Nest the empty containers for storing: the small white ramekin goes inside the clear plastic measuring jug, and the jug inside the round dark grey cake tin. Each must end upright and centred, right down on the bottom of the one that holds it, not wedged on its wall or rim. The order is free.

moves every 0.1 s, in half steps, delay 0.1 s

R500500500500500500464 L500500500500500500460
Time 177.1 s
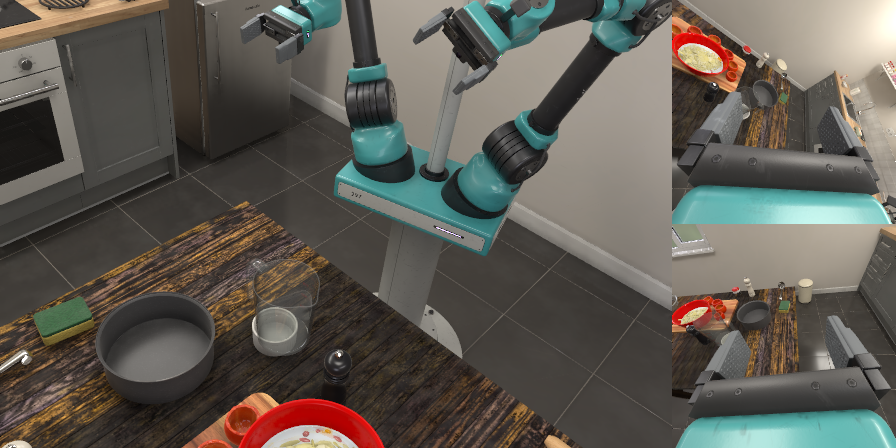C539 R473636555436521426424493564094 L551599474425528440435450558094

R498506490502496500500 L498506498502500498460
R496514474504490501500 L493516495504500497460
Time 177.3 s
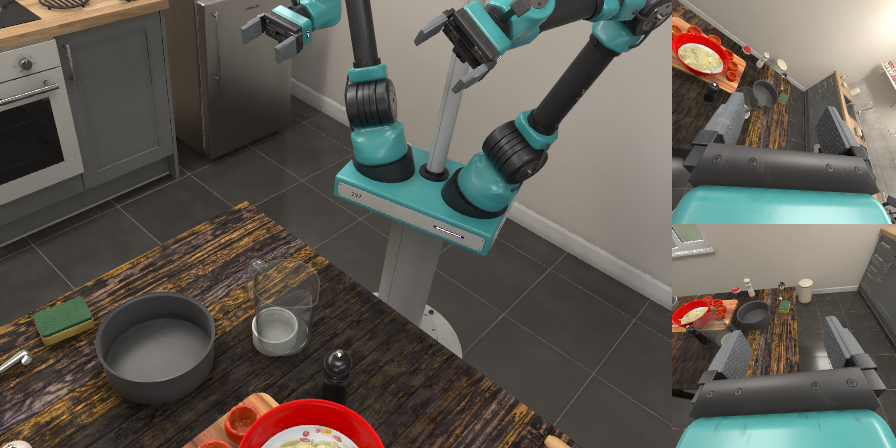C539 R473637555436521426423493564086 L551600474425528440435450558084

R492526453506482501500 L486532490505498495460
R491536433511474502500 L484544487509496492460
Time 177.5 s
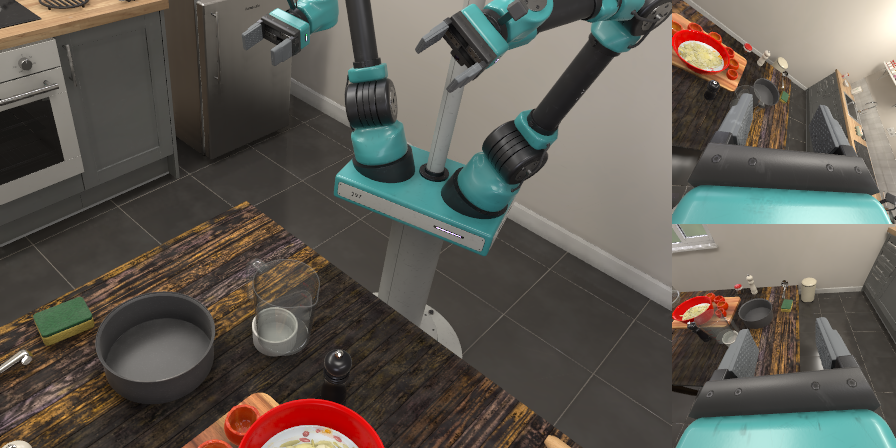C539 R472638551440522423420492560068 L550602473426530440435450557066

R489544423512468500500 L479556481510496490463
R491546420512466498500 L476562480512496488500
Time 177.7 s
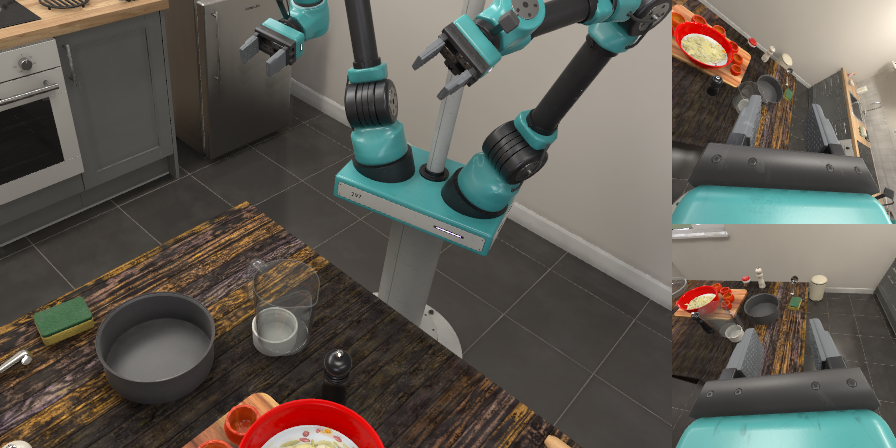C539 R471643543448525418415489551058 L548607472428534440432450554048

R492548418512464498500 L472570478514496485500
R496546419510464498500 L474570478512496486500
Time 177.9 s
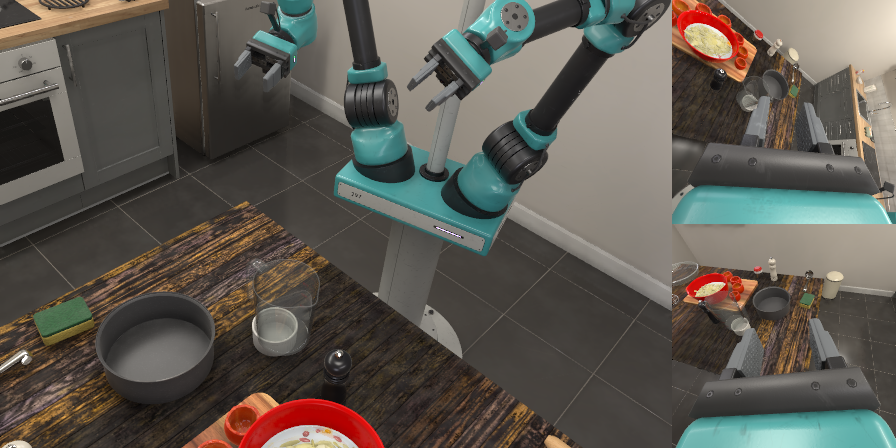C539 R470648534460530413408488538058 L545614469430541441429451550030

R497546421510466496500 L474570478512496488500
R499546421510466496500 L474570478514496487500
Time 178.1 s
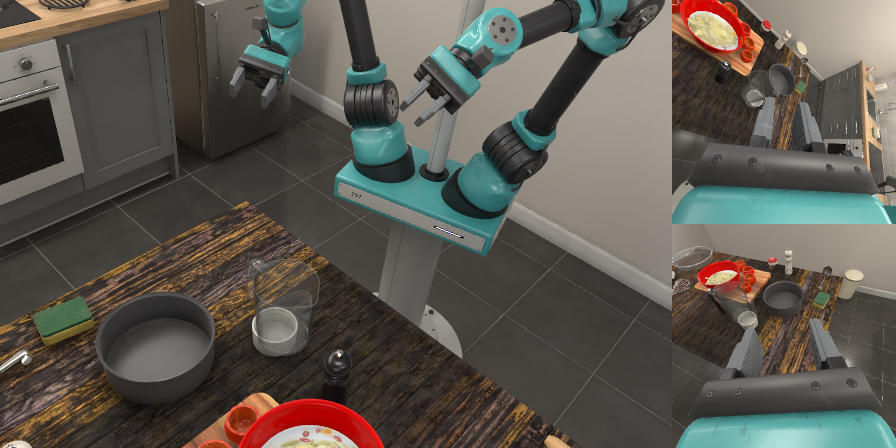C539 R470653526472533410404487526058 L542622467433547442426453547025

R499546421510464496500 L472570478514496485500
R503546422509464494500 L474568480512496486500
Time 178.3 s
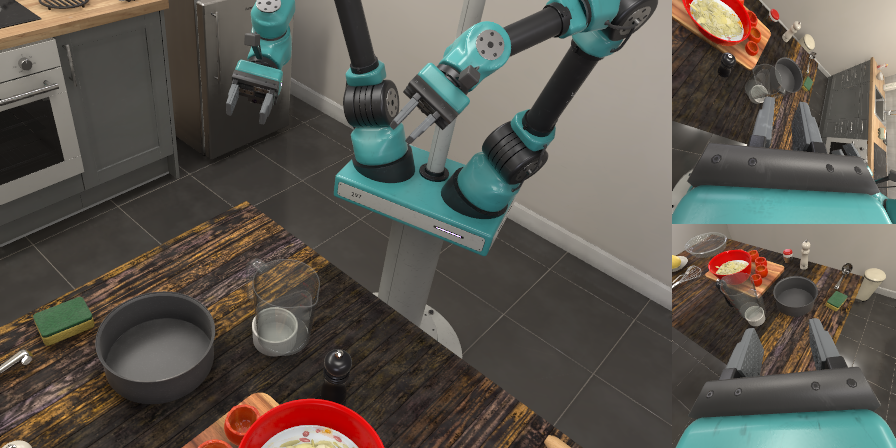C539 R469658517484537408401488512058 L539629465437553444423454544025

R503548422509464494500 L474568480512496488500
R505546422507464495500 L474568478514496487500
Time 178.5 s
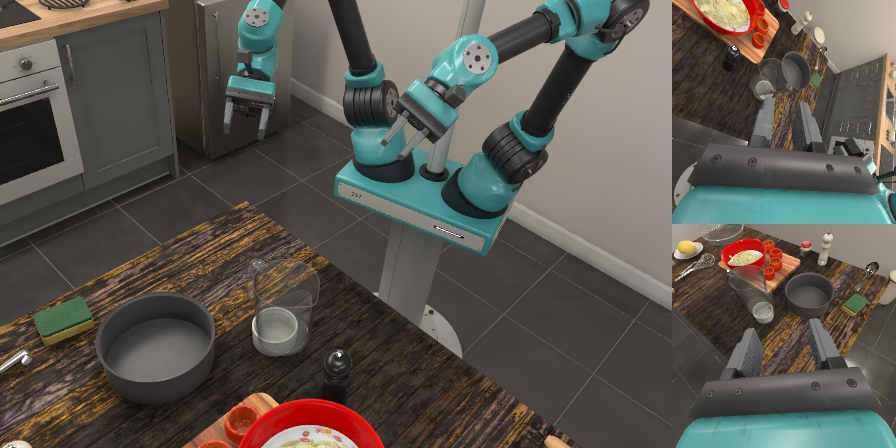C539 R470663509498541409400491498058 L536637462440558445420456541025

R503546424507466495500 L472568478514496487500
R505548424507464495500 L474568480512496488500
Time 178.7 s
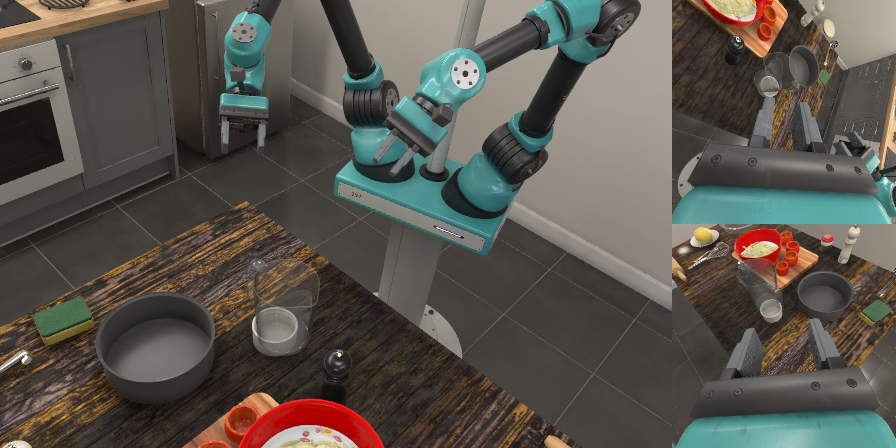C539 R470668500511543410401493485058 L533644460444564448417458537025

R507550422508464497500 L474570480512496488500
R509550421506464497500 L474568478512496488500
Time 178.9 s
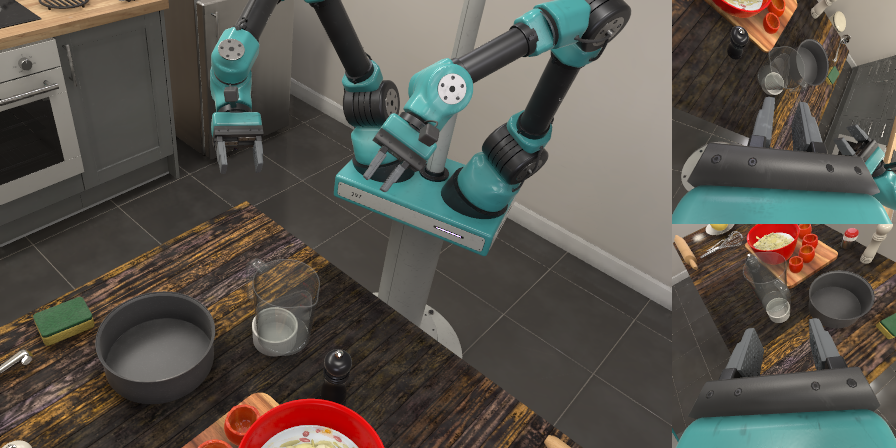C539 R470673492524545414404495471058 L531652458448569450415460534025

R509550421506464497500 L474568478512496490500
R509552419506464497500 L474568480512496490500
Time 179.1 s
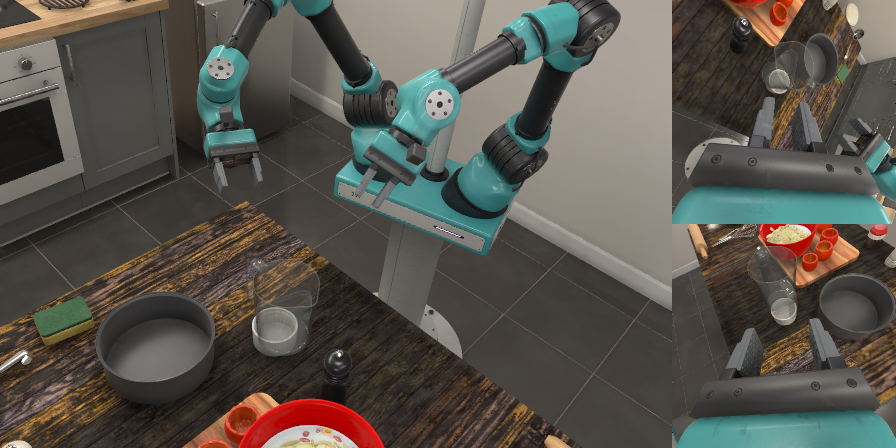C539 R471679483536547419409497458058 L528659456452573452413462531025

R511550421504466499500 L477562482510496490500
R511552421504466499500 L477556484511496492500
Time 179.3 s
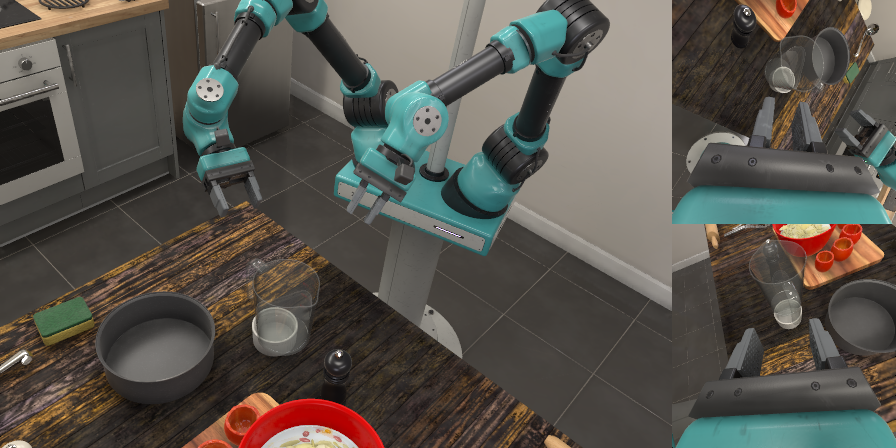C539 R472684474547548426416499446058 L525667453455577455411464528025

R511546431504472501500 L482544487509498494500
R508534450502480502500 L488530490505498495500
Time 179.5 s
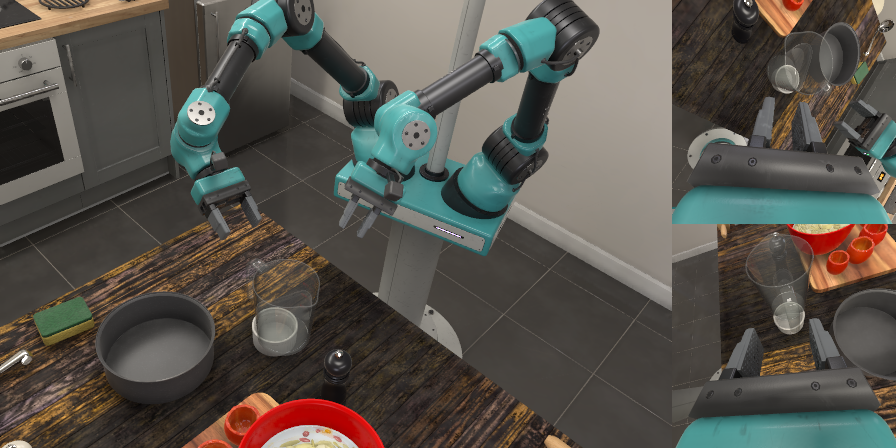C539 R473690466556549433423500436058 L522673452458580458410466525025

R505518471500488500500 L495518495
L497508496502500500500
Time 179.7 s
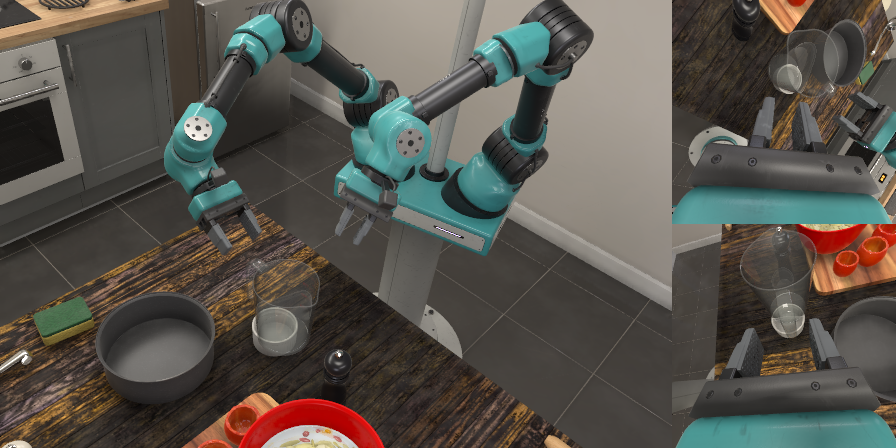C539 R474693461560550438428500431058 L521675451460582459409467524025

L500500500
R498500500
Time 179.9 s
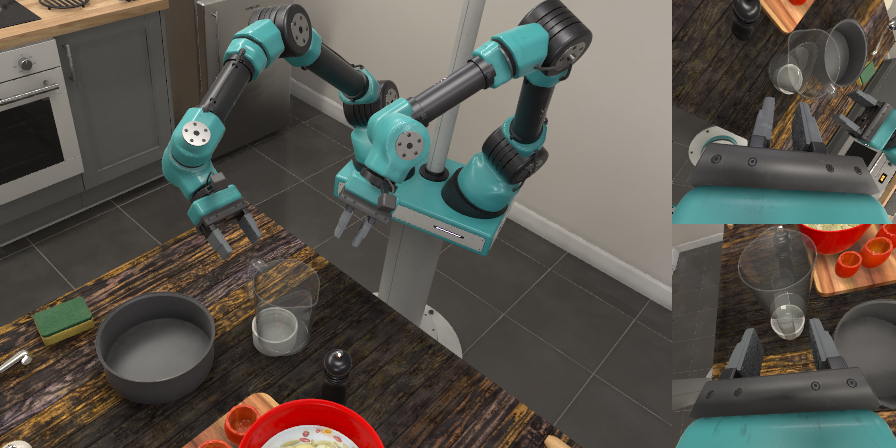C539 R474693461561550438428500430058 L521676451459582459409467524025

hold
R507504493
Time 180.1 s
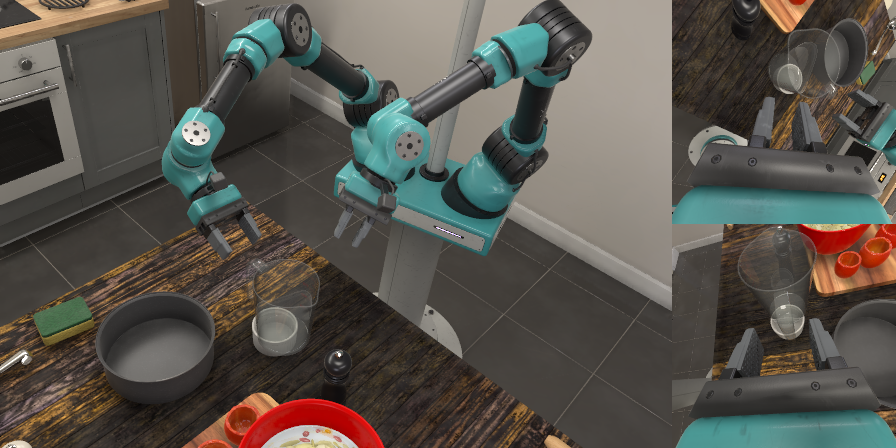C539 R474693461560550438428500430058 L521676451459582459409467524025

R517512483500498500500
R526522473
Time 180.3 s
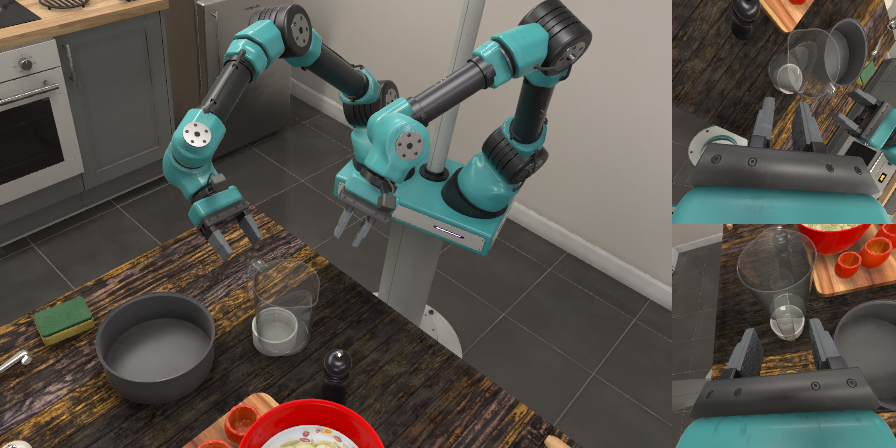C539 R475694459561550438428500430058 L521676451459582459409467524025

R531528468500498500500
R533526468
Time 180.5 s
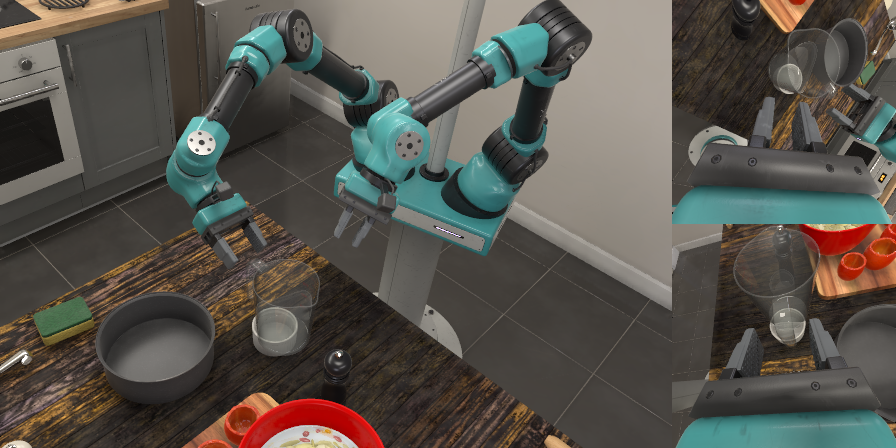C539 R478697456561550439429500430058 L521676451459582459409467524025

R524518476
R514510485
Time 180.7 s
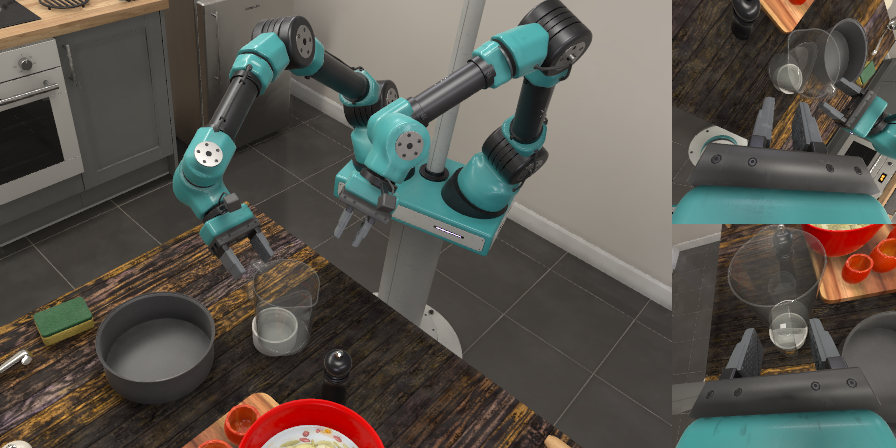C539 R481699453561550439429500429058 L521676451459582459409467524025

R505504495
hold
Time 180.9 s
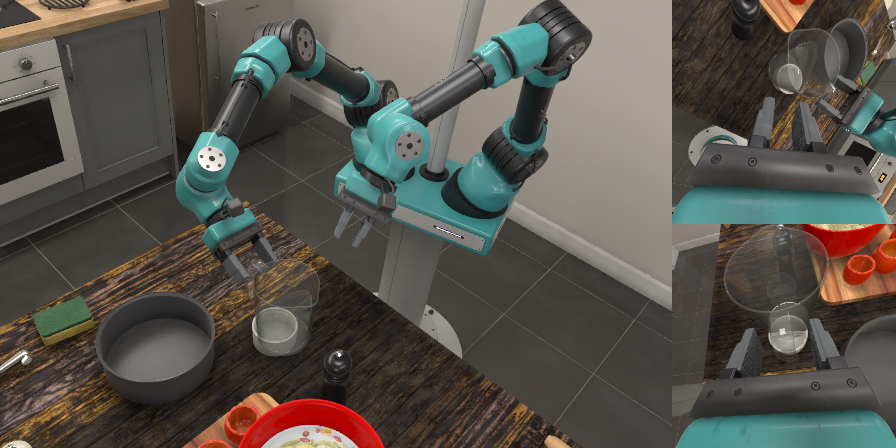C539 R482700452561550439429500429058 L521676451459582459409467524025

hold
R500500500500500500460
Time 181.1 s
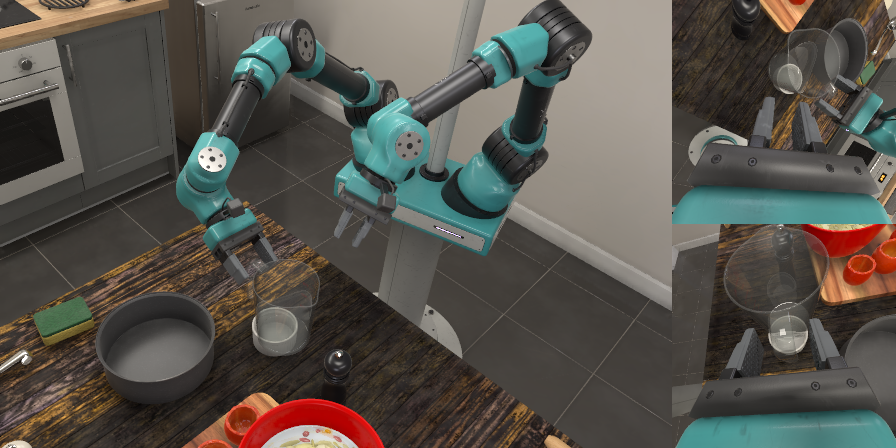C539 R482700452561550439429500429058 L521676451459582459409467524025

R500500500500500500460
R500500500500500500460
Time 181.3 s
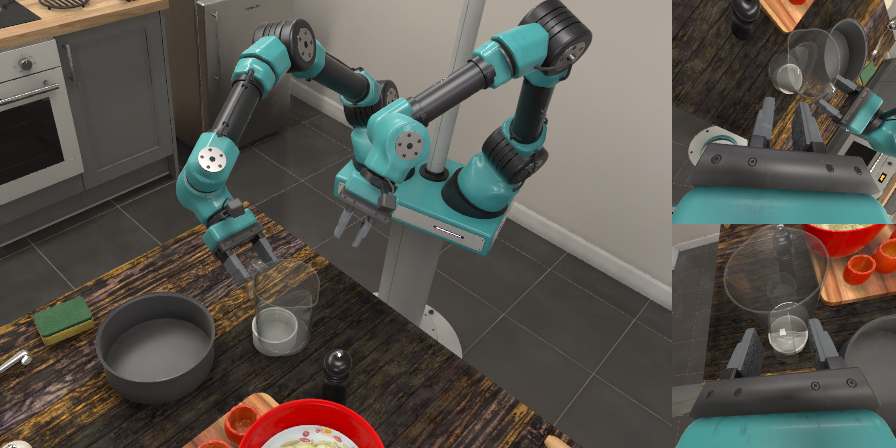C539 R482700452561550439429500429052 L521676451459582459409467524025

R500500500500500500460
R500500500500500500461
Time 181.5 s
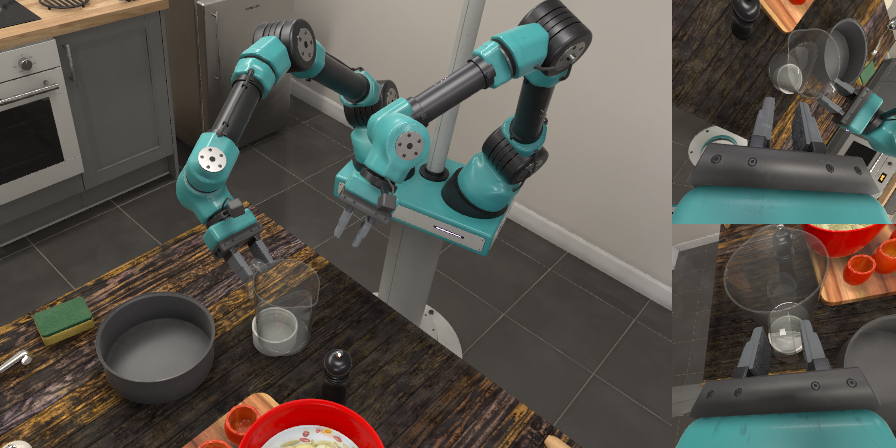C539 R482700452561550439429500429034 L521676451459582459409467524025

hold
hold
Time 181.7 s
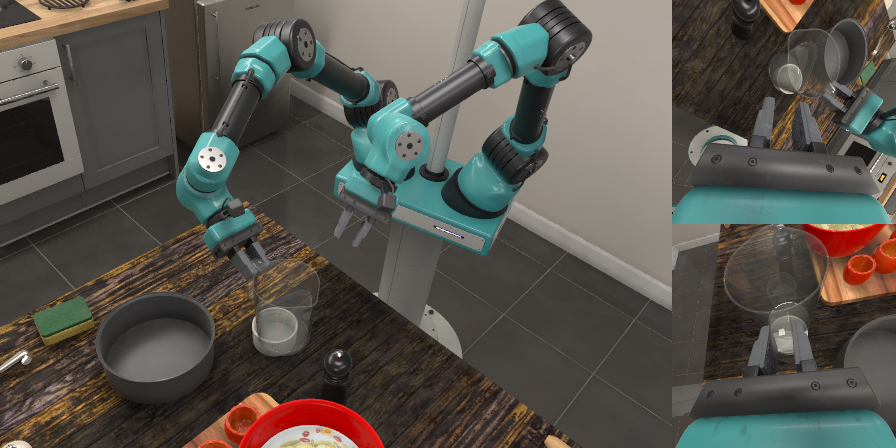C539 R482700452561550439429500429022 L521676451459582459409467524025

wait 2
R500488502
R499470506
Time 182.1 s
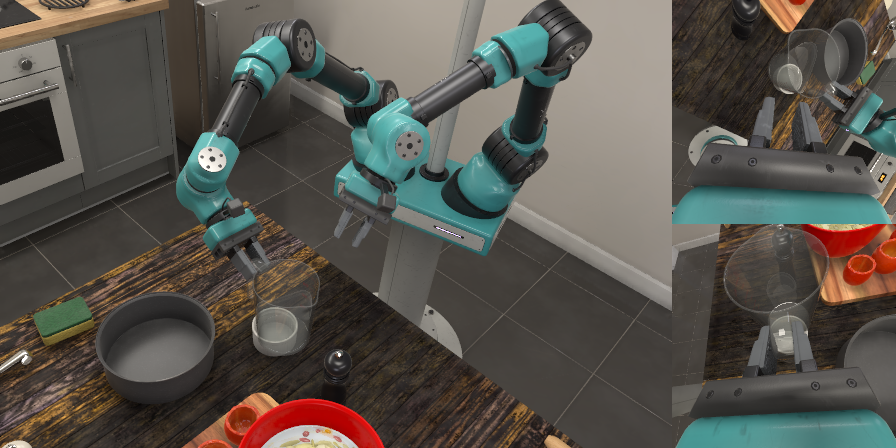C539 R482700452561550439429500429022 L521676451459582459409467524025

R492444514498500502500
R481426521499498508500
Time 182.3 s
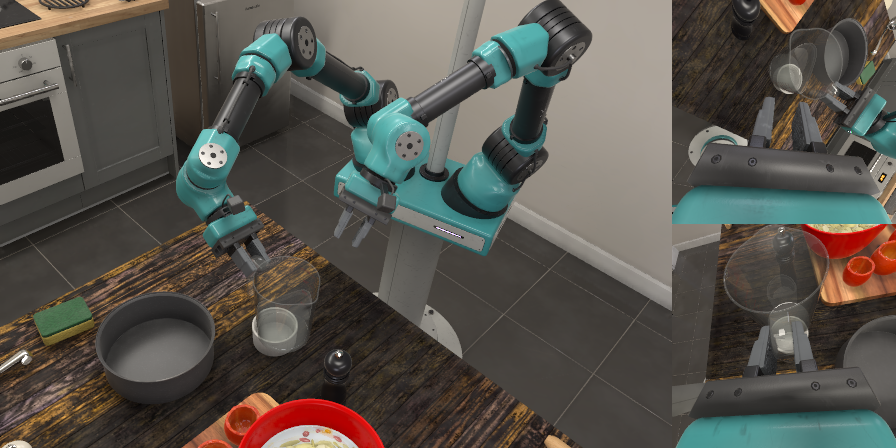C539 R482697452561550439429500429022 L521676451459582459409467524025

R465426534501498516500
R445448548500500526500
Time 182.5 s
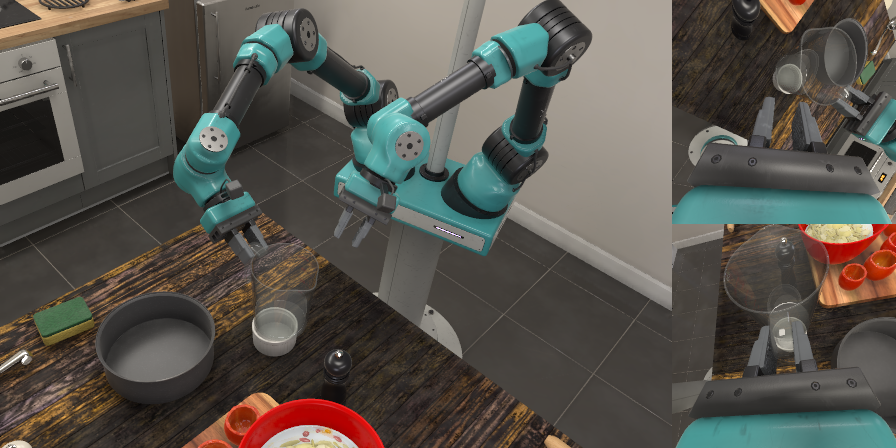C539 R480690455560552439430498429022 L521676451459582459409467524025

R428468557501500532500 L494506499501502496500
R425480559502500534500 L486518498505504491500
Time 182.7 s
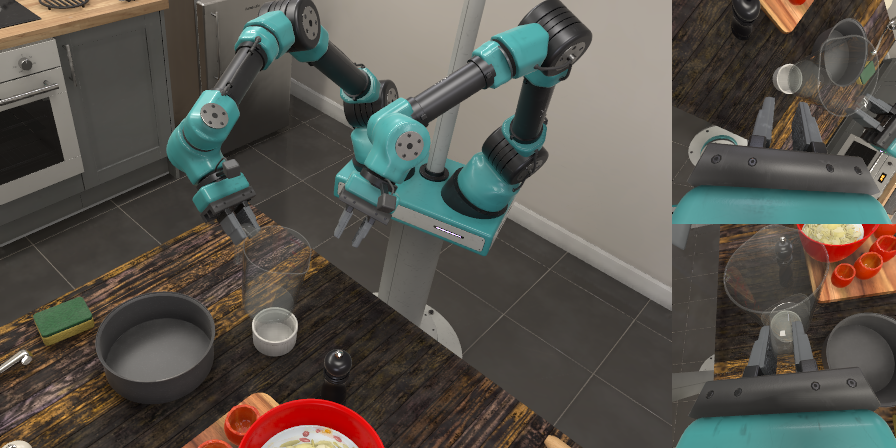C539 R475684460555558440430492429022 L521676451459582459409467524025

R427490557502500534500 L475534496512506486500
R425492557502500536500 L465544496515510479500
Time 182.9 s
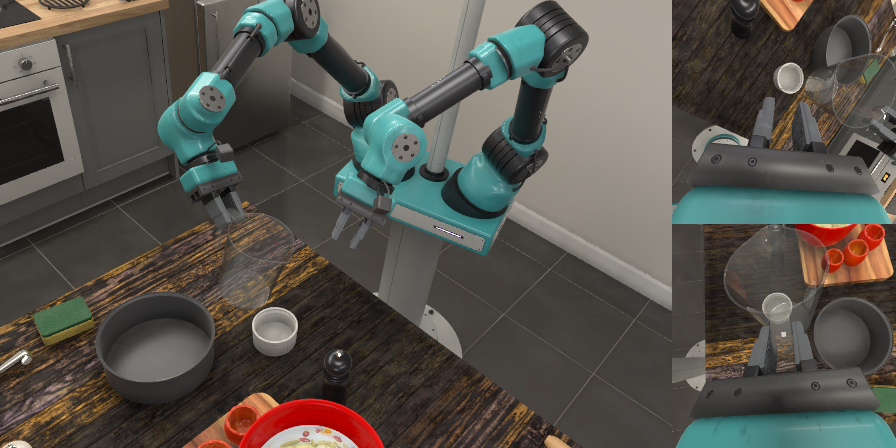C539 R467682466547565441432484428022 L520678451461584461408469525025

R422492556502498536500 L457556495518514475500
R423490558500498536500 L455560496520516474500
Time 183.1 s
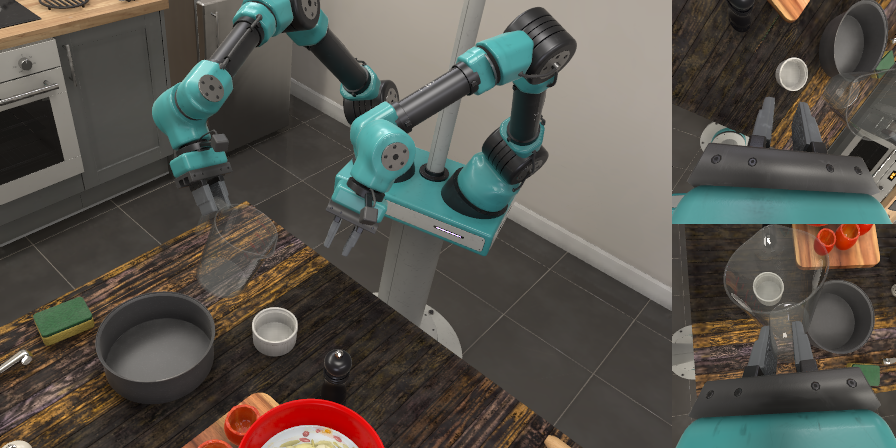C539 R459681473538572441435476428022 L516682450466588467407474527025

R426492555502500536500 L454560494522516474500
R428490555502500534500 L454562494520514474500
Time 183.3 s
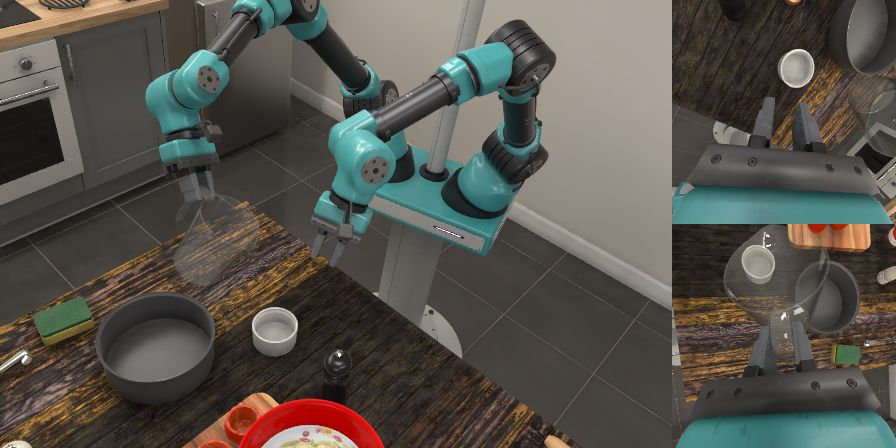C539 R451680479528576442439467427022 L511689449473593476407481531025

R441492545501500528500 L452570492520514474500
R455494534501500520500 L449578488520514474500
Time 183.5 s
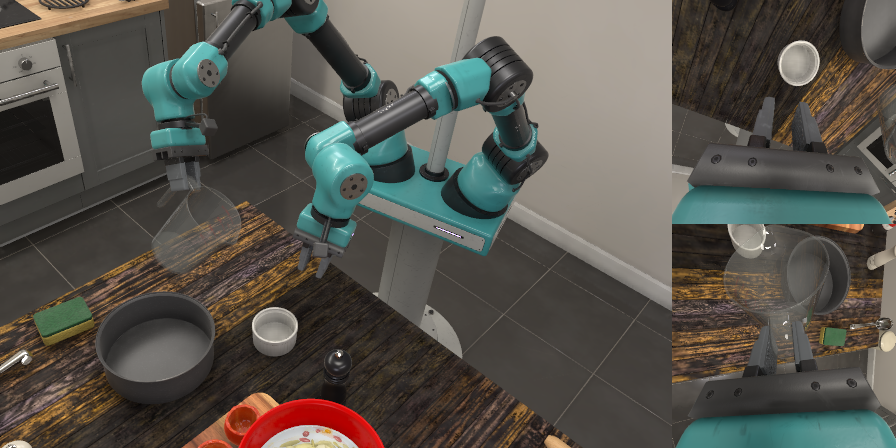C539 R443679485518580443444461427022 L506695449482597485407488535025

R473498519502500512500 L451586484516512477500
L458582481511510484500
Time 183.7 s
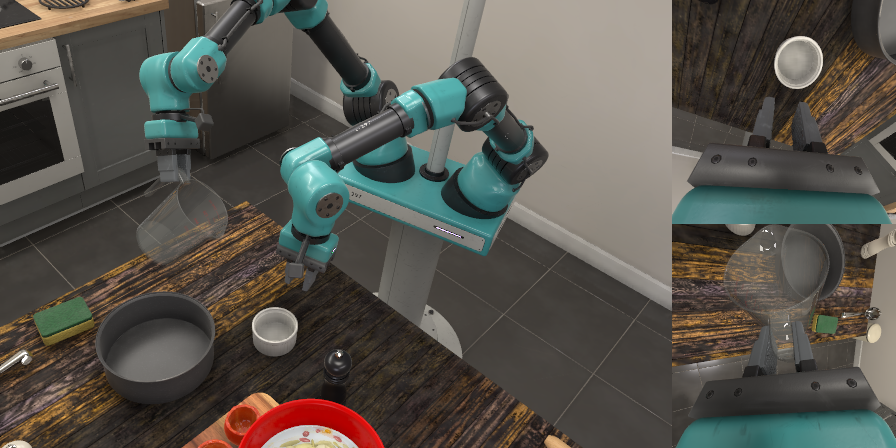C539 R438678489511582444448457427022 L500704448491599493408494539025

R498498500 L466574481508506488500
R500500500498500500500 L477556486
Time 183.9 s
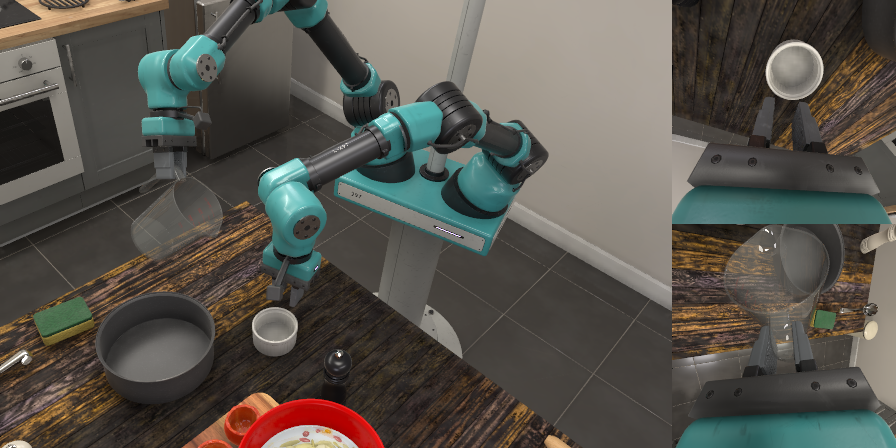C539 R437678490509582444449456427022 L496713446497600498410498543025

L486532490500502498500
L495514495
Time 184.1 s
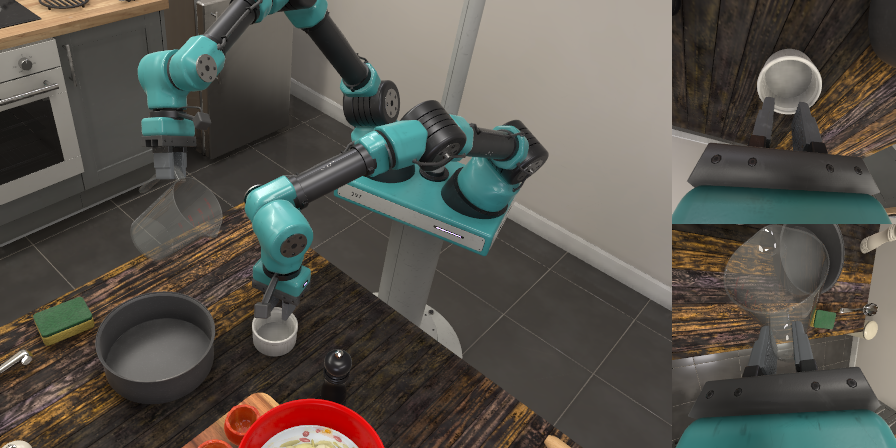C539 R436678490509582444449455427022 L493719444500600500410500544025

L500502498500500500500
hold
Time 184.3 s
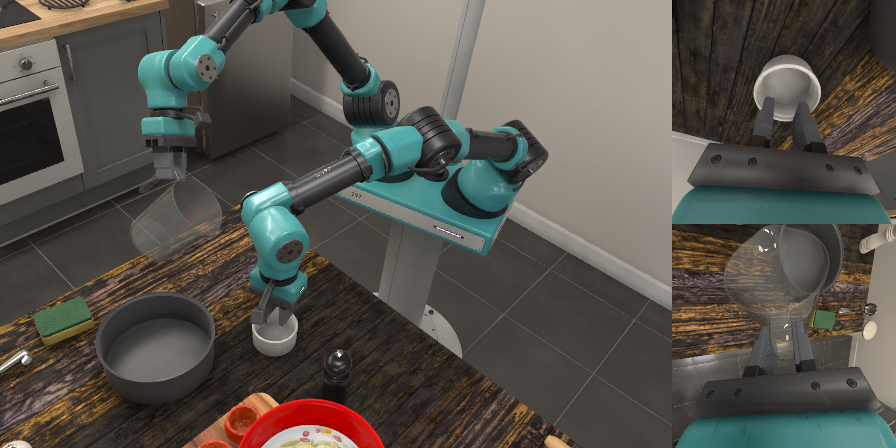C539 R436678490509582443449455427022 L492721444500600500410500544025

L500500500500500500511
L498508500
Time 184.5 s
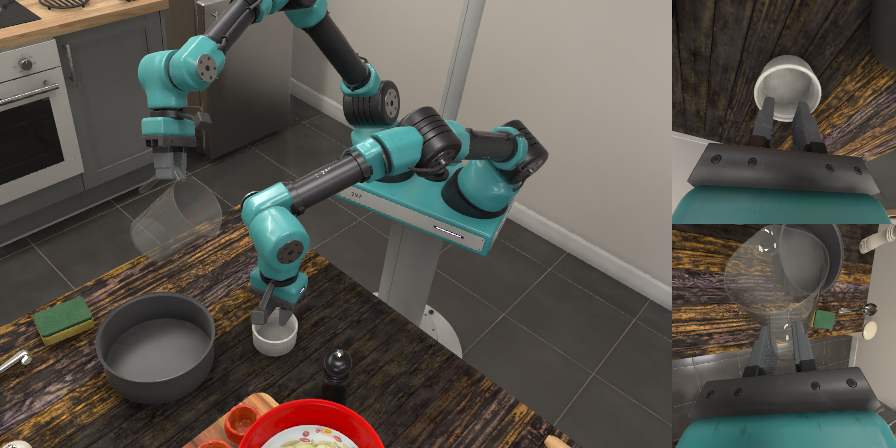C539 R436678490509582443449455427022 L493721444500600500410500544025

L498520500
L498532500
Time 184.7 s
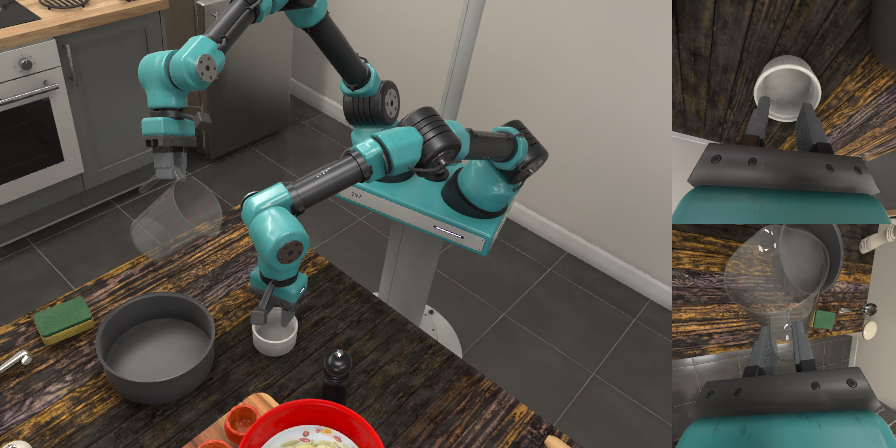C539 R437678490509582443449455427022 L492721444500600500410500544036

L498536500
L498534500
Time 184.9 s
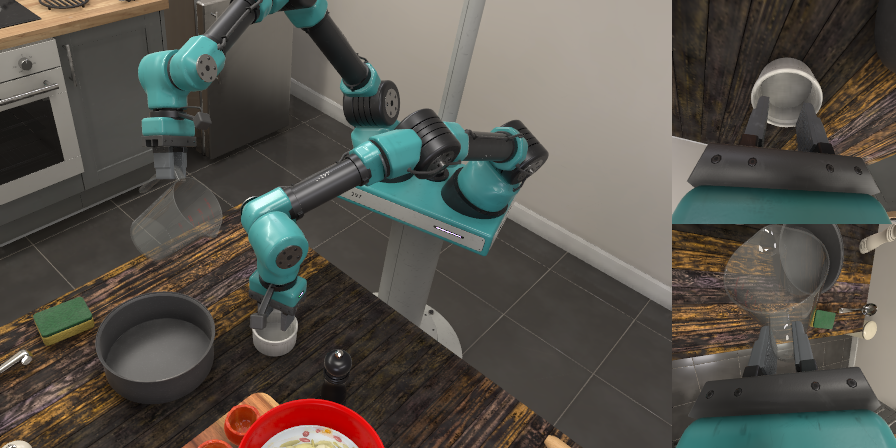C539 R437678490509582443449455427022 L492725444500600500410500544036

L498528500
L498518498
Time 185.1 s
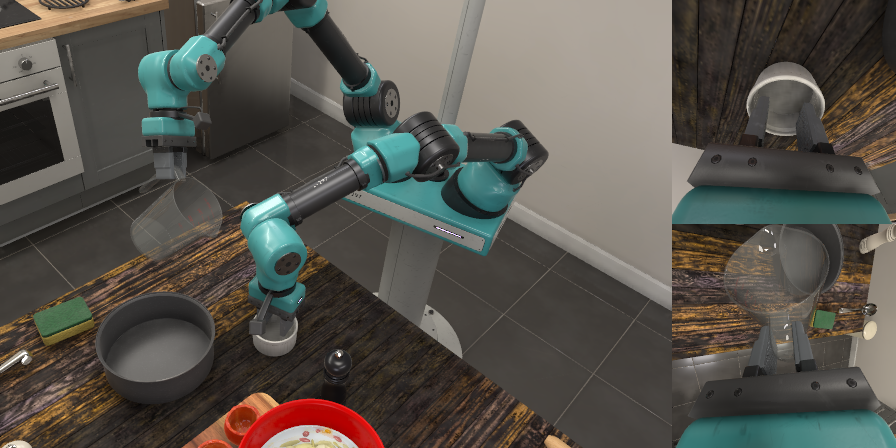C539 R437678490509582443449455427022 L492729444500600500410500544036

hold
L500502500
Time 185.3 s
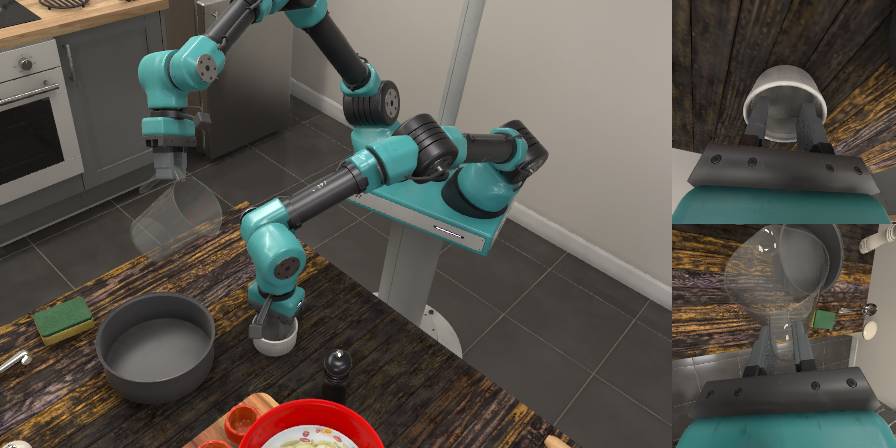C539 R437678490509582443449455427022 L492731444500600500410500544036

hold
L500500500500500500520
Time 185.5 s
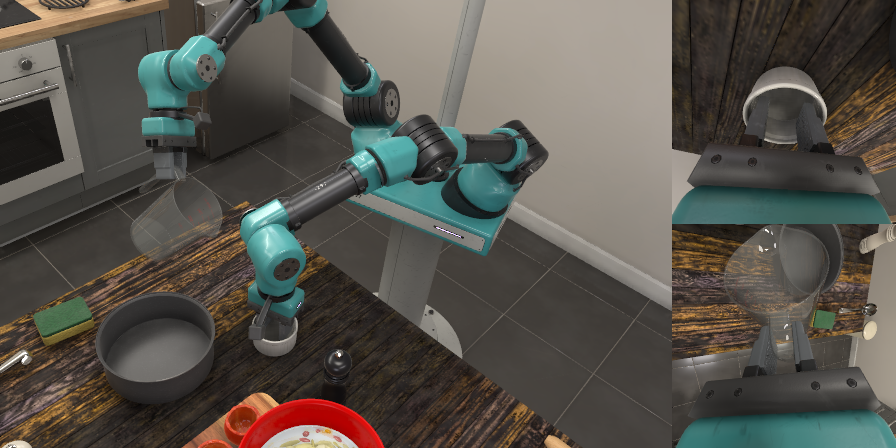C539 R437678490509582443449455427022 L492731443500600500410500544036

hold
L500498500
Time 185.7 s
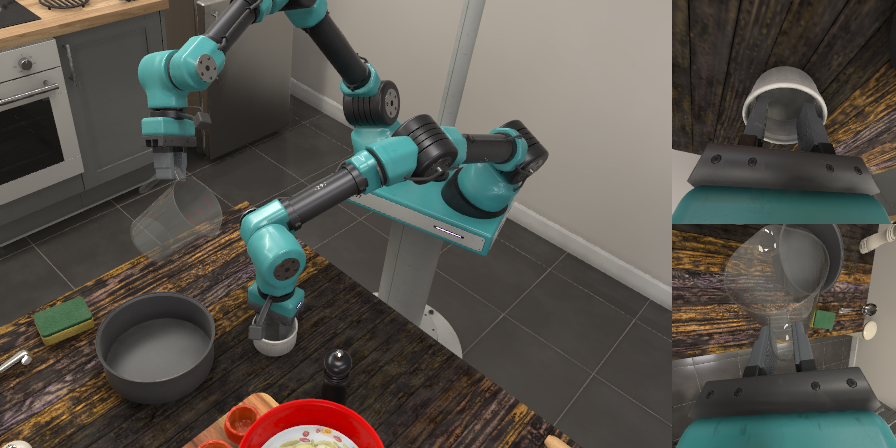C539 R437678490509582443449455427022 L492731444500600500410500544042

L500496500
L500494500
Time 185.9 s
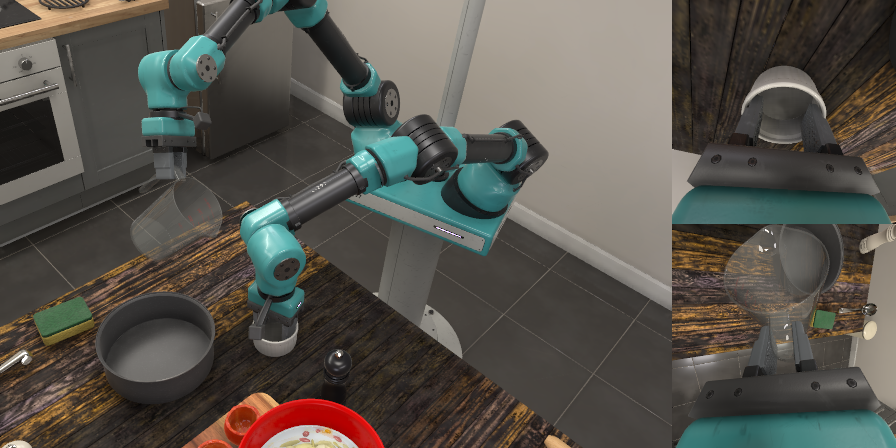C539 R437678490509582443449455427022 L492731444500600500410500544049

L500492500
L500490500
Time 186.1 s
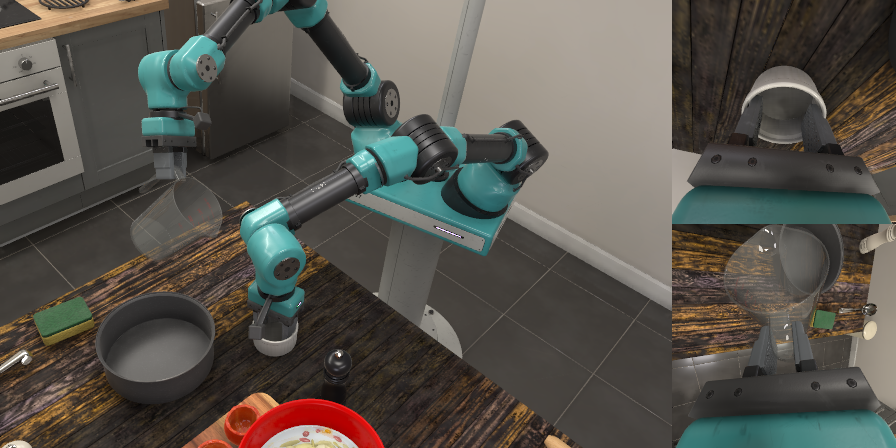C539 R437678490509582443449455427022 L492731444500600500410500544049

L503478504
L505464507500500502500
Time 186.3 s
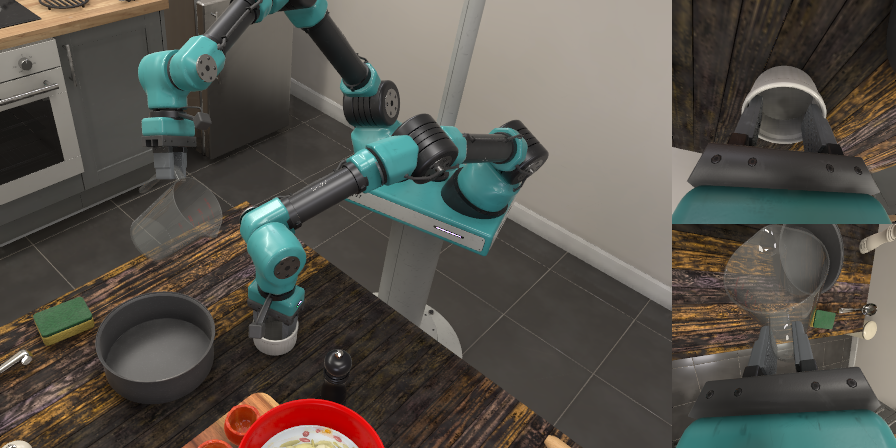C539 R437678490509582443449455427022 L492730444500600500410500544049

L507440517501500506500
L502416526500500514500
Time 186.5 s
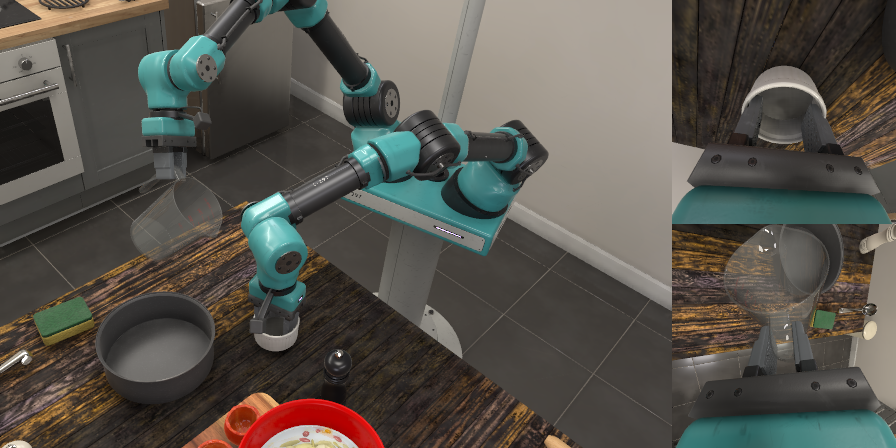C539 R437678490509582443449455427022 L492726444500600500410500544050

L494404538500500522500
L487408543501502530500
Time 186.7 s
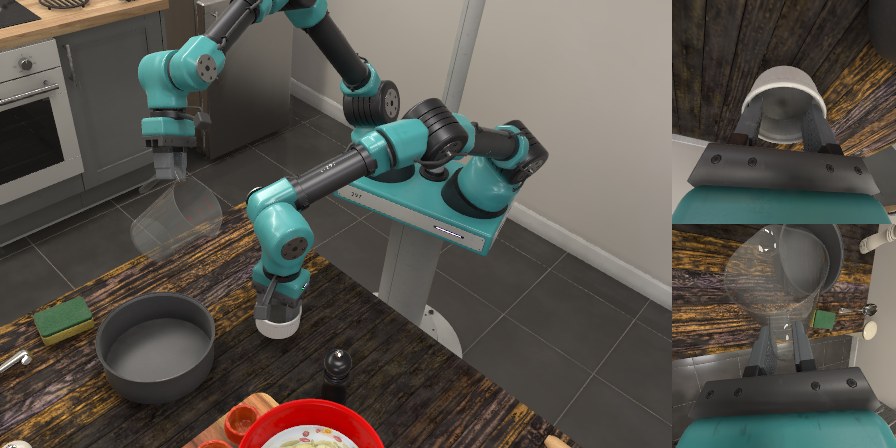C539 R437678490509582443449455427022 L493718447495600500410495544050

L479414544502502536500
L475418545502502538500
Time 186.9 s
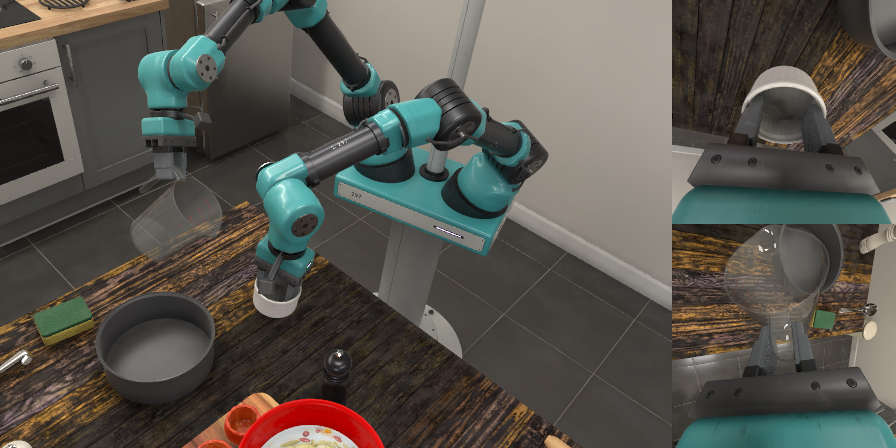C539 R436678490509582443449455427022 L491708452484599501412486545050

L470420548502502538500
L461420547500502538500
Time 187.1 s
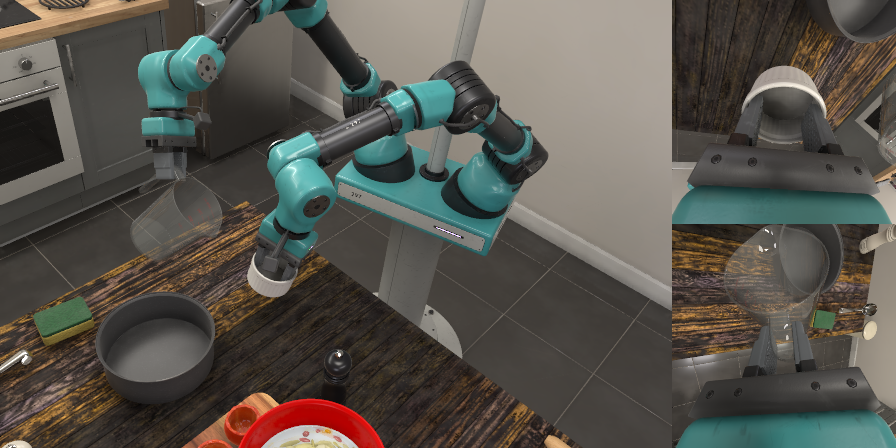C539 R436678490509582443449455427022 L489699457470595501415473545050

L448422549500502538500
L438422551502502536500
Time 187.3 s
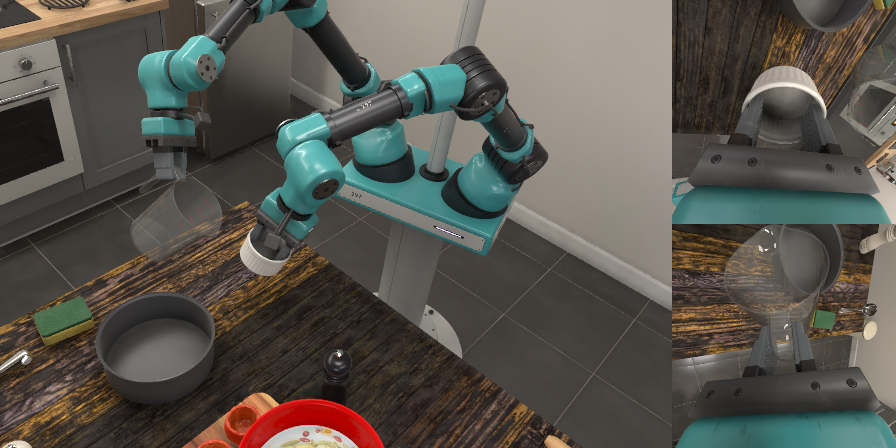C539 R437678490509582443449455427022 L485691462457590502420461546050

L429428551501502532500
L423434548501502530500
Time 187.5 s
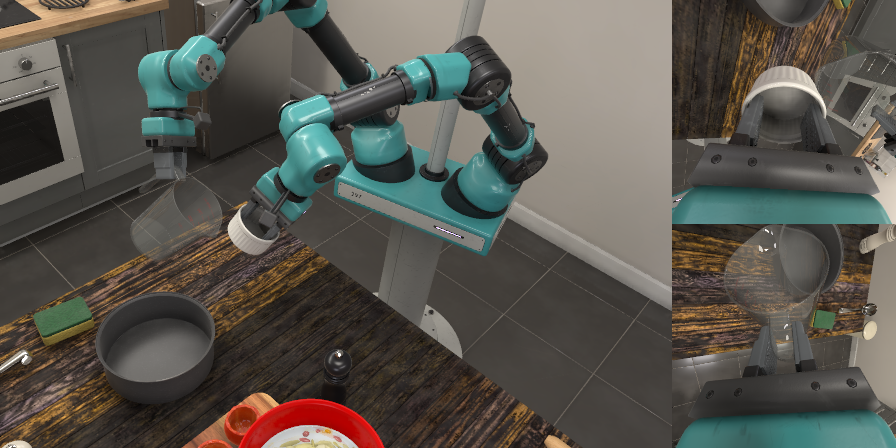C539 R437678490509582443449455427022 L478682467445584503426450546048

L431452538502502522500
L446466529501502516500
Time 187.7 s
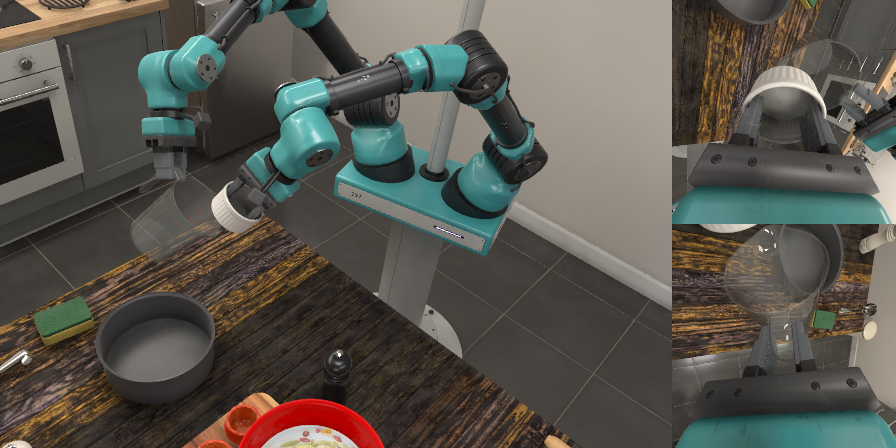C539 R437678490509582443449455427022 L470675473436577504433442546048

L467478518
L487492504501500504500
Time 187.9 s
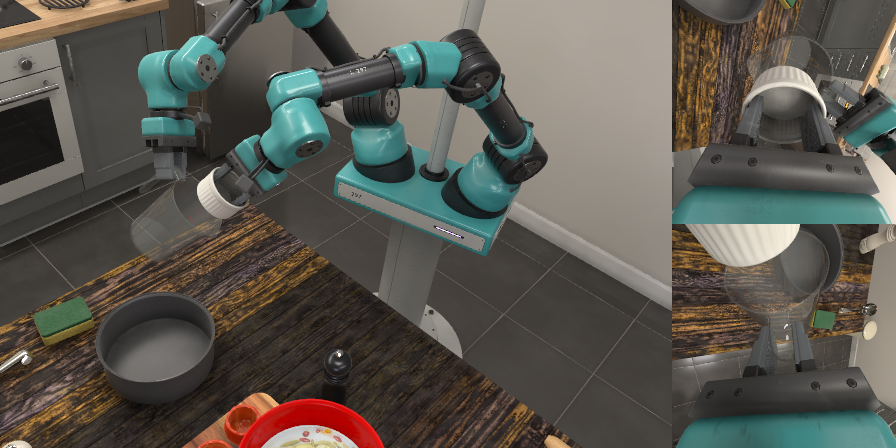C539 R437678490509582443449455427022 L464671476432573504437438546048

hold
hold
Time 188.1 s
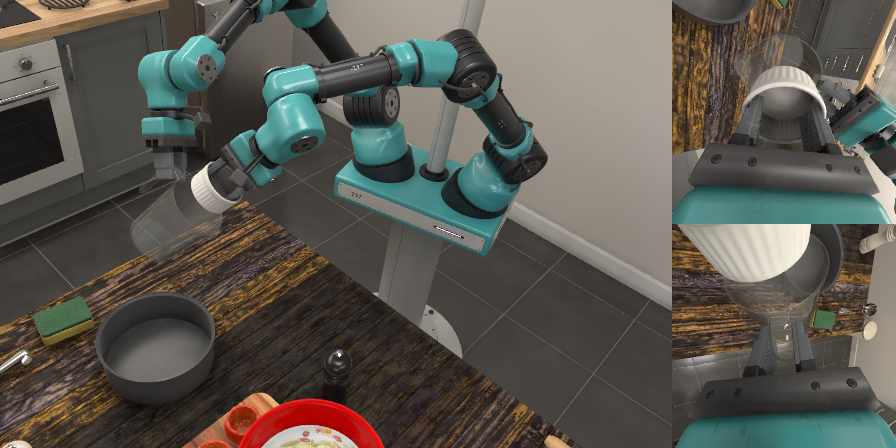C539 R437678490509582443449455427022 L462670477431572505438437546048

L500498502
hold
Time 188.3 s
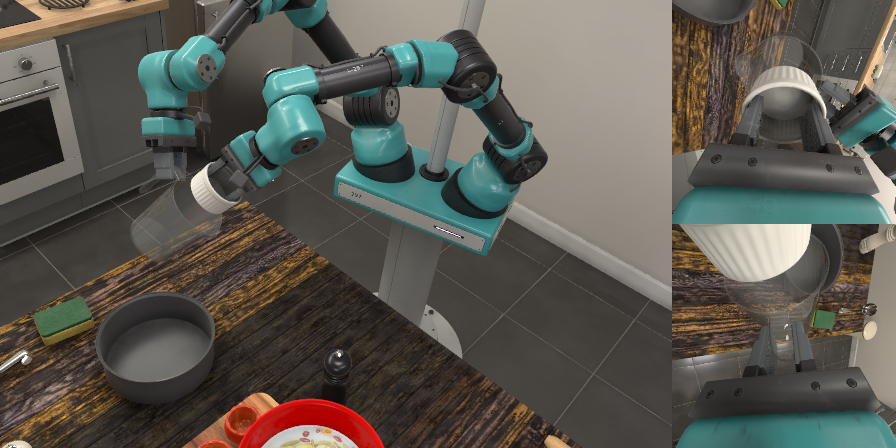C539 R436678490509582443449455427022 L462670477431572505438437546048

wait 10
L489512494
L476528490
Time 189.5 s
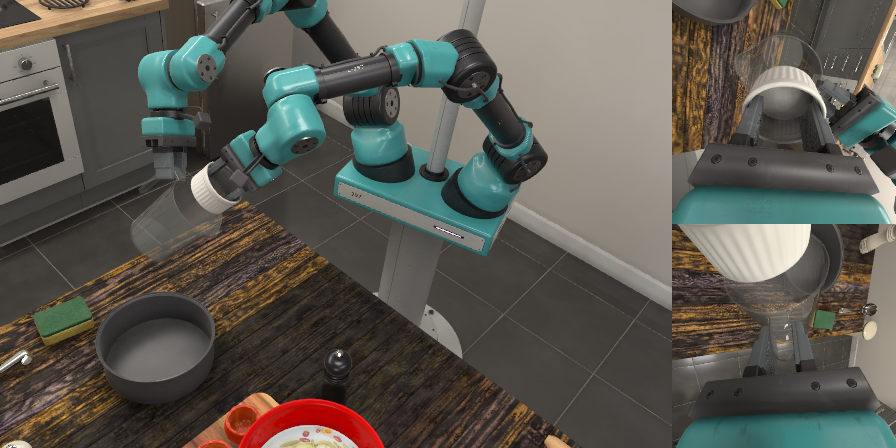C539 R436678490509582443449455427022 L462670477431572505438437546048

L464542494
L457546499
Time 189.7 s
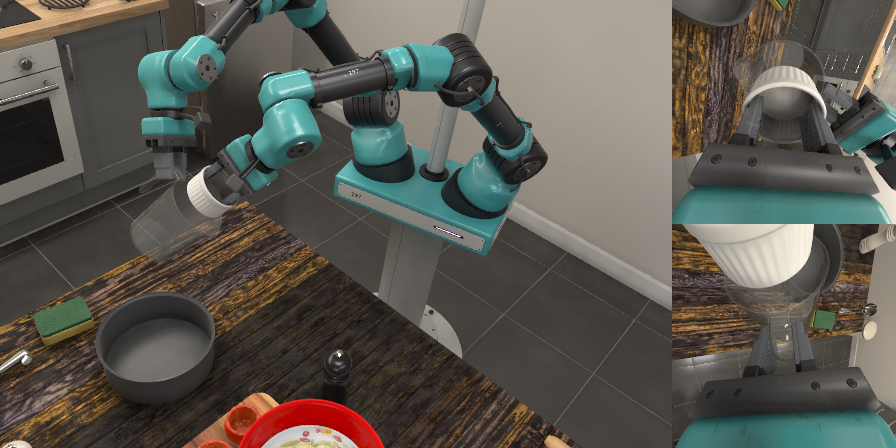C539 R436678490509582443449455427022 L460673476431572505438437546048

L454550502
L456548501
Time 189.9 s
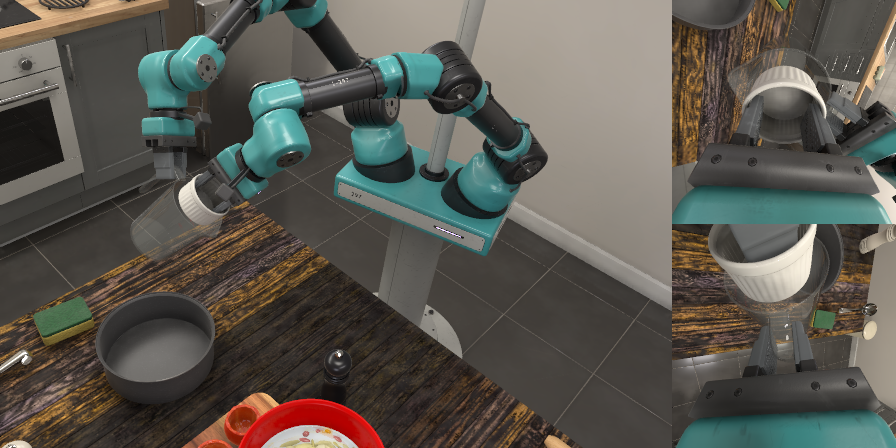C539 R437678490509582443449455427022 L455678476431572505438437546048

L458546503
L462542502
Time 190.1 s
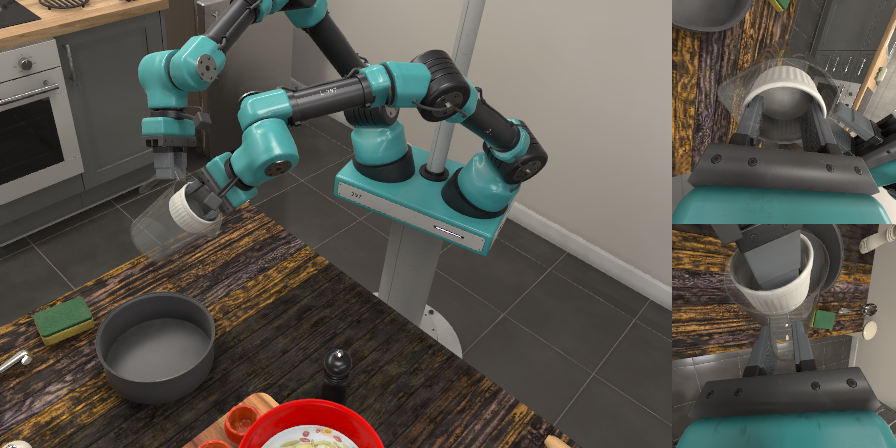C539 R437678490509582443449455427022 L450684476431572505438437546048

L470532503
L480522501
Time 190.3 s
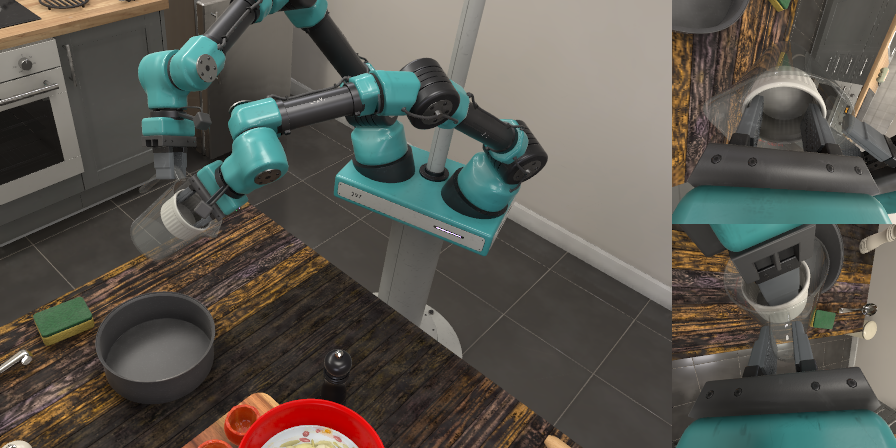C539 R437678490509582443449455427022 L446688476431572505438437546048

L490510500
L496504501
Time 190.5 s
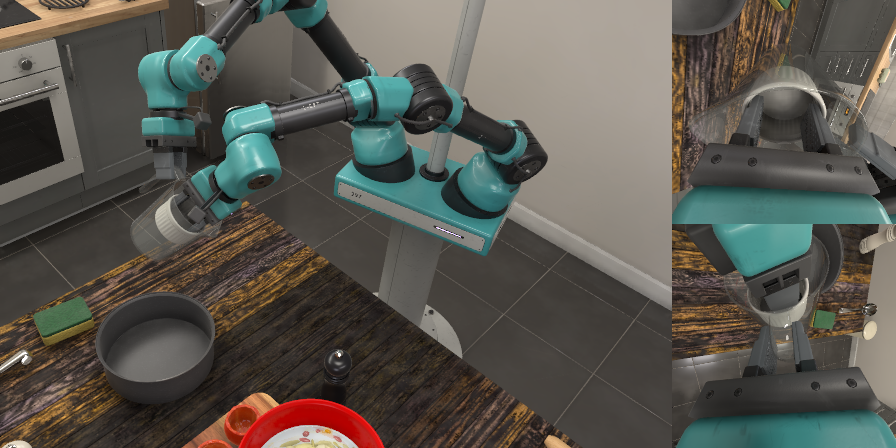C539 R437678490509582443449455427022 L443691477431572505438437546048

hold
hold
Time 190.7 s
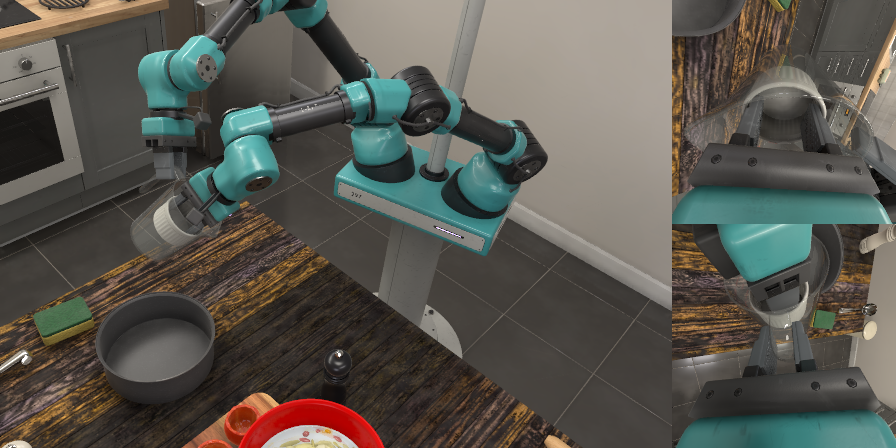C539 R437678490509582443449455427022 L443692477431572505438437546048

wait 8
L500498500500500500490
L500498500500500500490
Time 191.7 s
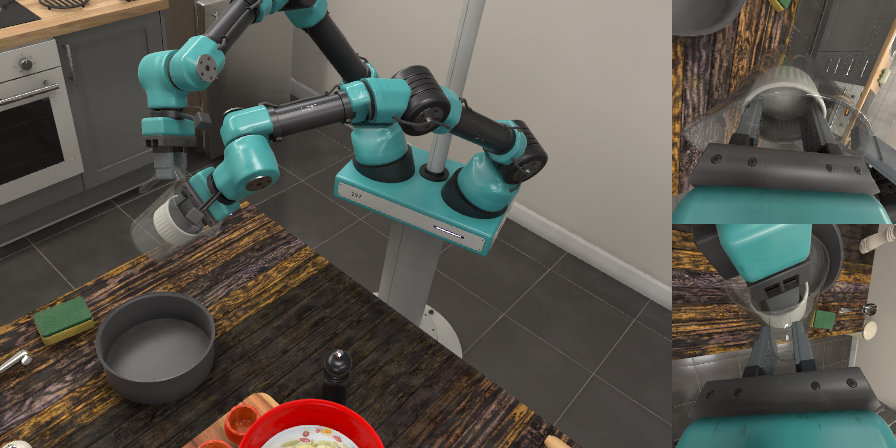C539 R437678490509582443449455427022 L443692477431572505438437546048

L500500500500500500484
hold
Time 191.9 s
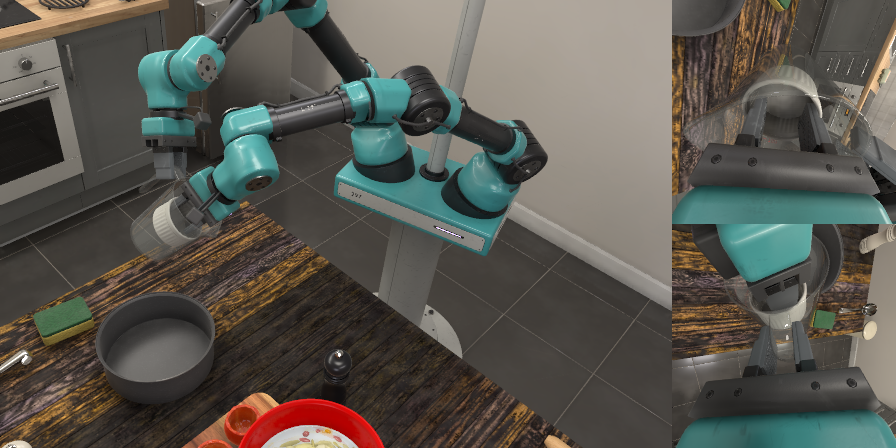C539 R437678490509582443449455427022 L443691477431572505438437546038

L502500500
L508492499
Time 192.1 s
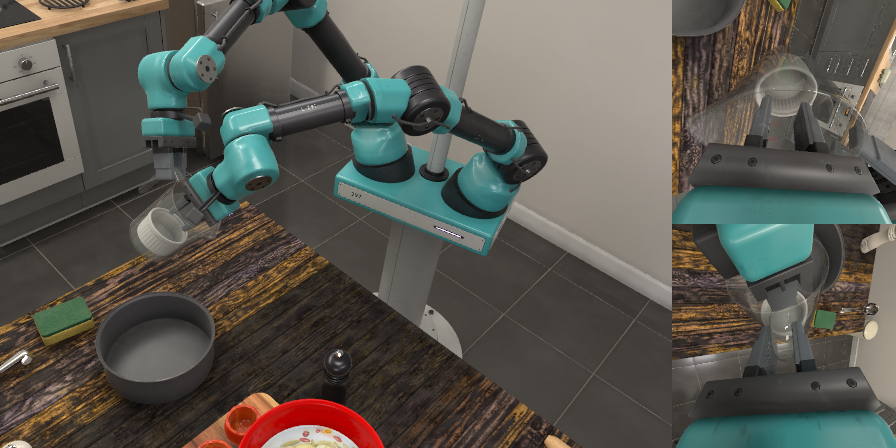C539 R437678490509582444449456427022 L443691477431572505438437546030

L516484499
L526474498
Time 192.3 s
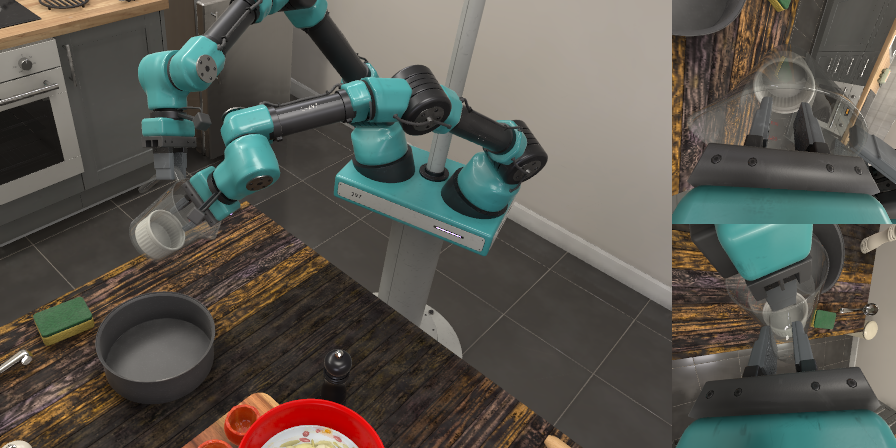C539 R437678490509582444449456427022 L443691476431572505438437546030

L530468499
L522476498
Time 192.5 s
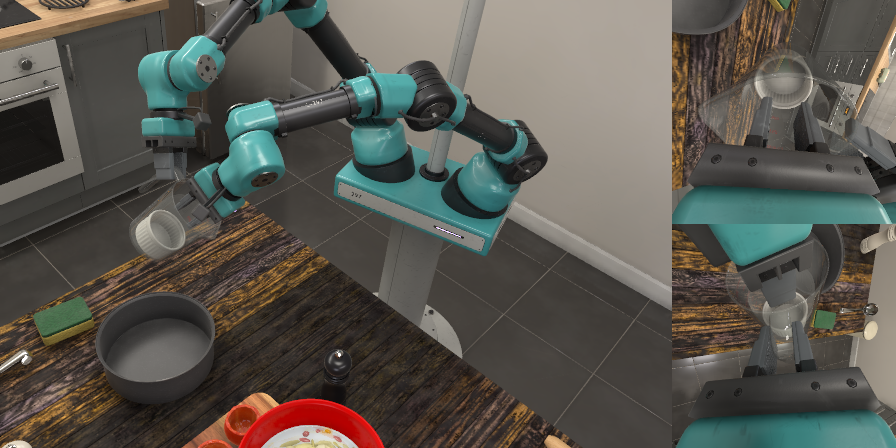C539 R437678490509582444449456427022 L446688476431572505438437546030

hold
hold
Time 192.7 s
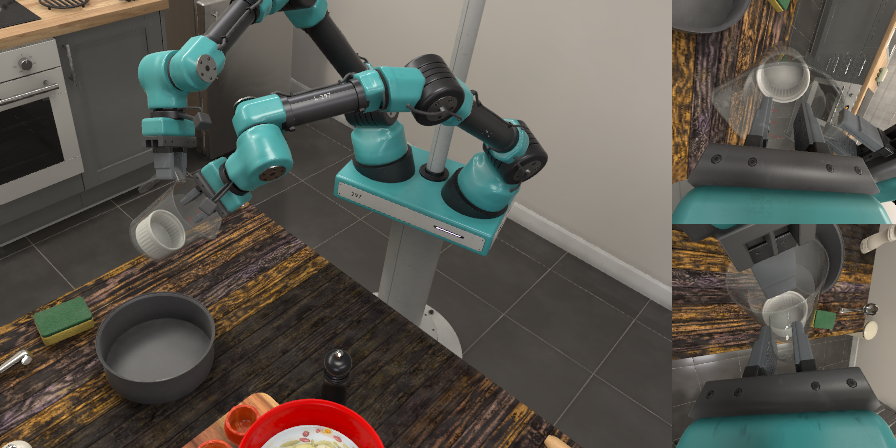C539 R437678490509582444449456427022 L449685476431572505438437546030

hold
L512486500
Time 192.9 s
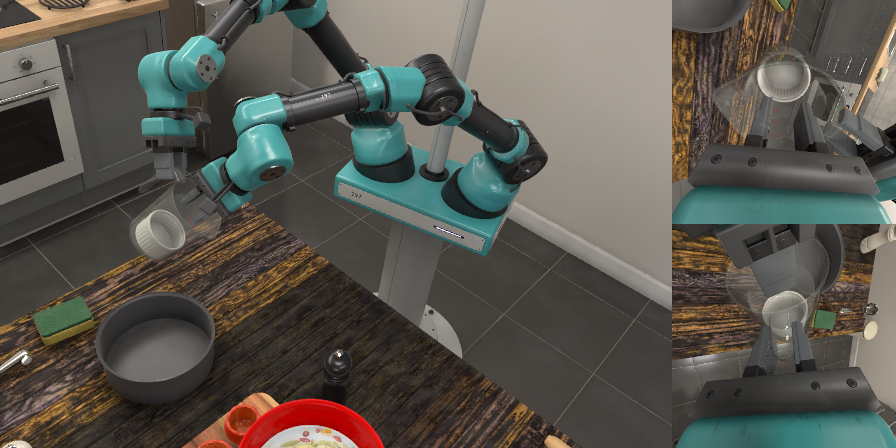C539 R437678490509582444449456427022 L449685476431572505438437546030

R500498498 L528472499
R500494488497502494500 L546454496
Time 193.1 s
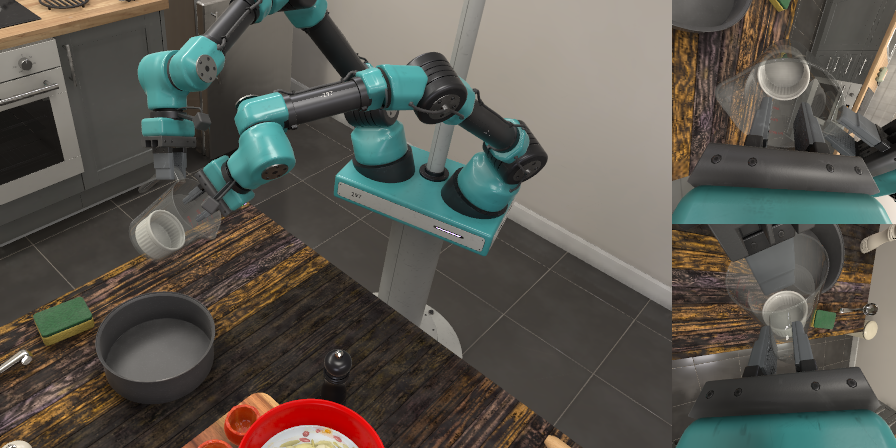C539 R437678490509582444449456427022 L451683476431572505438437546030

R500492476496504489500 L560446496
R498490462495508483500 L579444497
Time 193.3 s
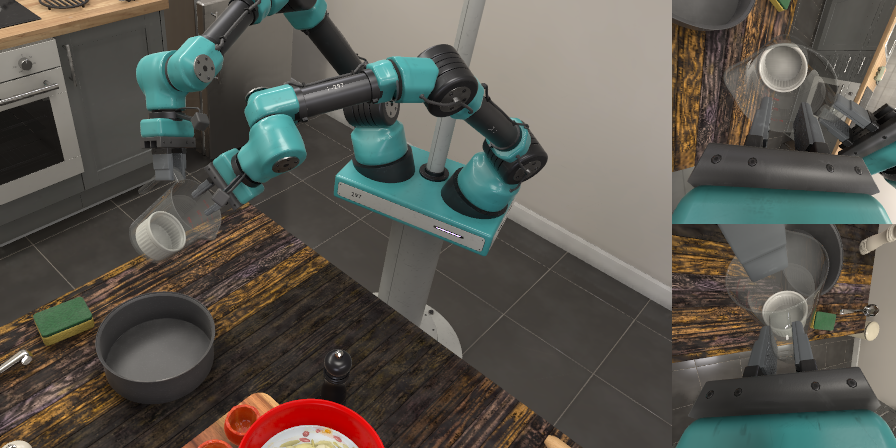C539 R436678488511581443446457427022 L456678476431572505438437546030

R498492450492512477500 L587456499
R496494442491514473500 L589468499
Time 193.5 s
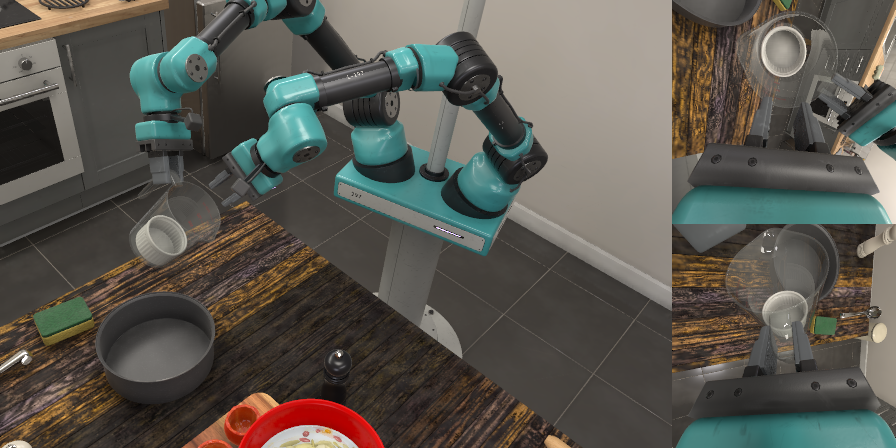C539 R436677483516579441441460430022 L465672475430572504438437546030

R496494438491516473500 L585474502
R495500436491516471500 L569482500
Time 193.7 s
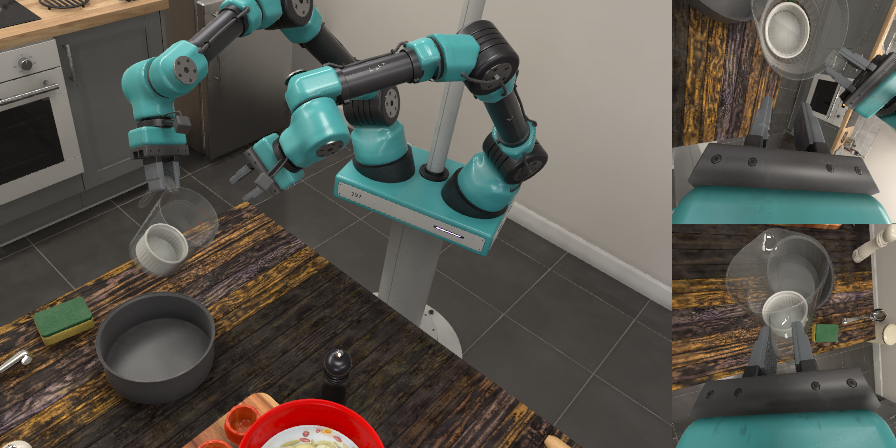C539 R436676477521576438433465435022 L475669475430572504438437546030

R496504438491516471500 L547488500
R495512436491516471500 L524496500
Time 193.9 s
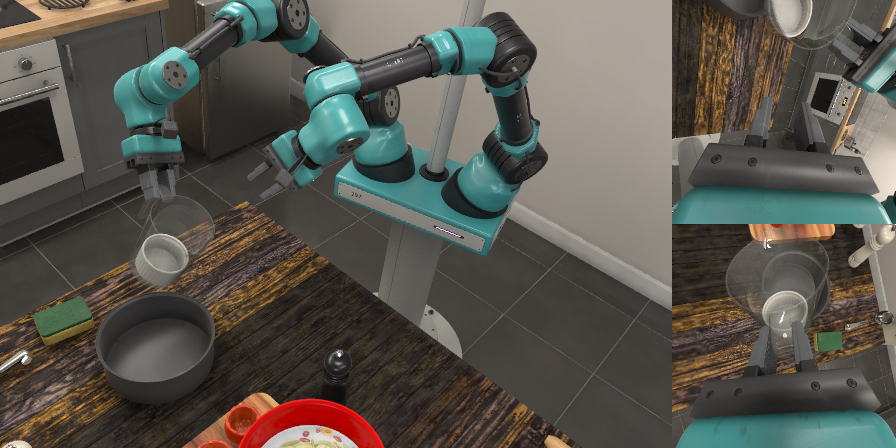C539 R435677470525571434426471440022 L482667475430572504438437546030

R495514436491516471500
R494520438491514471500
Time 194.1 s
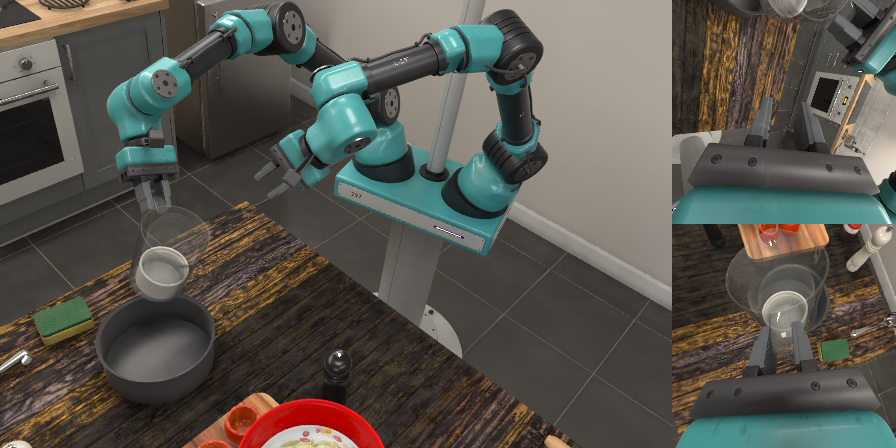C539 R435678463528566431419477445022 L484667475431572505438437546030

R493524436491514471500
R496528440491514471500
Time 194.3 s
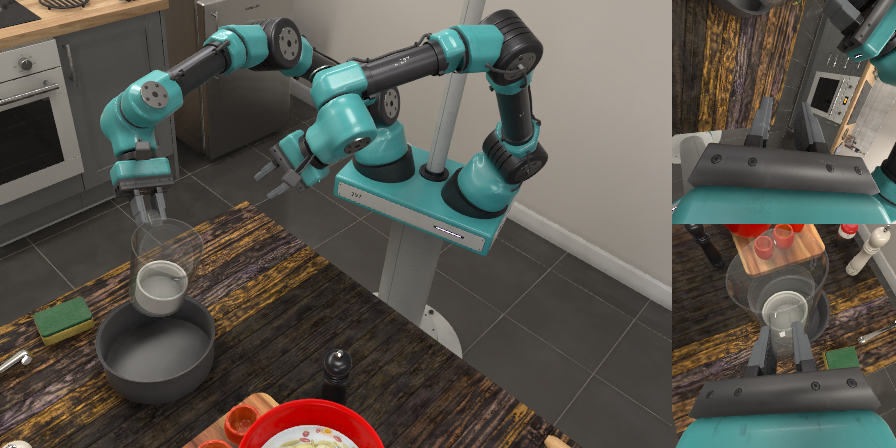C539 R434680456532561427415485450022 L484667475431572505438437546030

R497528446491514473500
R495522458492512479500
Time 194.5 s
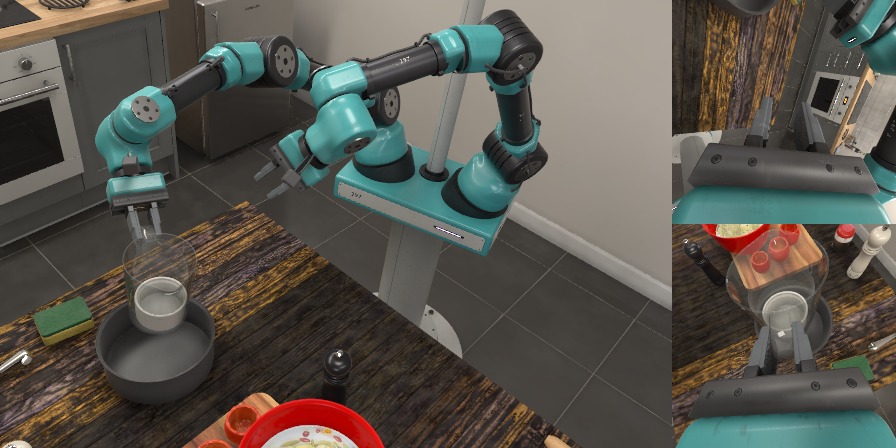C539 R433684449534555424411493455022 L484667475431572505438437546030

R497516470496508487500
R498506486497504492500
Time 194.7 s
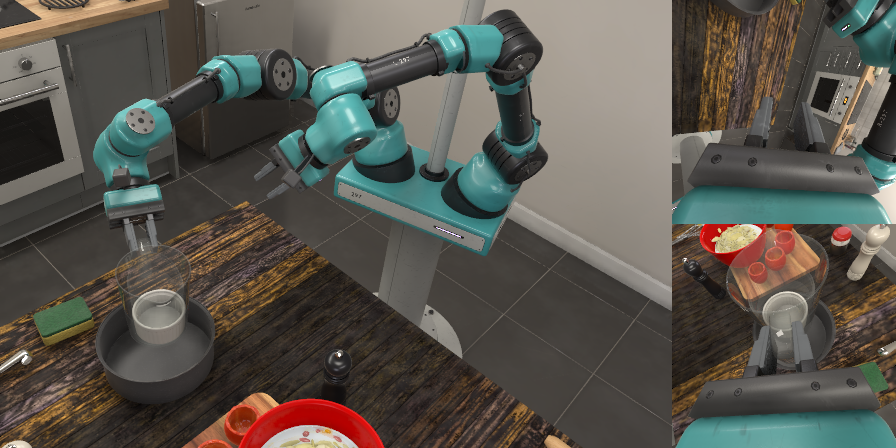C539 R433686445534551421409498459022 L483667475431572505438437546030

R501502494
hold
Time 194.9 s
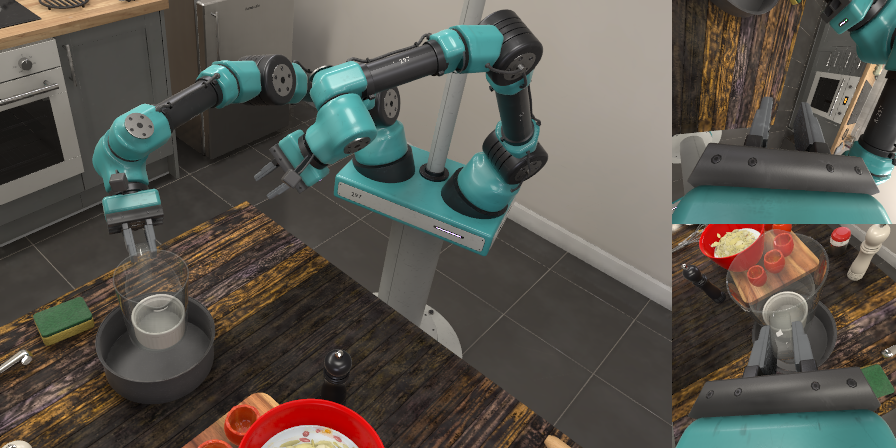C539 R433687444535550421408500460022 L483667475431572505438437546030

hold
R496512503496500499500
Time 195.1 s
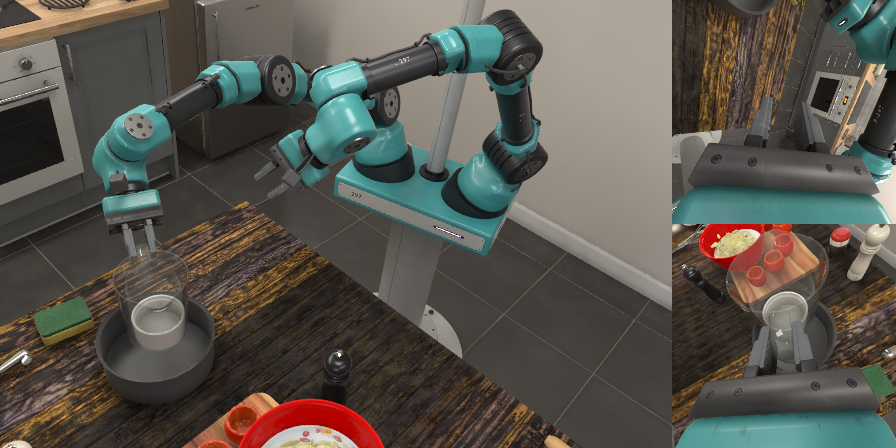C539 R433687444534550421408500460022 L483667475431572505438437546030

R494528503
R494546503495498497500
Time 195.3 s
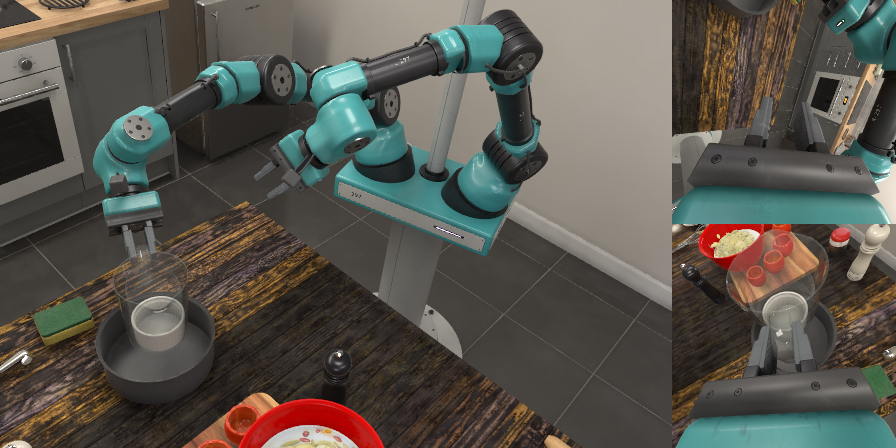C539 R432689444535549420408500460022 L483667475431572505438437546030

R496556501
R495564505498500498500
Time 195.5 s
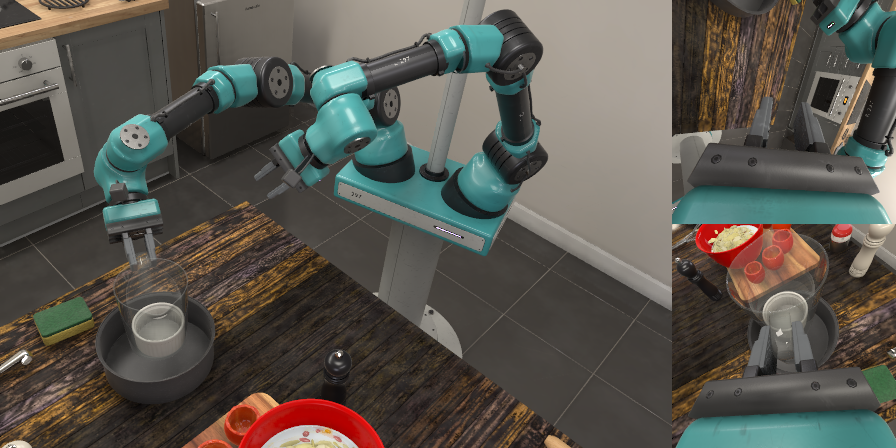C539 R432694444536548420409500459022 L484667475431572505438437546030

R497558507
R495550507
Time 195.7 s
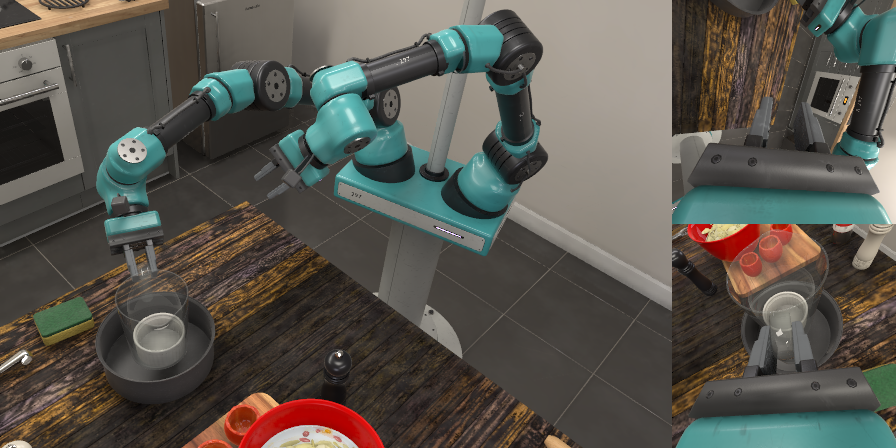C539 R432701444535548420408500460022 L484667475431572505438437546030

R499542506
R501528504
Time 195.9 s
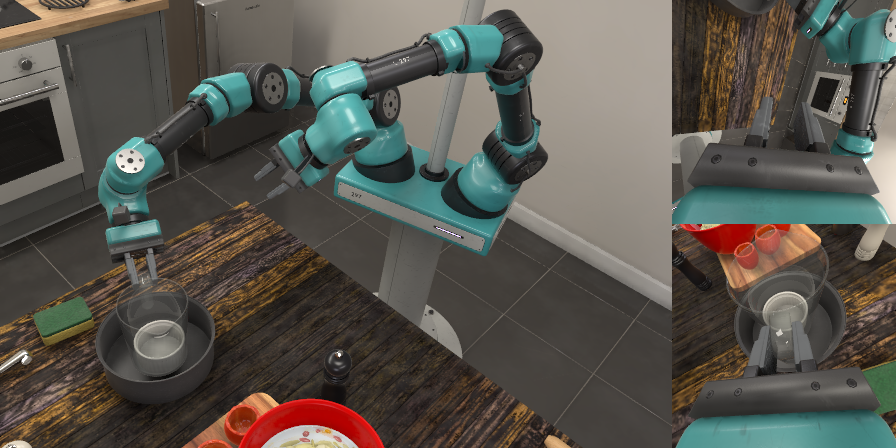C539 R431707445535548420408500460022 L483667475431572505438437546030

R500520500
R500510500
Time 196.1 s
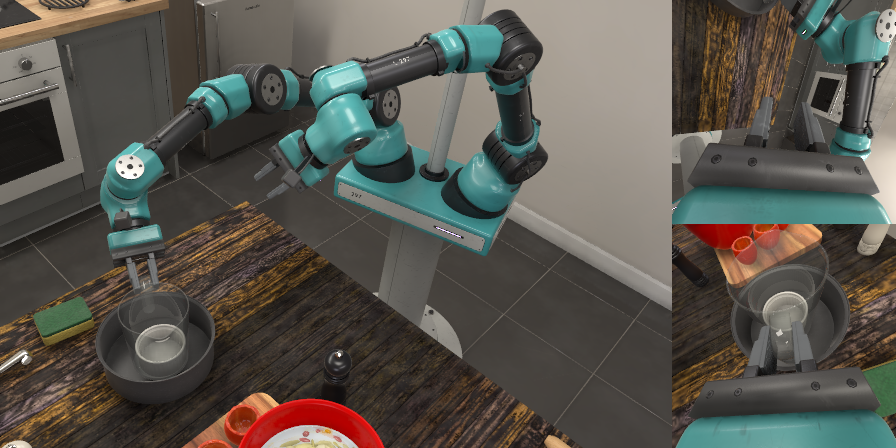C539 R431710445535548420408500460022 L483667475431572505438437546030

hold
hold
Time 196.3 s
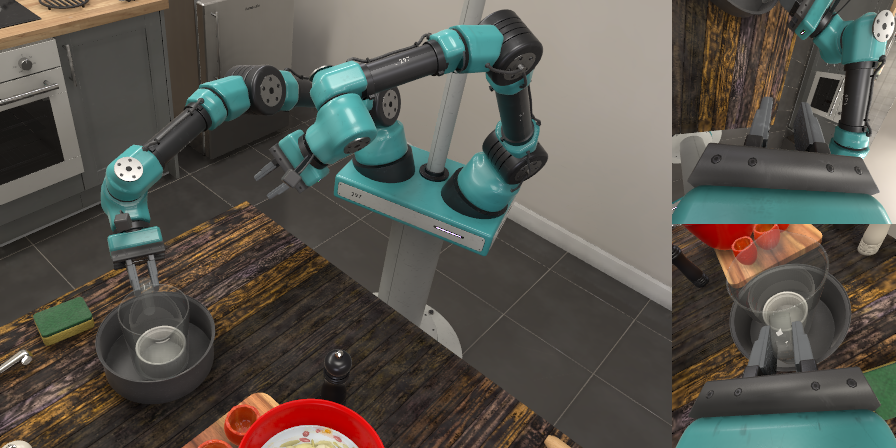C539 R431710445536547419408500460022 L483667475431572505438437546030

hold
R500502500502500502538
R498502502
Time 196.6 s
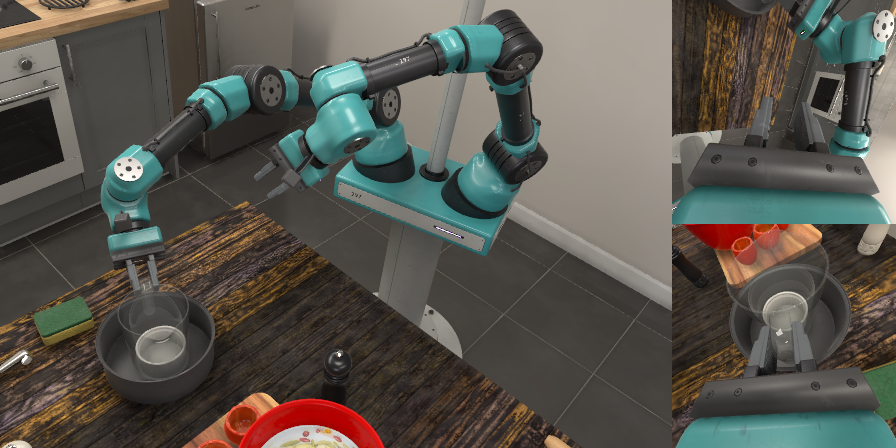C539 R431710445536547419408500460022 L484667475431572505438437546030

R498500502
R497496505
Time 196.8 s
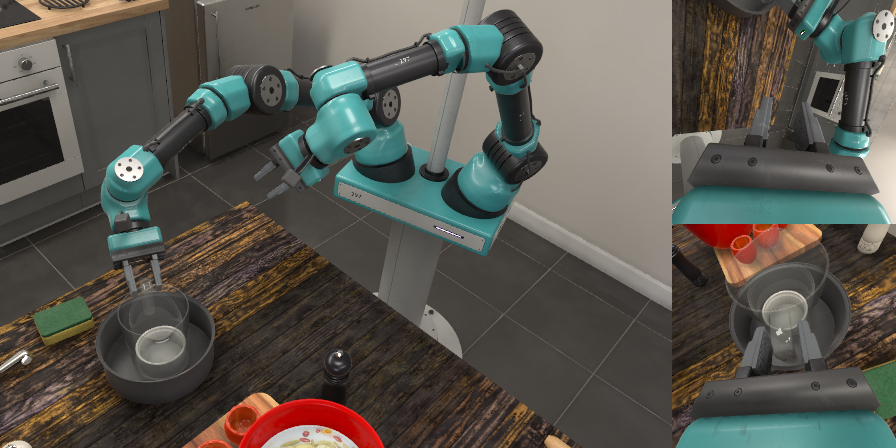C539 R431711446535548420408500460039 L483667475431572505438437546030

R492490515
R487482531
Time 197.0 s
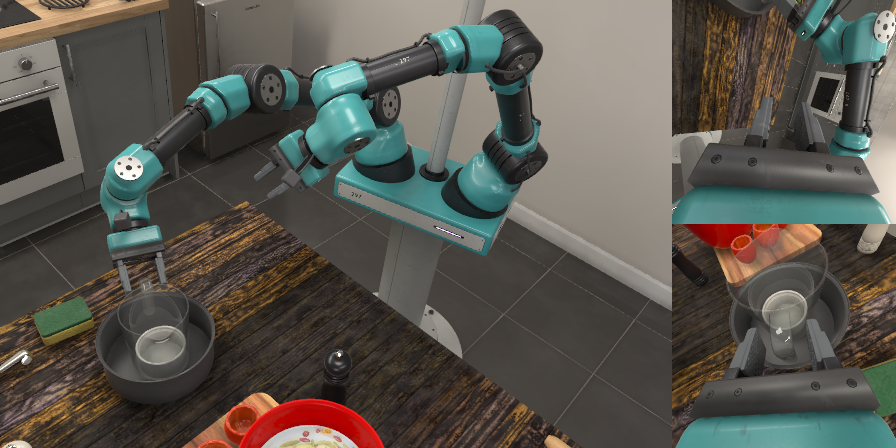C539 R431710446535548420408500460057 L484667475431572505438437546030

R479464546
R475448555
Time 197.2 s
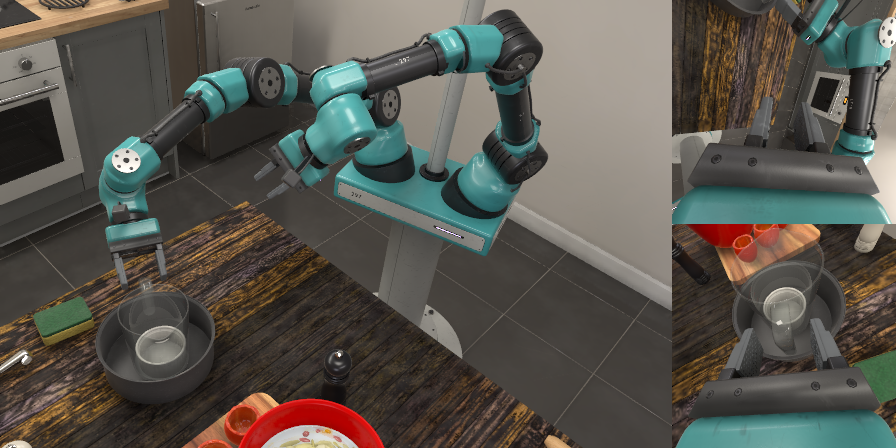C539 R429707450535548420408500460060 L483667475431572505438437546030

R475434553
R479430546
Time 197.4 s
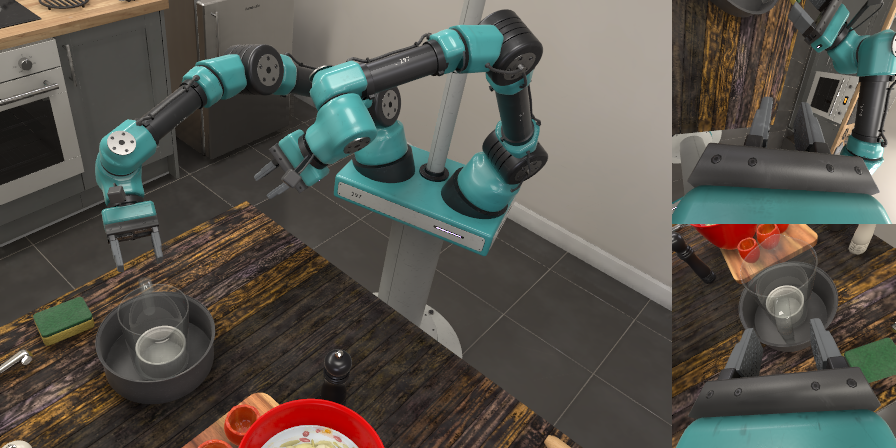C539 R426701457535548420408500460060 L483667475431572505438437546030

R486442535
R490462522
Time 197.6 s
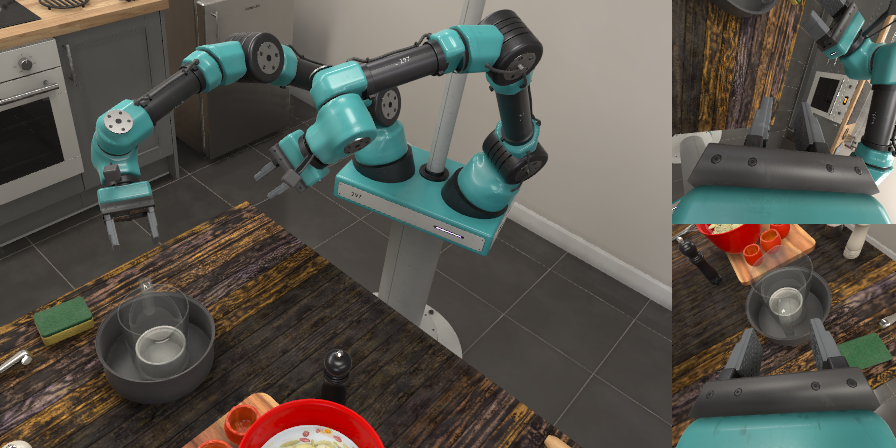C539 R424694461535548420408500460060 L484667475431572505438437546030

R494480511
hold
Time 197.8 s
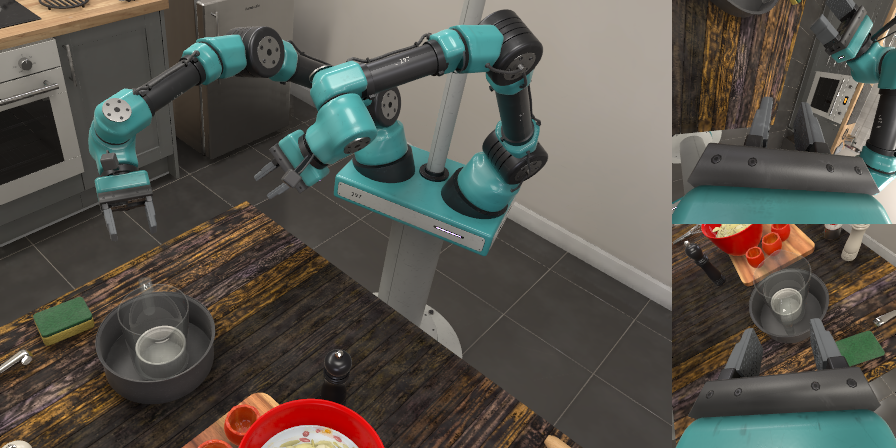C539 R423690463535548420408500460060 L484667475431572505438437546030

hold
hold
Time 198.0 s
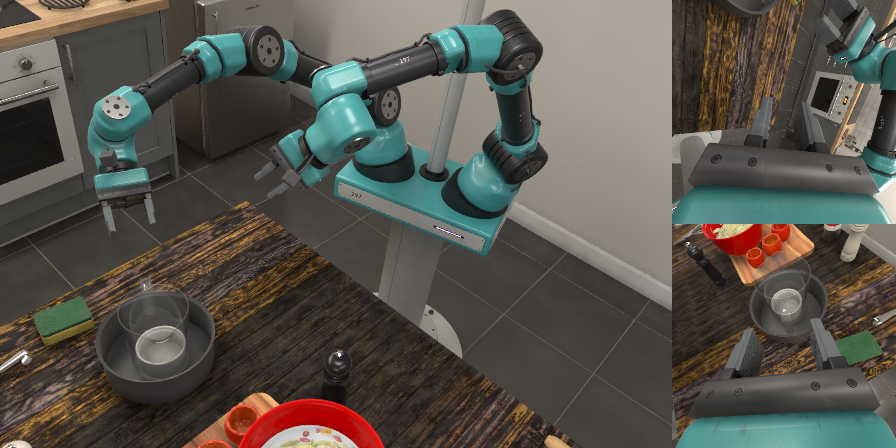C539 R423690464535548420408500460060 L484667475431572505438437546030

hold
hold
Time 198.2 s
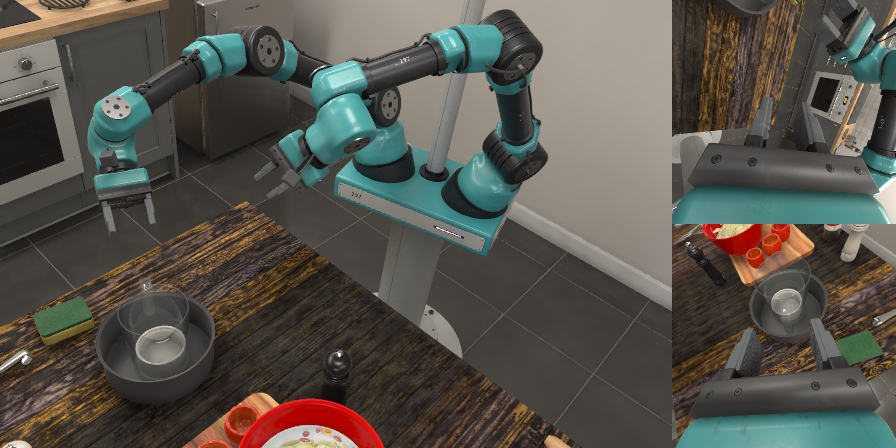C539 R423690464535548420408500460060 L484667475431572505438437546030

hold
hold
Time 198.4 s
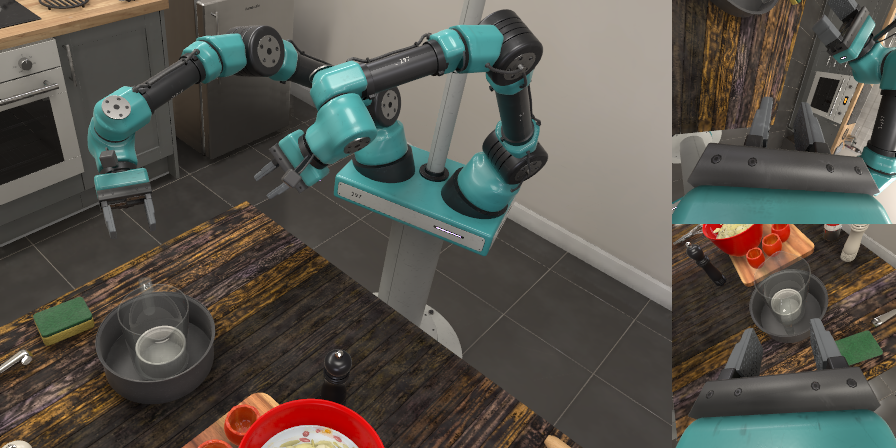C539 R423690463535548420408500460060 L484667475431572505438437546030

hold
hold
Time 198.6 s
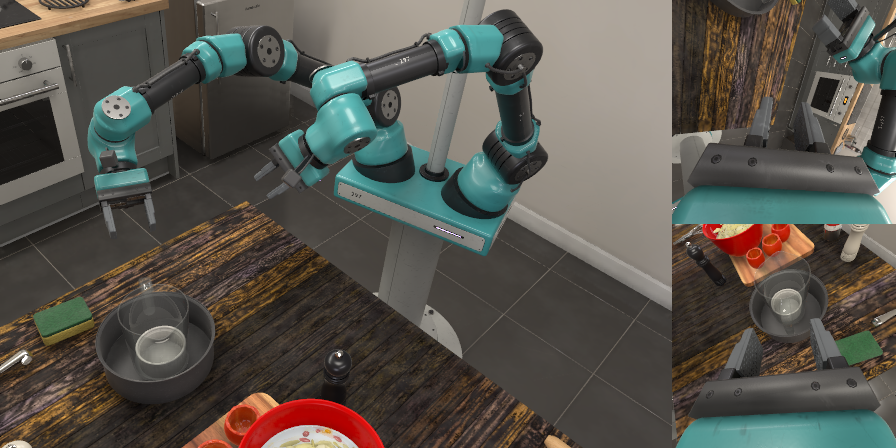C539 R423690463535548420408500460060 L484667475431572505438437546030

done
